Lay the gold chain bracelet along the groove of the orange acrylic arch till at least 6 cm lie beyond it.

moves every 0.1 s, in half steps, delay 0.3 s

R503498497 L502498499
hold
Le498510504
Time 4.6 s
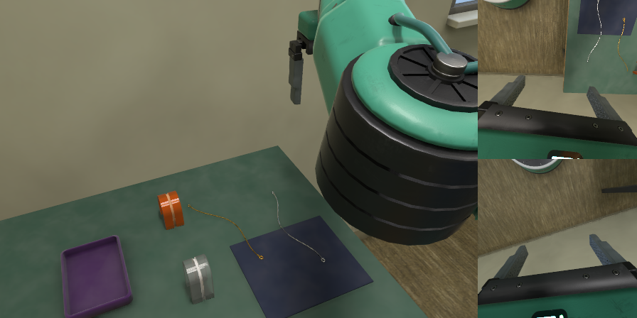C537 R639553438500600500403500476110e732510428 L537576391500600500403500476110e529536299

L503496497
Le498516507
hold
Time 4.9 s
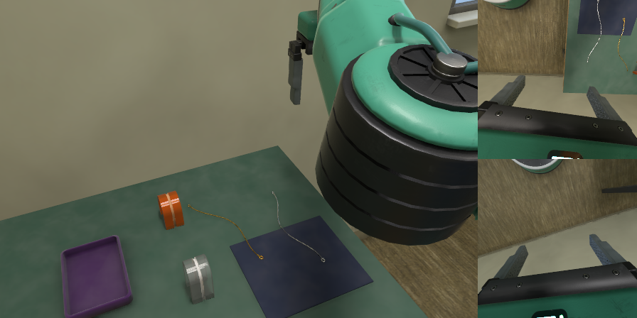C537 R639553438500600500403500476110e732510428 L537576391500600500403500476110e528536299

Le496518508
hold
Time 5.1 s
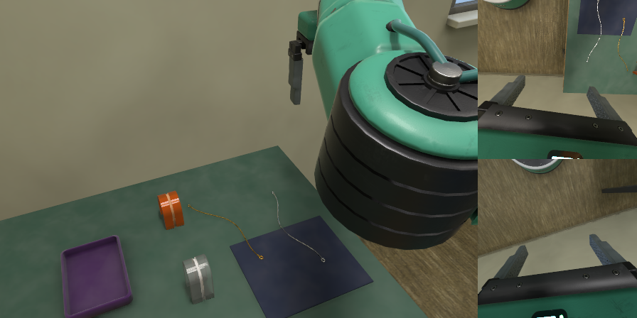C537 R639553438500600500403500476110e732510428 L537576391500600500403500476110e528538299

Re496502501 Le499518508
hold
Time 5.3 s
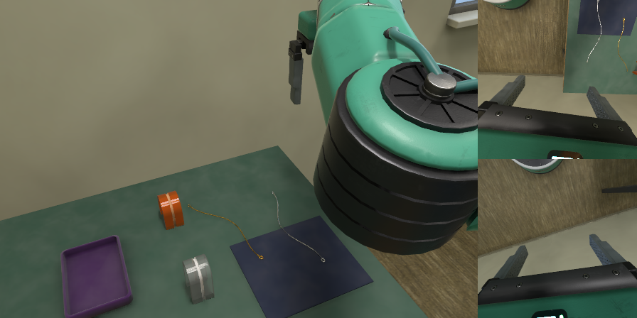C537 R639553438500600500403500476110e732510428 L537576391500600500403500476110e528539300

Re497502500 L502498499e499520508
Le498518507
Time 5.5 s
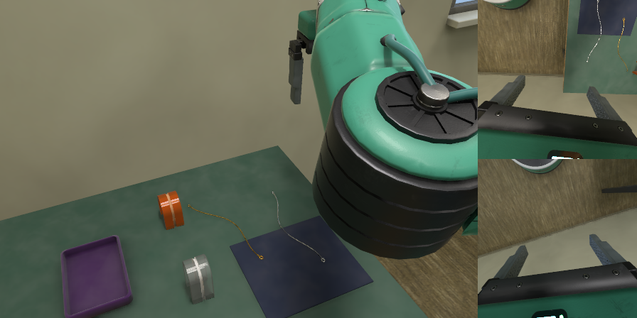C537 R639553438500600500403500476110e732510428 L537576391500600500403500476110e528541300

Re493504501 Le499520508
R502498499 Le501518510
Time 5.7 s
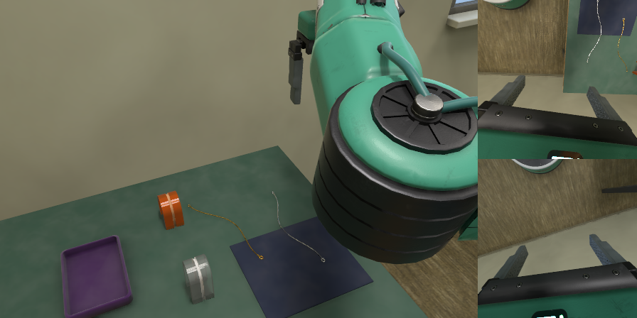C537 R639553438500600500403500476110e732510428 L537576391500600500403500476110e528543300

Re496506501 Le501520510
Le502522512
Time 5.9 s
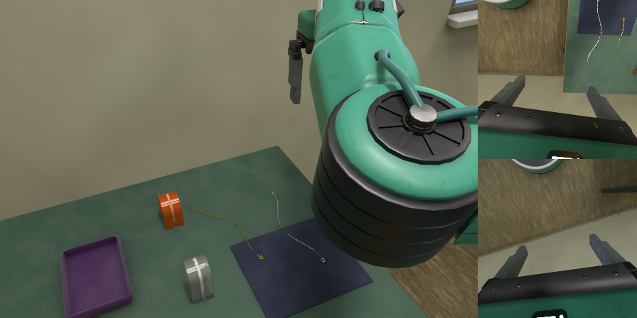C537 R639553438500600500403500476110e732510428 L537576391500600500403500476110e528545301

Le502524512
Le502524514
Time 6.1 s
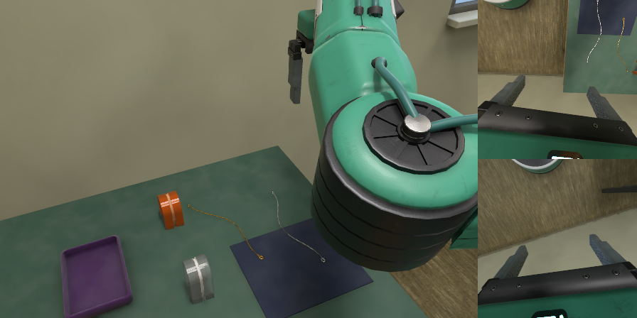C537 R639553438500600500403500476110e732511428 L537576391500600500403500476110e528547302

Le502526514
L503496500501500502500e502530512
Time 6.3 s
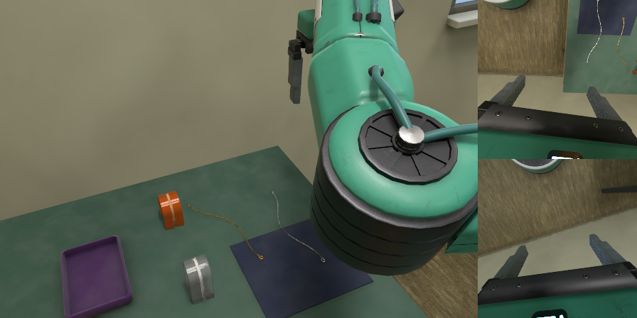C537 R639553438500600500403500476110e732510429 L537576391501600500403501476110e528549302

Le503532516
Le504536517
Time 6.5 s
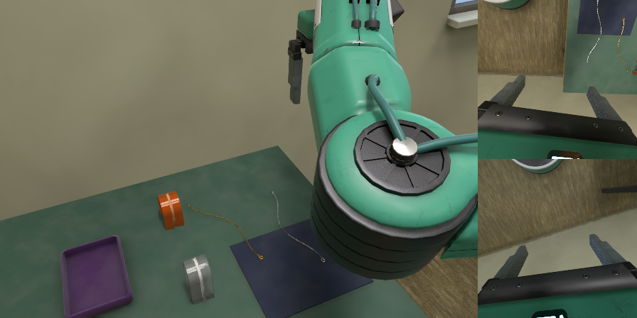C537 R639553438500600500403500476110e732510429 L537576391501600500403501476110e528551303

L503498497
hold
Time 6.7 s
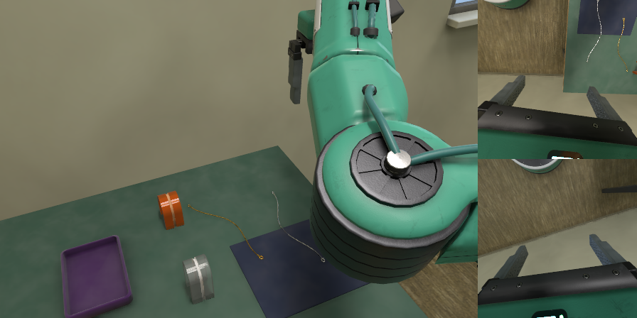C537 R639553438500600500403500476110e732510429 L537576391500600501403500476110e529554304

hold
L500498497498498501478
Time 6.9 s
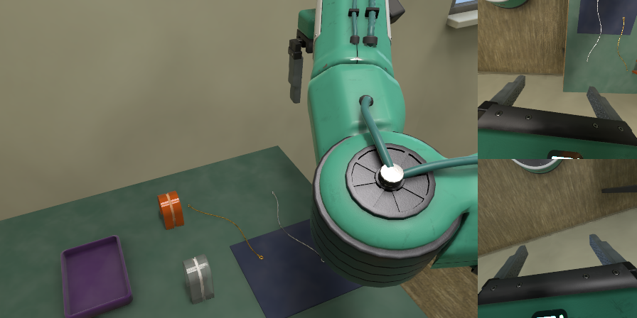C537 R639553438500600500403500476110e732510429 L537576391500600501403500476110e529557305

L488500495500490500500
L473502489500478500500e498486486
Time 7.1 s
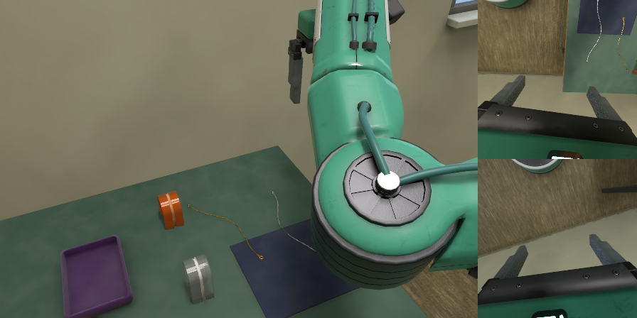C537 R639553438500600500403500476110e732510429 L537576391500600501403500476110e529557305

L453506482500464500500e498478473
L438508476500452500500
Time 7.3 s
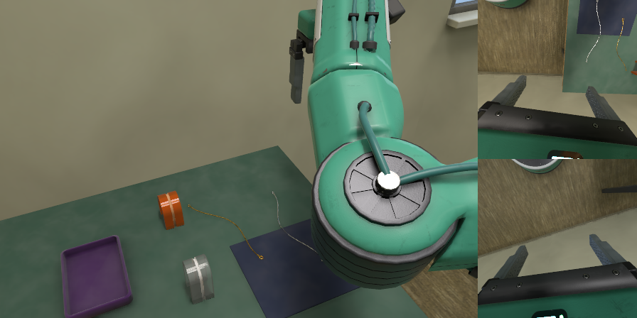C537 R639553438500600500403500476110e732510429 L536577391500600500404500473088e529557305

L423514471500444500500
L415516470501442502500
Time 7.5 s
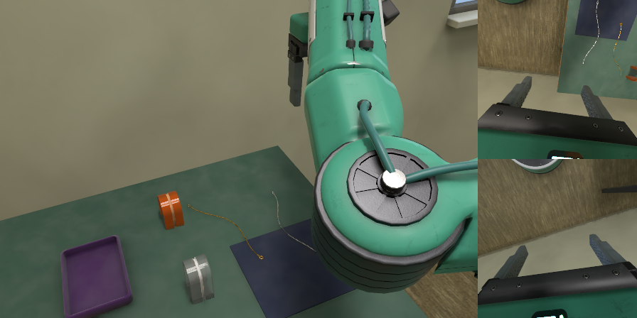C537 R639553438500600500403500476110e732510429 L531577390500600500408500461088e529554302

L409518469501440502500
L409520469501440502500
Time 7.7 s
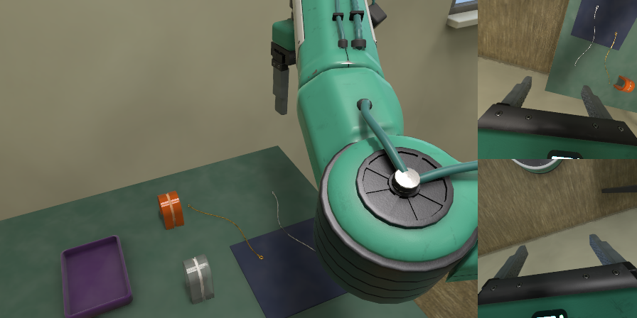C537 R639553438500600500403500476110e732510429 L523579387501600500418500443088e529552298

L410524468498438501500
L412524470498440501500
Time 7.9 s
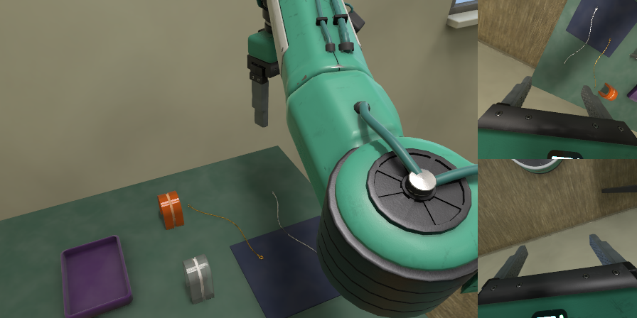C537 R639553438500600500403500476110e732510429 L510582383501600500437501423088e529550294

L415530470501440502500
L417532470501440502500
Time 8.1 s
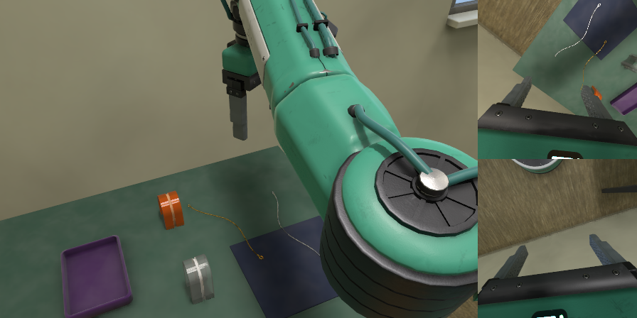C537 R639553438500600500403500476110e732510429 L503584380501600500451500413088e529549293

L430530476500442503500
L445528481500448503500
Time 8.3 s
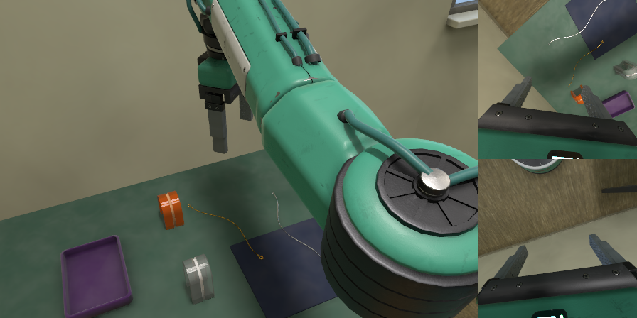C537 R639553438500600500403500476110e732510429 L494587378501600500471500404088e529549292

L464522486501460502500
L478512490501470502500
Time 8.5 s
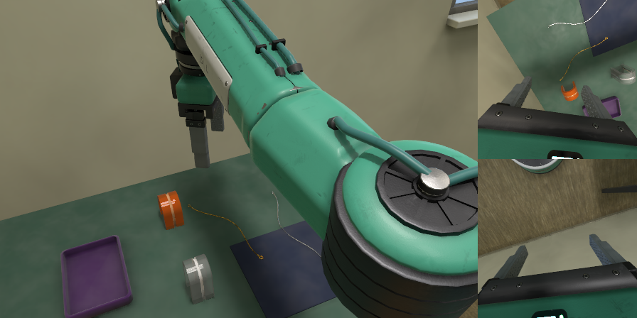C537 R639553438500600500403500476110e732510429 L485591375501600500493500400088e529550293

L490504495
L499500498498496501500
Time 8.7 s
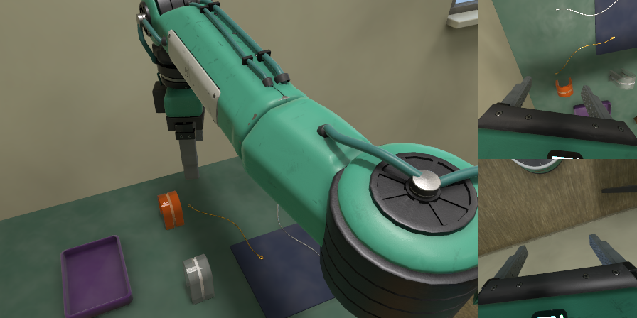C537 R639553438500600500403500476110e732510429 L481594373500600500508500400088e529551294

hold
L504496499500500500500
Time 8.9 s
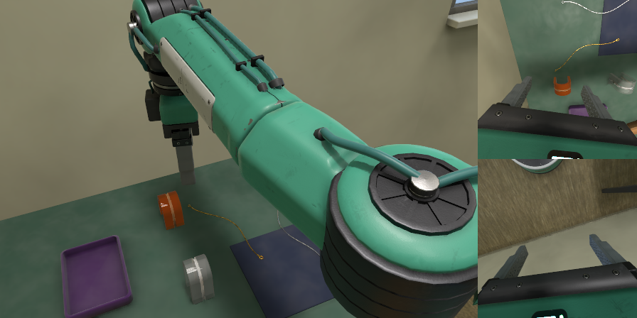C537 R639553438500600500403500476110e732510429 L479595373500600500515500401088e529551294

hold
L503500497500500500460
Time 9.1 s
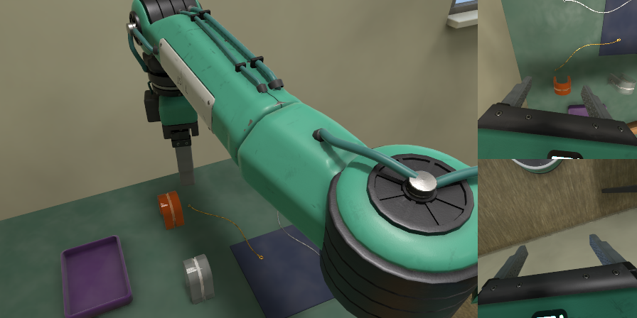C537 R639553438500600500403500476110e732510429 L479595373500600500516500401088e529551294

L502512499500498500460
L502528499500496500460
L502546499501494502472
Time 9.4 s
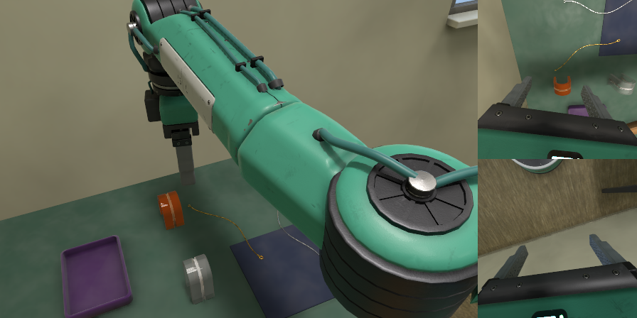C537 R639553438500600500403500476110e732510429 L479595373500600500516500401088e529551294

L500558497501494502500
L500562497500494500500
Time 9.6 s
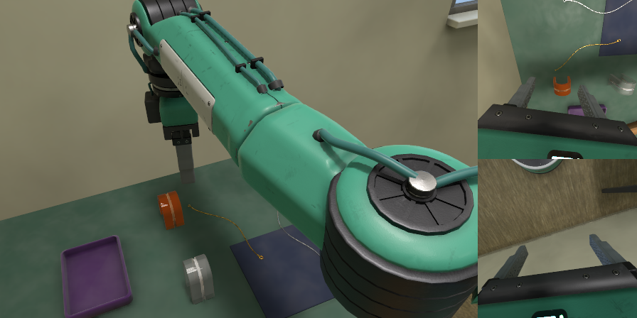C537 R639553438500600500403500476110e732510429 L479598373500600500517500401047e529552294

L502562499500494500500
L503554500500494500500
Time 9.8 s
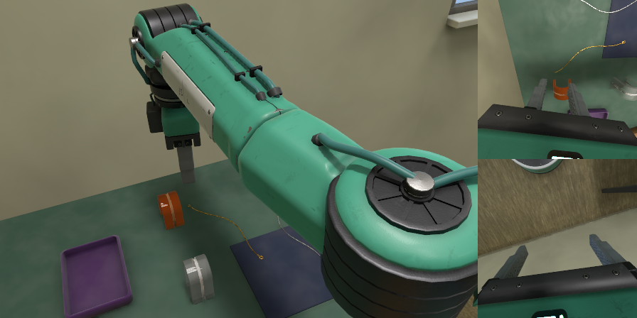C537 R639553438500600500403500476110e732510429 L479603373500600500519500402037e529552293

L504542499
L503526497501496502500
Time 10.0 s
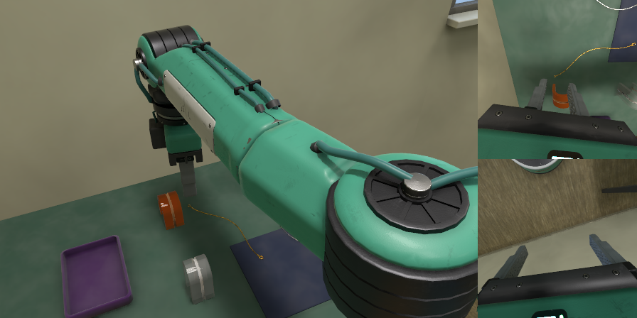C537 R639553438500600500403500476110e732510429 L479611373500600500522500402037e529554294

L502514496501494502500
L502502499
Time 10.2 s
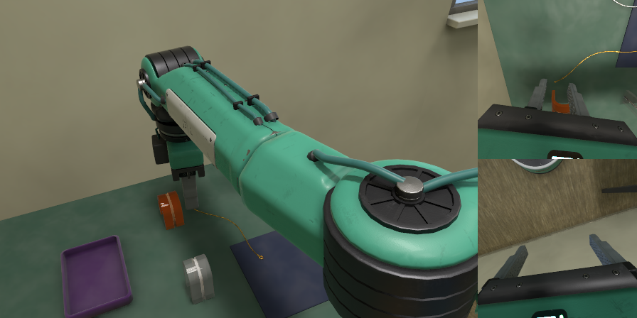C537 R639553438500600500403500476110e732510429 L479616373500600500523500403037e529555294

hold
hold
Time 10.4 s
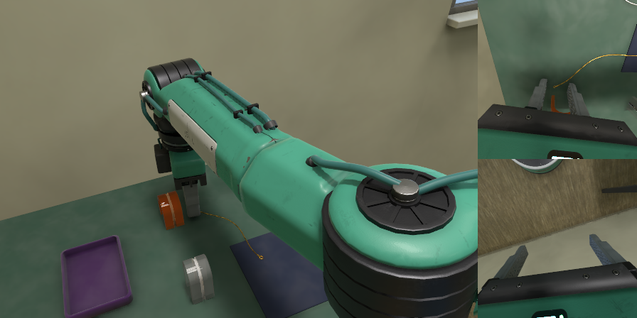C537 R639553438500600500403500476110e732510429 L479618373500600500525500403037e529555294

hold
hold
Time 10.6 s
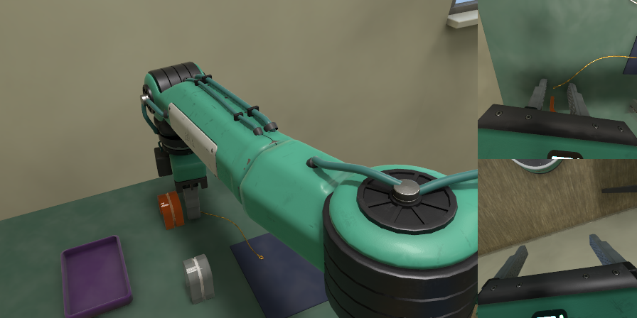C537 R639553438500600500403500476110e732510429 L479619373500600500526500403037e529555294

hold
L505496496
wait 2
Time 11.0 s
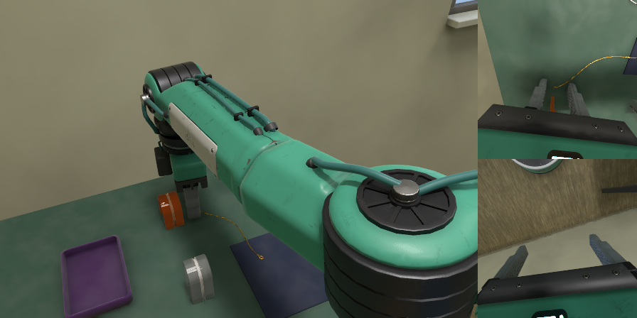C537 R639553438500600500403500476110e732510429 L479619373500600500526500403037e529555294

hold
L503496500500500500463
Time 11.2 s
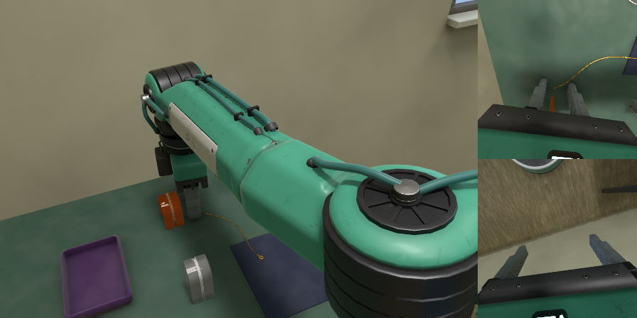C537 R639553438500600500403500476110e732510429 L479618373500600500526500403037e529555293

hold
hold
hold
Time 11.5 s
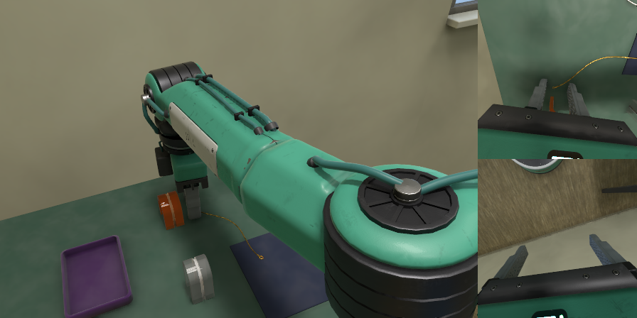C537 R639553438500600500403500476110e732510429 L479618373500600500526500403037e529555294

hold
hold
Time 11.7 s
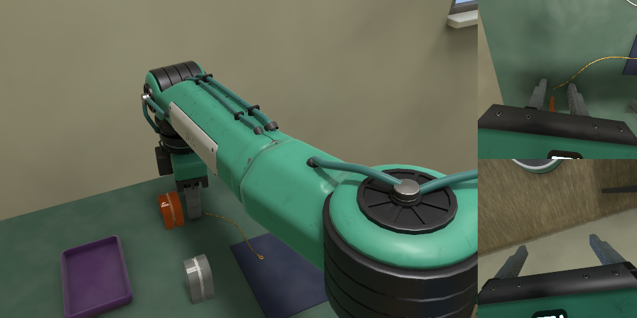C537 R639553438500600500403500476110e732510429 L479618373500600500526500403037e529555294

hold
hold
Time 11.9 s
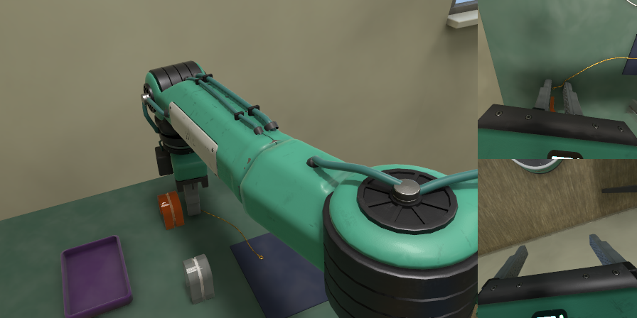C537 R639553438500600500403500476110e732510429 L479618373500600500526500403000e529555294

L503490497500504500500
L503478497500510500500
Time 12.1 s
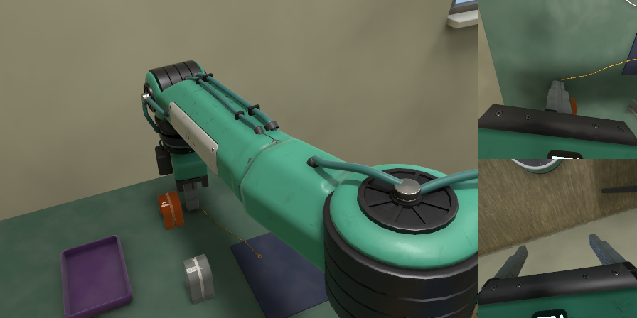C537 R639553438500600500403500476110e732510429 L479618373500600500526500403000e529555294

L502462496500518500500
L505450493500526500500
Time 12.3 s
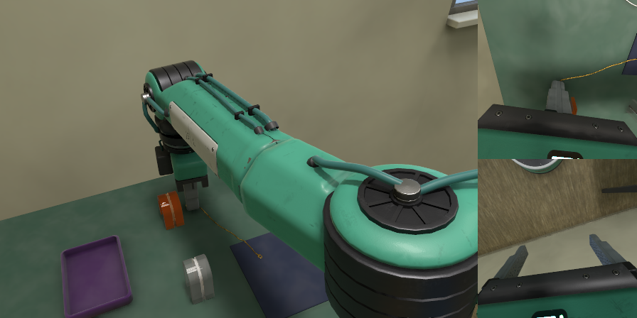C537 R639553438500600500403500476110e732510429 L479617373500600500524500403000e529555294

L508438491500532500500
L511432485500532500500
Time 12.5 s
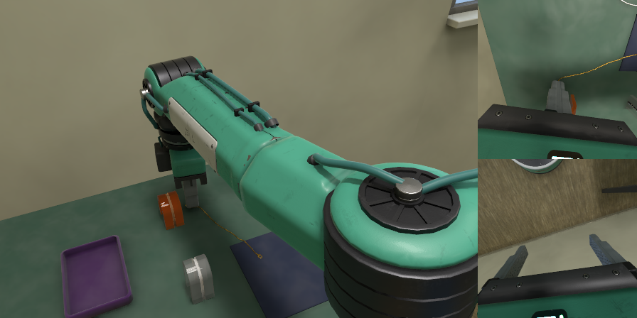C537 R639553438500600500403500476110e732510429 L479614373500600500519500402000e529554293

L516424479500532500500
L520418470500532500500
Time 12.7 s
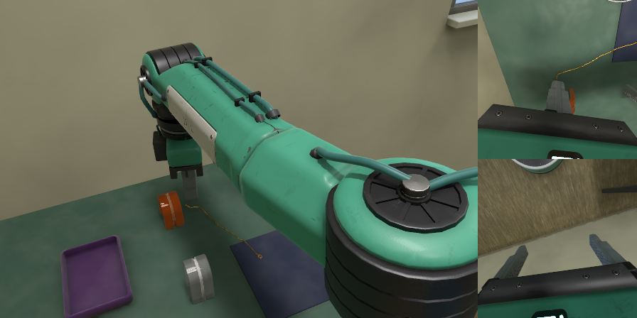C537 R639553438500600500403500476110e732510429 L480607371500600500504500400000e529551292

L525416461500532500500
L528420450500532500500
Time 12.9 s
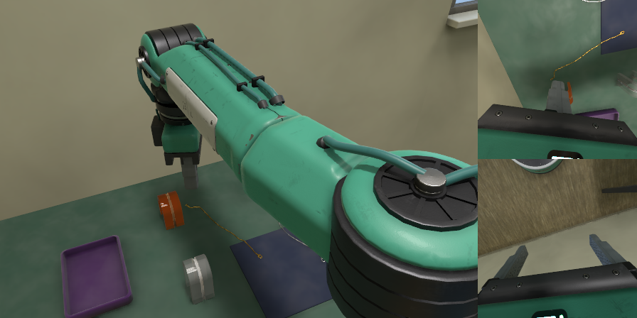C537 R639553438500600500403500476110e732510429 L482599369500600500492500400000e529548289

L529430439499532498500e517440446
L526444434499532498500e523440444
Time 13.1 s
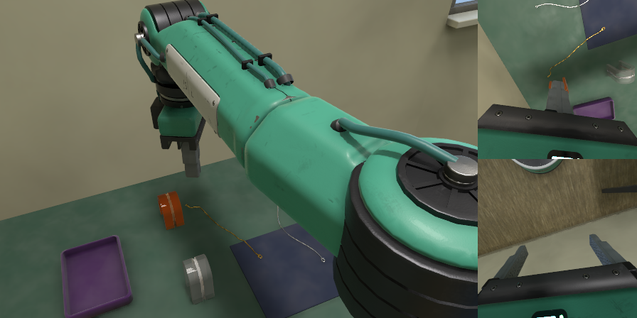C537 R639553438500600500403500476110e732510429 L484590365499600500481500402000e530541285

L514460433500532500500e524448448
L501474436500532500500e522454461
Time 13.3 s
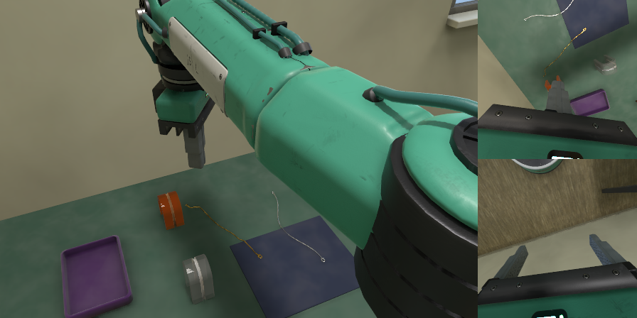C537 R639553438500600500403500476110e732510429 L486585360499600500472500404000e532534278

L486484449499532498500
L470492468499532498500
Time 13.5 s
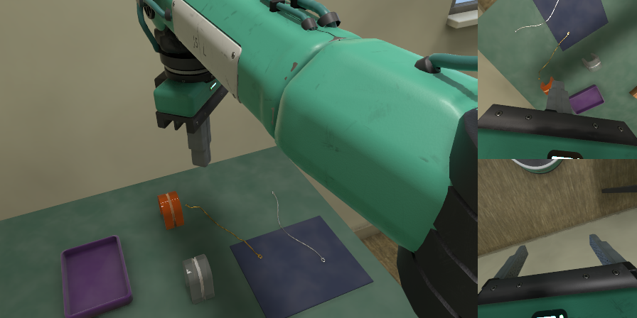C537 R639553438500600500403500476110e732510429 L488580353499600500461500408000e535527272

L459504492499532498500
L458518515500532500500
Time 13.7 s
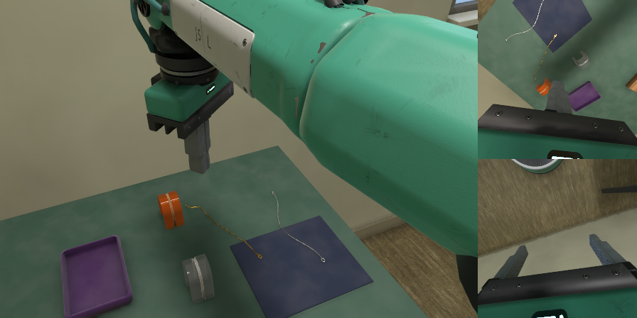C537 R639553438500600500403500476110e732510429 L486579347499600500450500413000e537523269

L462530532500532500500
L468540540500532500500
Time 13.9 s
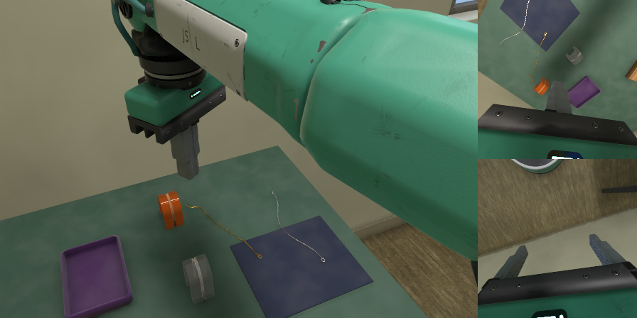C537 R639553438500600500403500476110e732510429 L482579346500600500440500420000e536525270

L476544543501532502500
L485540541500530503500
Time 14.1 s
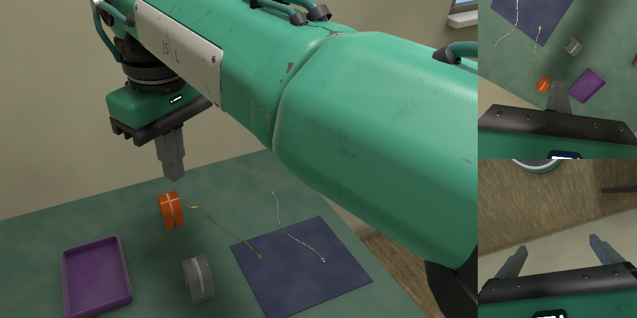C537 R639553438500600500403500476110e732510429 L478582349501600500431500428000e534530275

L491530536500530503500
L494520534500532500500
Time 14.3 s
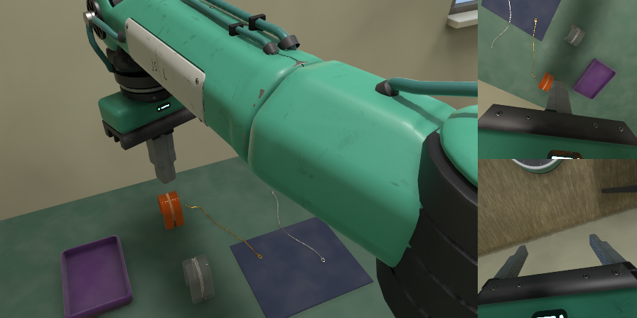C537 R639553438500600500403500476110e732510429 L474589355501600500421501439000e532536280

L496510527500530500500
L498504520500522500500
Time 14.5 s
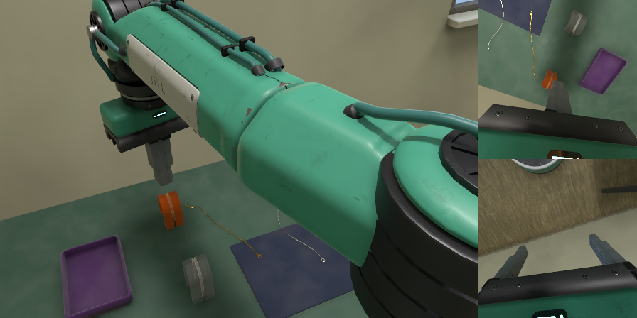C537 R639553438500600500403500476110e732510429 L473592359500600500414500448000e530541284

L501500510501514502500
hold
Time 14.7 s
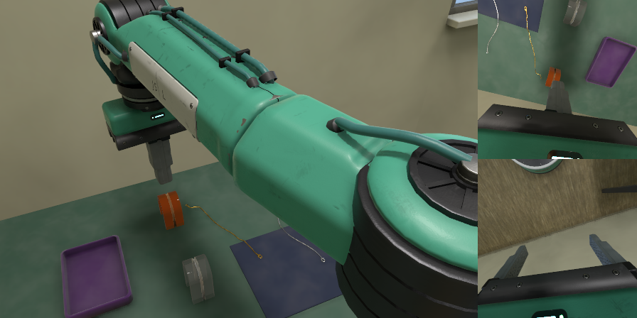C537 R639553438500600500403500476110e732510429 L473593362501600500410501456000e530545288

hold
L504496505498482501526
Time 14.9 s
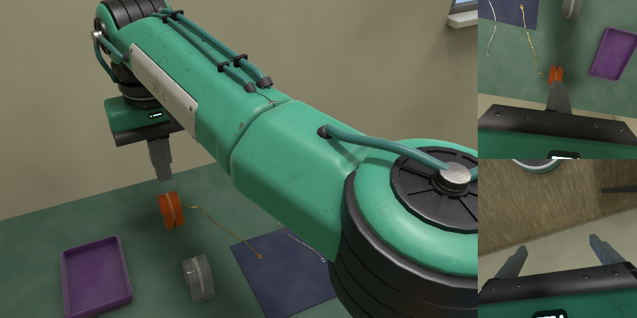C537 R639553438500600500403500476110e732510429 L472593363501600500408501461000e529547289

L506498510500464500500
L511500517500444500500
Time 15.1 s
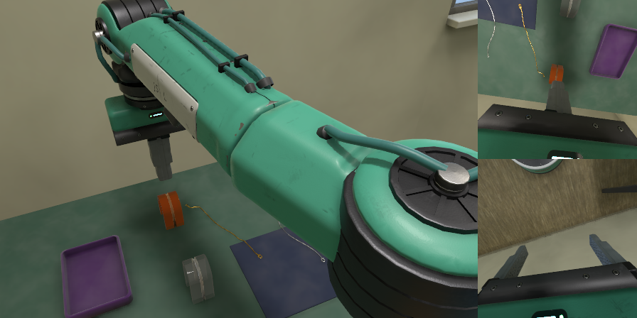C537 R639553438500600500403500476110e732510429 L472593363500600500408500462000e529546289

L513502518501428502500
L514504522501418502500
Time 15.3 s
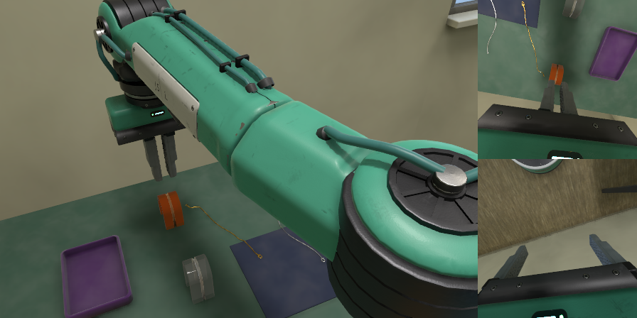C537 R639553438500600500403500476110e732510429 L473593365500600500416500446026e529548290

L515506524500414500500
L515510524500414500500
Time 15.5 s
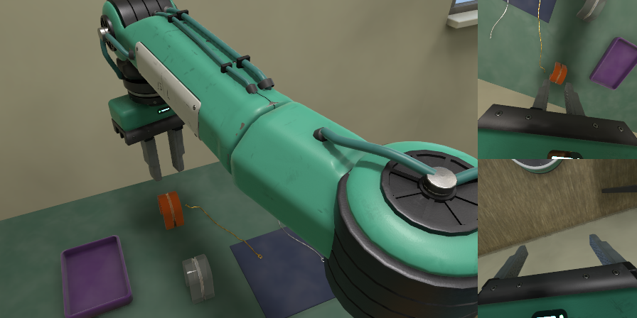C537 R639553438500600500403500476110e732510429 L474594367500600500429500430026e529549291

L514514522501414502500
L511518517501416502500
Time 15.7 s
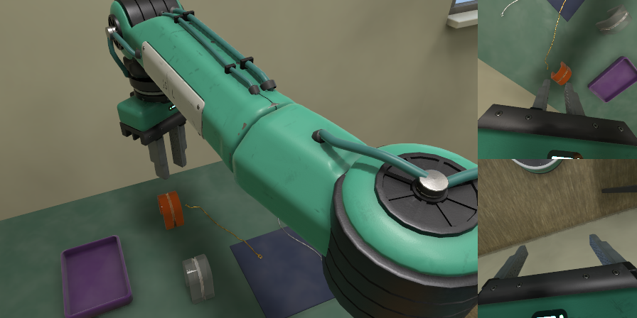C537 R639553438500600500403500476110e732510429 L475595370500600500461500408026e529551293

L509524511500420500500
L505528506500436500500
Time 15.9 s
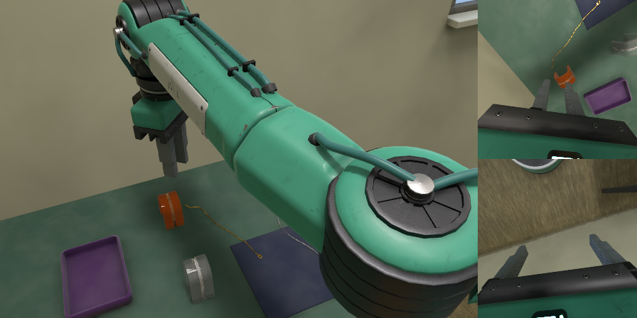C537 R639553438500600500403500476110e732510429 L476597372500600500492500400026e529552295

L504532505501454502500
L503538500501474502500
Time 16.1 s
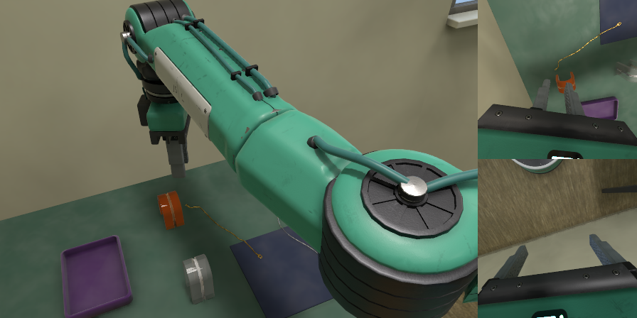C537 R639553438500600500403500476110e732510429 L477599373500600500513500401026e529554296

L503542497
L503544497
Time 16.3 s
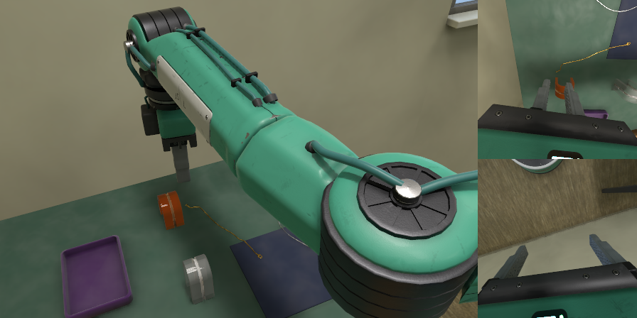C537 R639553438500600500403500476110e732510429 L477604374500600500533500406026e529555296

L504540499
L503536500e499506508
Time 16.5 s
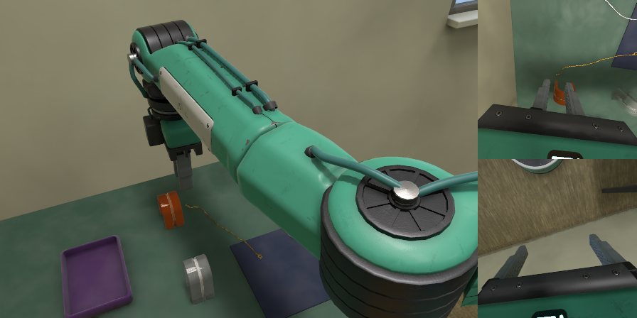C537 R639553438500600500403500476110e732510429 L477607374500600500535500406026e529556296

L502530499e499504508
L500520497e501512507
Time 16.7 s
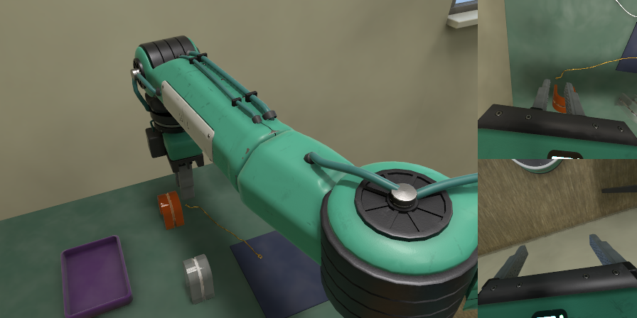C537 R639553438500600500403500476110e732510429 L477612374500600500535500406026e529556296

L503516497e499510508
L503512497e499510508
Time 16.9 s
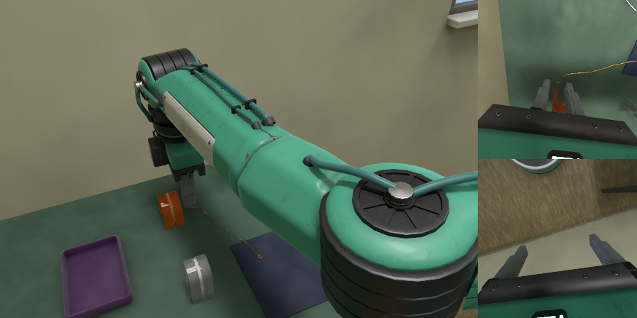C537 R639553438500600500403500476110e732510429 L477616374500600500535500406026e529556296

L503506497
L503504497
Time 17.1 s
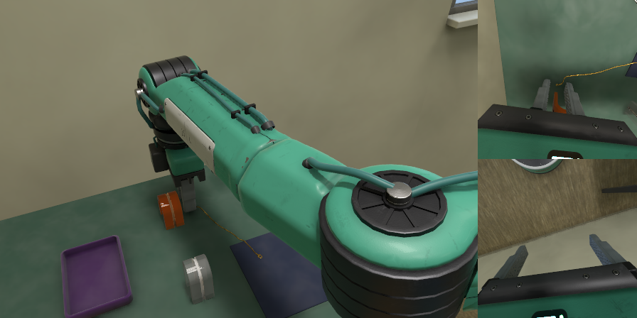C537 R639553438500600500403500476110e732510429 L477618374500600500535500406026e529557296

hold
hold
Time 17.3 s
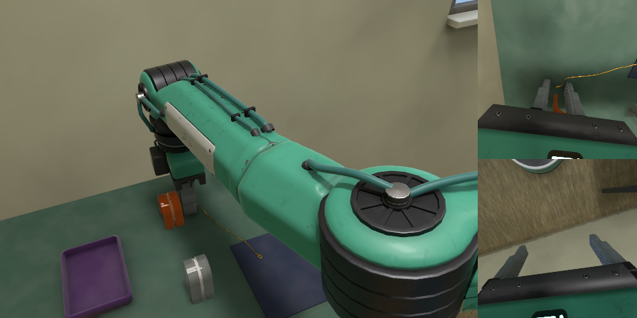C537 R639553438500600500403500476110e732510429 L477619374500600500535500406026e529557296

L502504499500500500474
hold
hold
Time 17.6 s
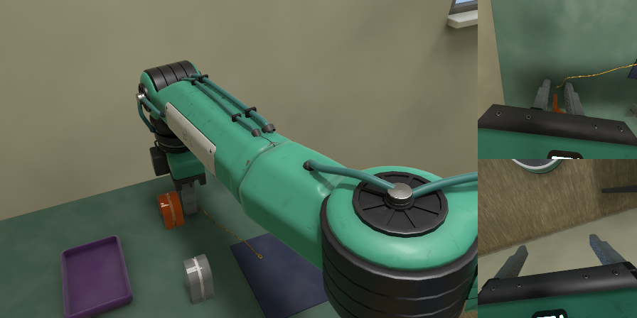C537 R639553438500600500403500476110e732510429 L477619374499600500535500406026e529557296

L503504500
hold
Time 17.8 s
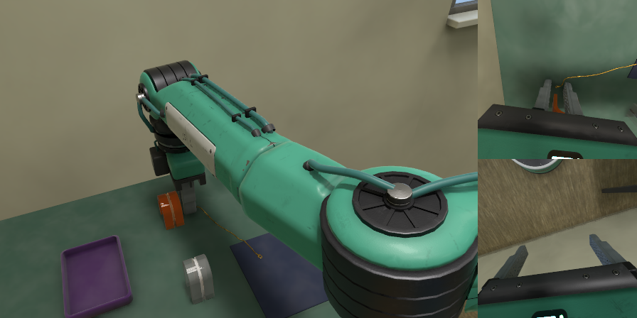C537 R639553438500600500403500476110e732510429 L477619374500600500535500406006e529557296

hold
L504490499500508500500
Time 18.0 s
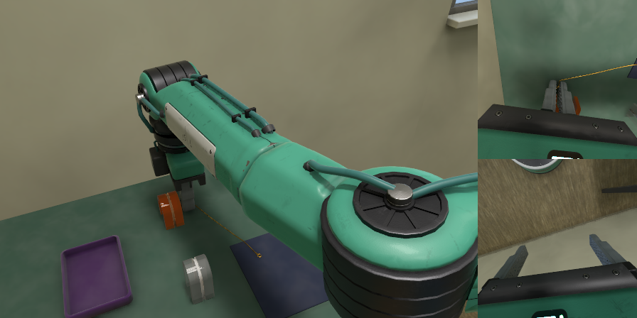C537 R639553438500600500403500476110e732510429 L477619374500600500535500406006e529557296

L504474499500516500500
L503454495500524500500
L508442491500530500500
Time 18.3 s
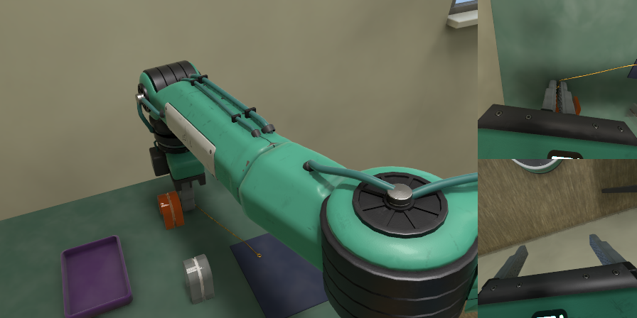C537 R639553438500600500403500476110e732510429 L477619374500600500535500406006e529557296

L511432488500534500500
L514426483500534500500
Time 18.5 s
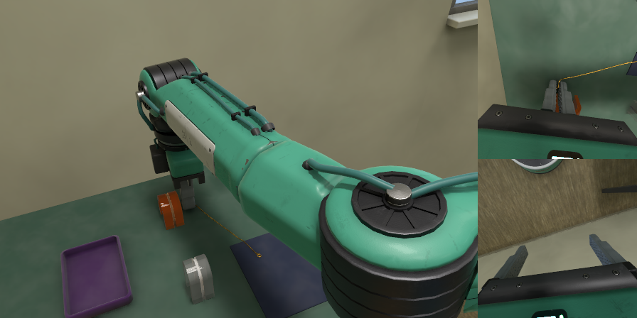C537 R639553438500600500403500476110e732510429 L477616374500600500528500404006e529556295

L521420475499534498500
L523416465499534498500
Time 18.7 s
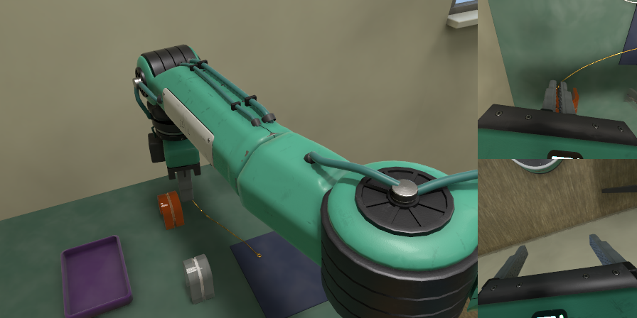C537 R639553438500600500403500476110e732510429 L478607373500600500513500401006e529553294

L529416454500534500500
L533424443500534500500
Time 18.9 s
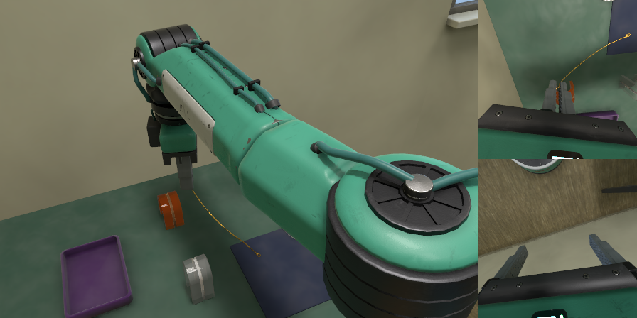C537 R639553438500600500403500476110e732510429 L480600370500600500500500400006e529549291

L531436435499534498500
L524450433500534497500
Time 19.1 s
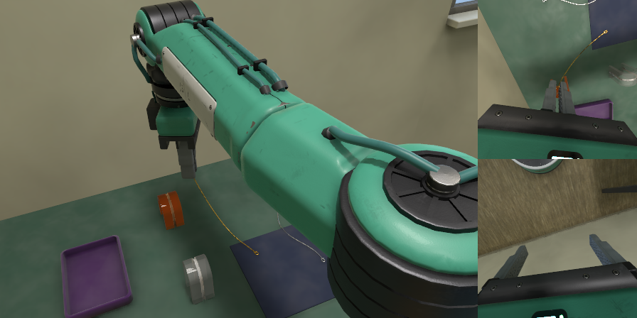C537 R639553438500600500403500476110e732510429 L482593367500600500490500400006e530542285

L513466434500534497500
L499478440500536500500
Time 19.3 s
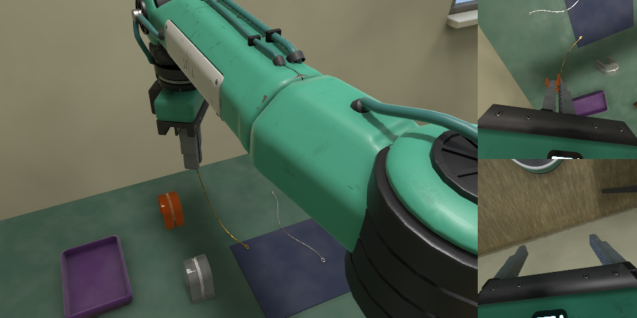C537 R639553438500600500403500476110e732510429 L485585361499600500478500402006e532533278

L481490456500536500500
L467496476500534500500
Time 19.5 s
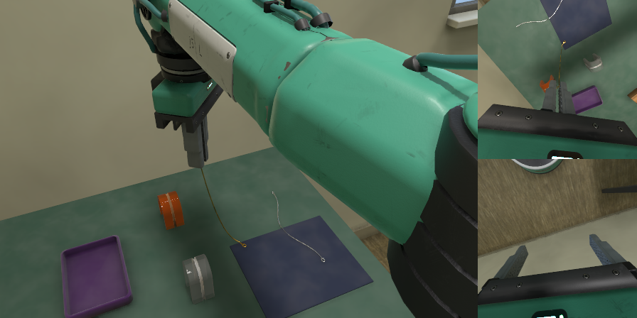C537 R639553438500600500403500476110e732510429 L487580352500600500463500407006e536525272

L459510501499534498500
L458522522498534501500
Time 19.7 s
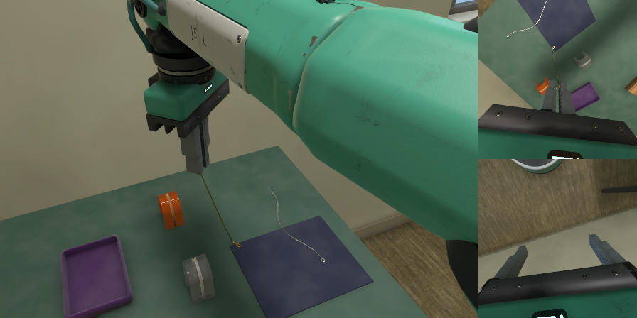C537 R639553438500600500403500476110e732510429 L486579348500600500453500412006e537522269

L464536535498534501500
L472542542500534503500
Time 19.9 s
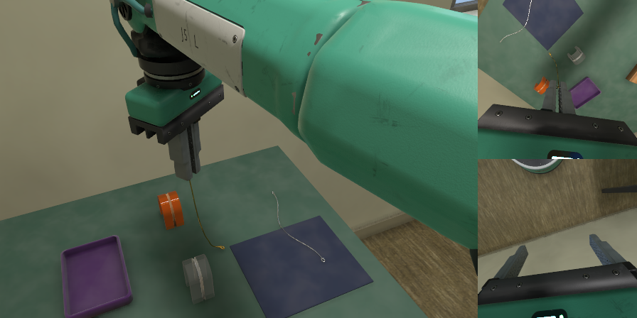C537 R639553438500600500403500476110e732510429 L482579347500600501443501418006e536525272

L481544542501534502500
L488536539501534502500
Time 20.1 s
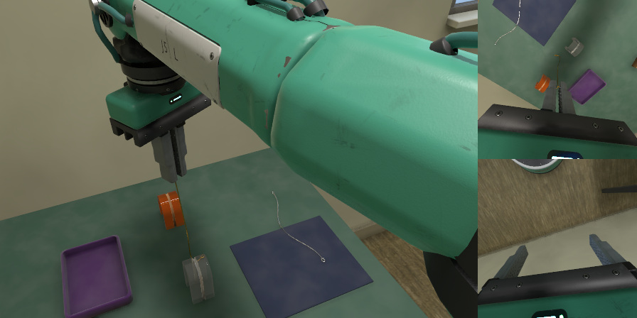C537 R639553438500600500403500476110e732510429 L476584351501600500431500428006e533531277

L491526533500534500500
L495516531498534501500
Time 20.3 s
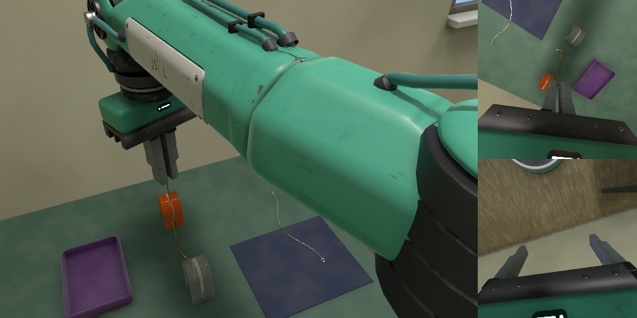C537 R639553438500600500403500476110e732510429 L474588355500600500424500435006e531538282

L498508523498528501500
L500502516501520502500
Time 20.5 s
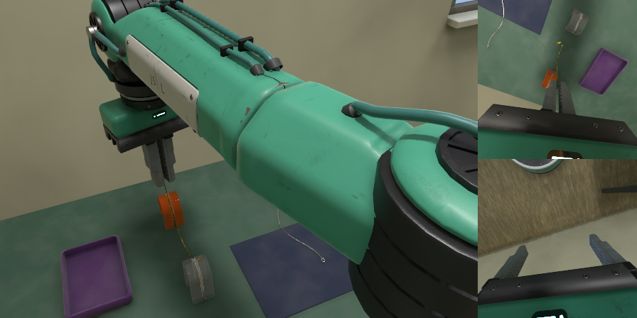C537 R639553438500600500403500476110e732510429 L473591359500600500416500445006e530543286

hold
L503498500
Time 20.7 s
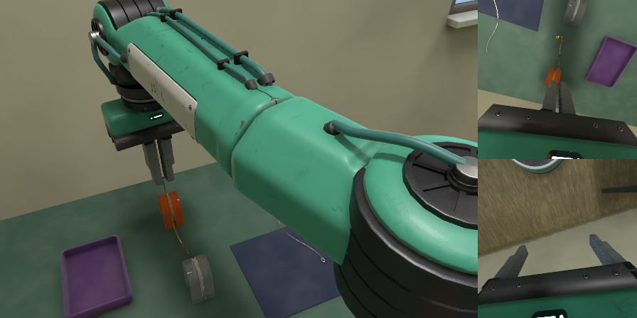C537 R639553438500600500403500476110e732510429 L472593362500600499410500456006e529547289

hold
hold
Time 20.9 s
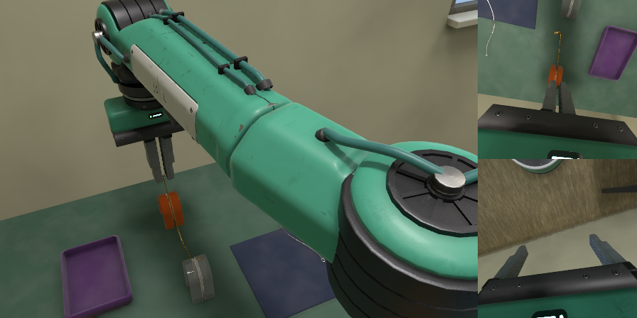C537 R639553438500600500403500476110e732510429 L472594363500600500408500461006e529547290

hold
hold
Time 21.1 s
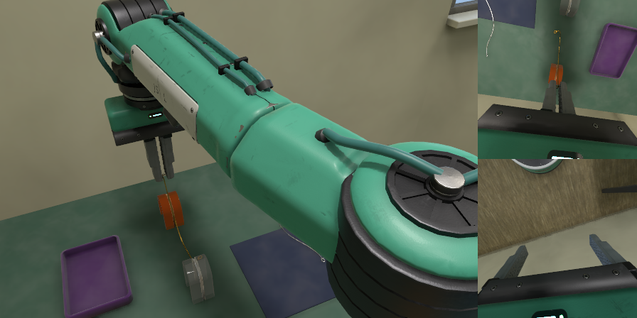C537 R639553438500600500403500476110e732510429 L472594364500600500408500461006e529548290

hold
L503496497500502500500
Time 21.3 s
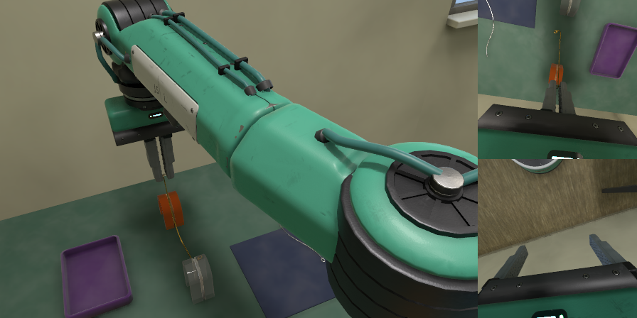C537 R639553438500600500403500476110e732510429 L472594364500600500408500461006e529548290

hold
hold
hold
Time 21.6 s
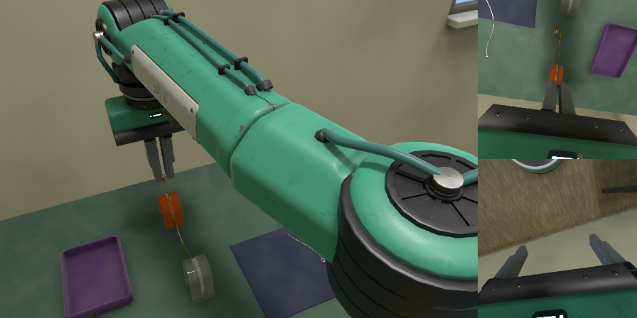C537 R639553438500600500403500476110e732510429 L472594364500600500408500461006e529548290

hold
L498496504
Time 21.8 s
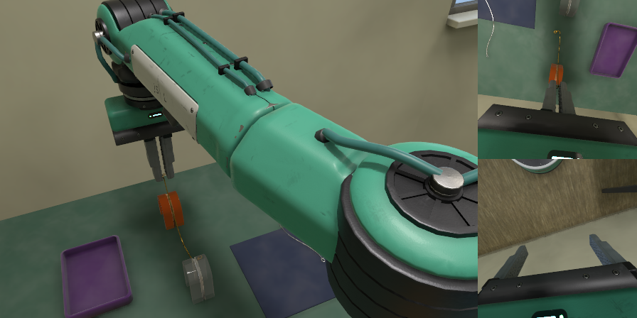C537 R639553438500600500403500476110e732510429 L472594364500600500407500462006e529548290

L493496511
L488496520
L489498527
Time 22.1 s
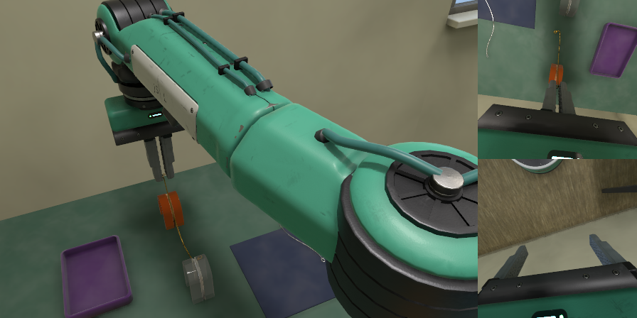C537 R639553438500600500403500476110e732510429 L472593364500600500407500462006e529548290

L494502536
L502506543
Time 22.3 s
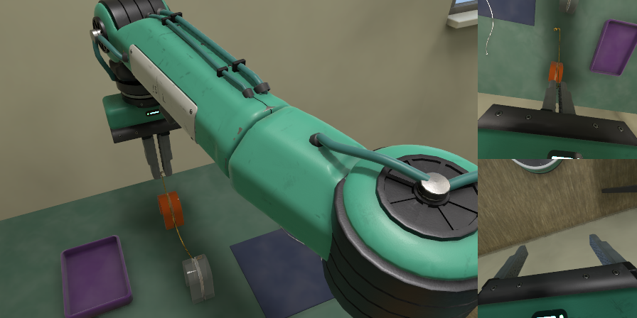C537 R639553438500600500403500476110e732510429 L470593367501600500407501462006e529551294

L503512550
L501522551
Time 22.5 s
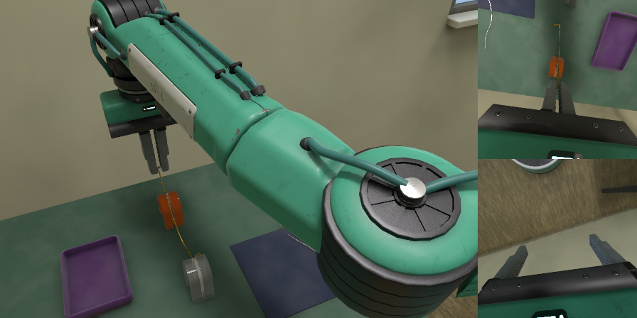C537 R639553438500600500403500476110e732510429 L469594371501600500407501462006e529555299

L494532549e506518560
L487540540e508516556
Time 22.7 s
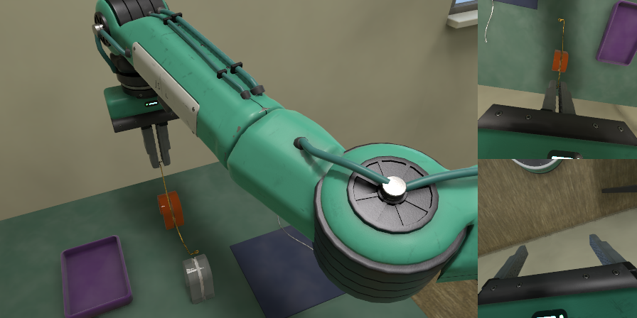C537 R639553438500600500403500476110e732510429 L469595375501600500407501462006e529558305

L482544528
L483550520
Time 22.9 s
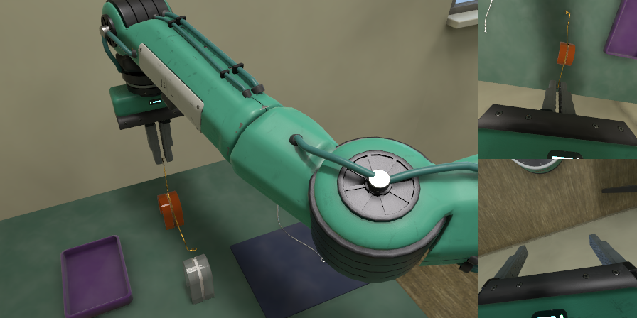C537 R639553438500600500403500476110e732510429 L468600382501600500407500462006e529560311

L486548509
L491546502
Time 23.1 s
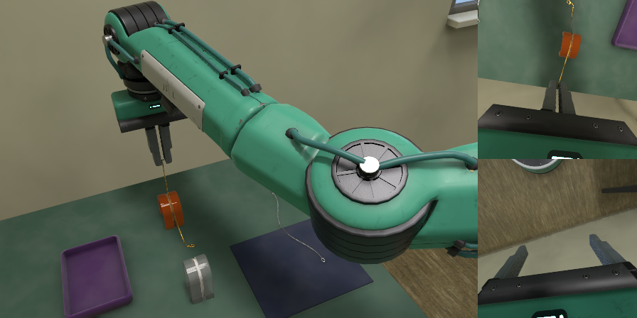C537 R639553438500600500403500476110e732510429 L466605385501600500407501462006e530562317

L496538495
L500530494
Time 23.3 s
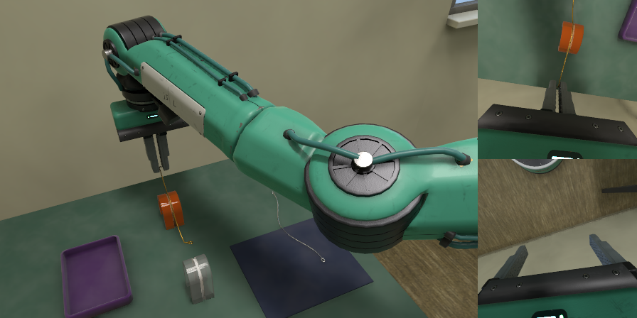C537 R639553438500600500403500476110e732510429 L464611386501600500407500462006e531563320

L502520493
L503514495
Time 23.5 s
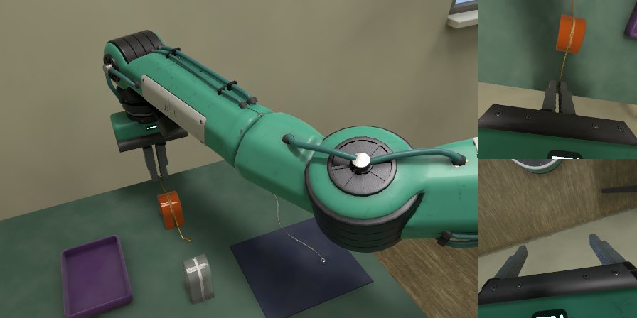C537 R639553438500600500403500476110e732510429 L464615386500600500407500462006e531565321

L505506496
hold
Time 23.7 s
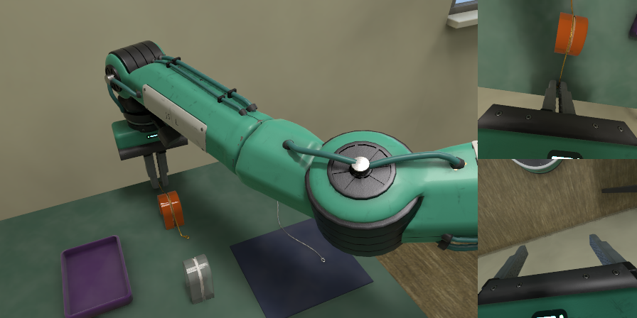C537 R639553438500600500403500476110e732510429 L464617385500600500407500462006e531566320

hold
hold
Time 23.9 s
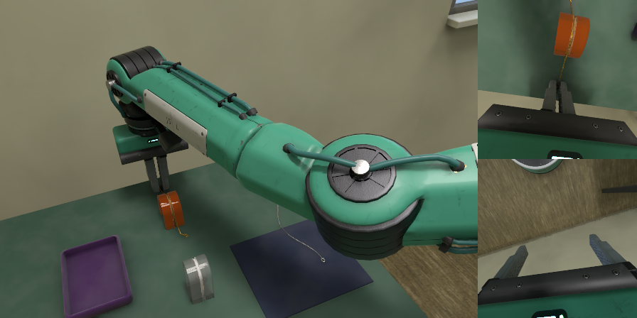C537 R639553438500600500403500476110e732510429 L464618385500600500407500462006e532566320

hold
hold
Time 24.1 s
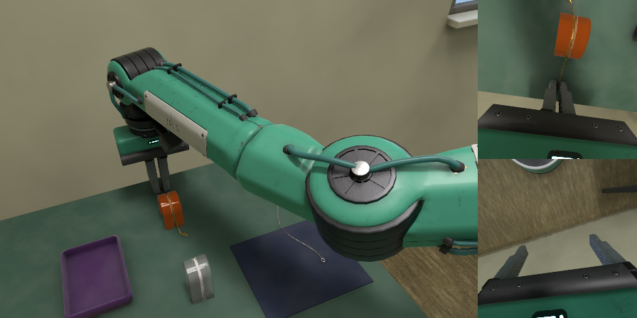C537 R639553438500600500403500476110e732510429 L464618385500600500407500462006e532566320

hold
L503496497500498500516
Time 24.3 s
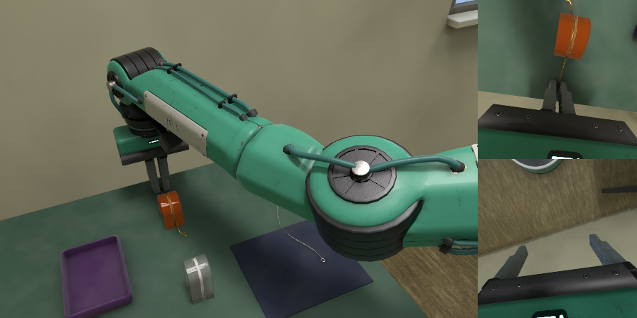C537 R639553438500600500403500476110e732510429 L464618385500600500407500462006e532566320

hold
hold
hold
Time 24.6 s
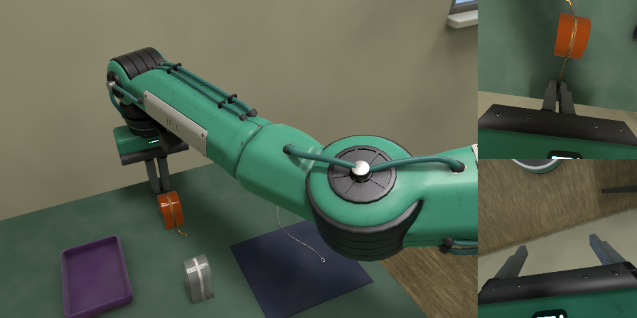C537 R639553438500600500403500476110e732510429 L464618385500600500407500462008e532566320

L502492499
L503482497
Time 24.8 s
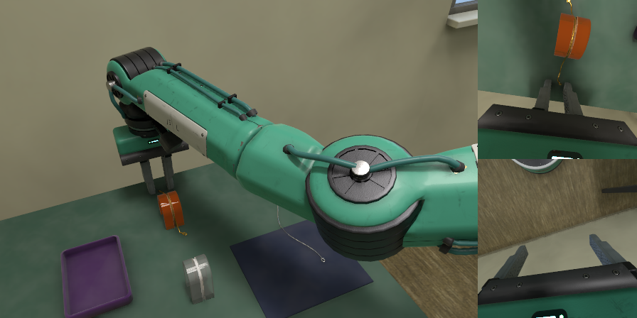C537 R639553438500600500403500476110e732510429 L464618385500600500408500461022e532566320

L505466496500500500533
L506450495
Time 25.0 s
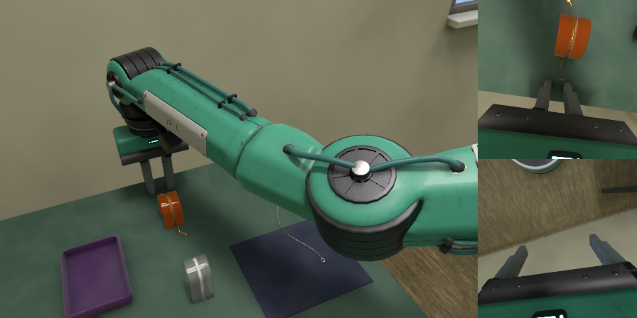C537 R639553438500600500403500476110e732510429 L464618385500600500408500461022e532566320

L506436492
L510422487
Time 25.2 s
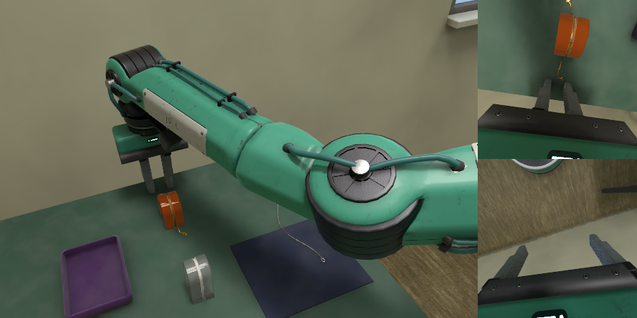C537 R639553438500600500403500476110e732510429 L464615385500600500408500461033e531565319

L513416476
L517416467
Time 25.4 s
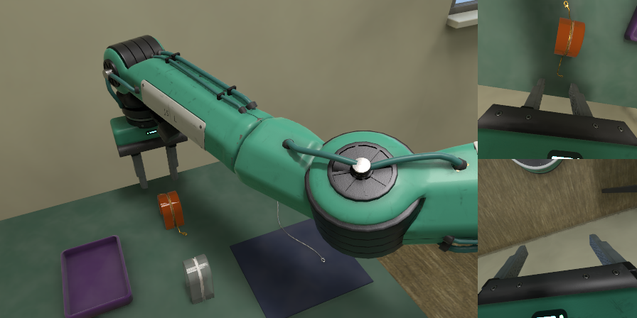C537 R639553438500600500403500476110e732510429 L464610384500600500408500462055e531563319

L519422460
L522436458
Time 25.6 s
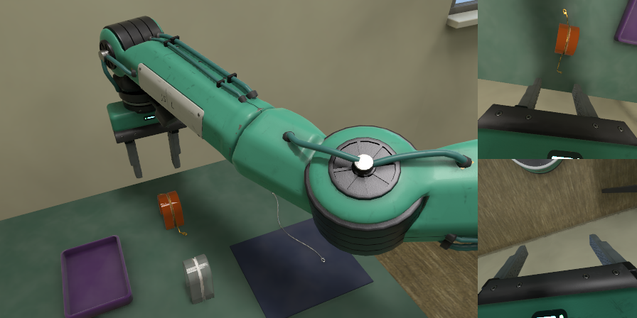C537 R639553438500600500403500476110e732510429 L465602383500600500408500461055e530561316

L521450459
L517464465500500500500
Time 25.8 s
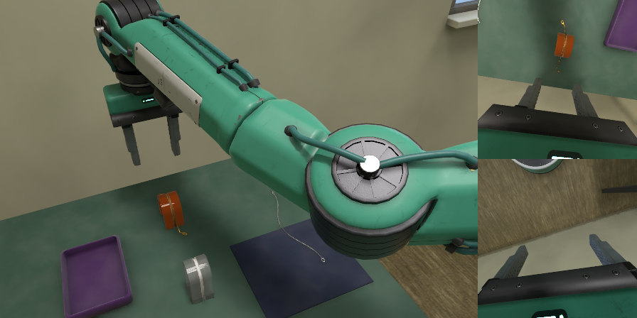C537 R639553438500600500403500476110e732510429 L467592378500600500408500461055e529558311

L512478477
L508490488
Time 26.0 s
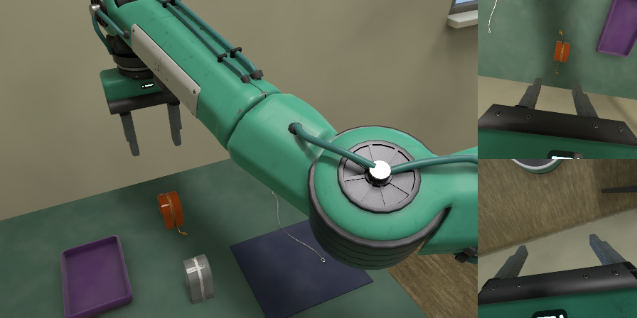C537 R639553438500600500403500476110e732510429 L469587375500600500408500461055e529555306

hold
hold
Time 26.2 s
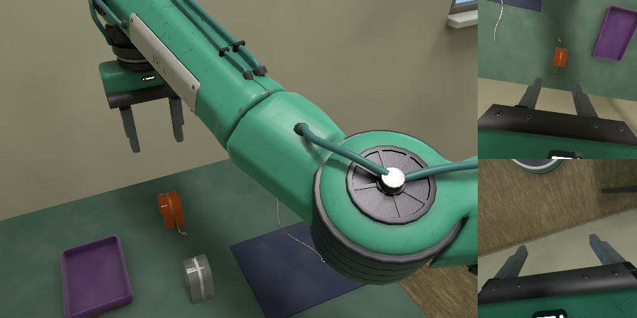C537 R639553438500600500403500476110e732510429 L470584372500600500408500462055e529554302

hold
hold
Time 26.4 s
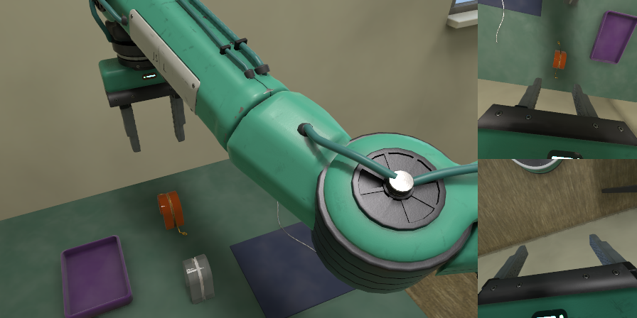C537 R639553438500600500403500476110e732510429 L470584371500600500408500462055e529554302

hold
hold
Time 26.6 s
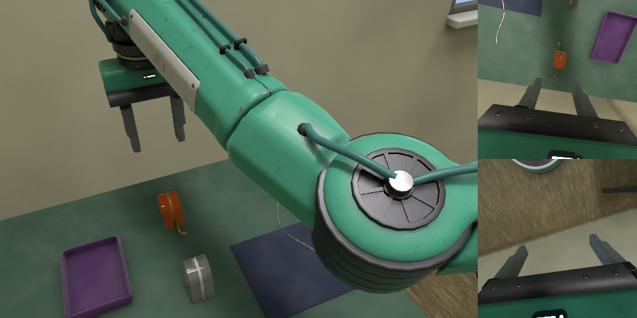C537 R639553438500600500403500476110e732510429 L470584371500600500408500461055e529554302

hold
hold
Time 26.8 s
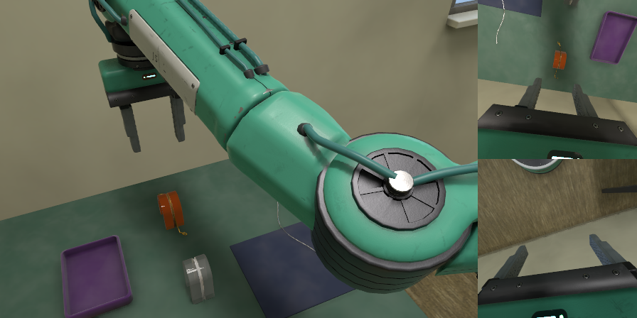C537 R639553438500600500403500476110e732510429 L470584371500600500408500461055e529554302

hold
hold
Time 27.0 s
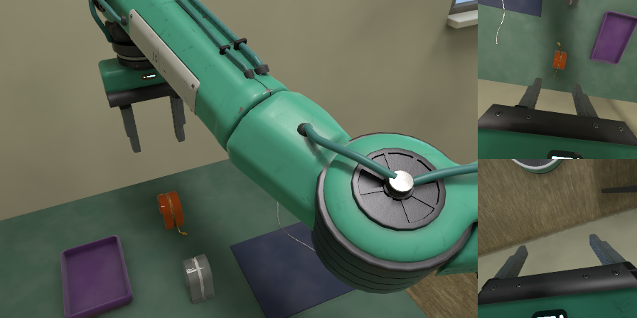C537 R639553438500600500403500476110e732510429 L470584371500600500408500461055e529554302

hold
hold
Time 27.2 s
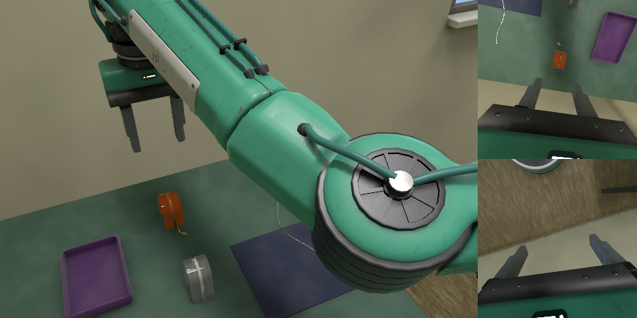C537 R639553438500600500403500476110e732510429 L470584371500600500408500461055e529554302

done
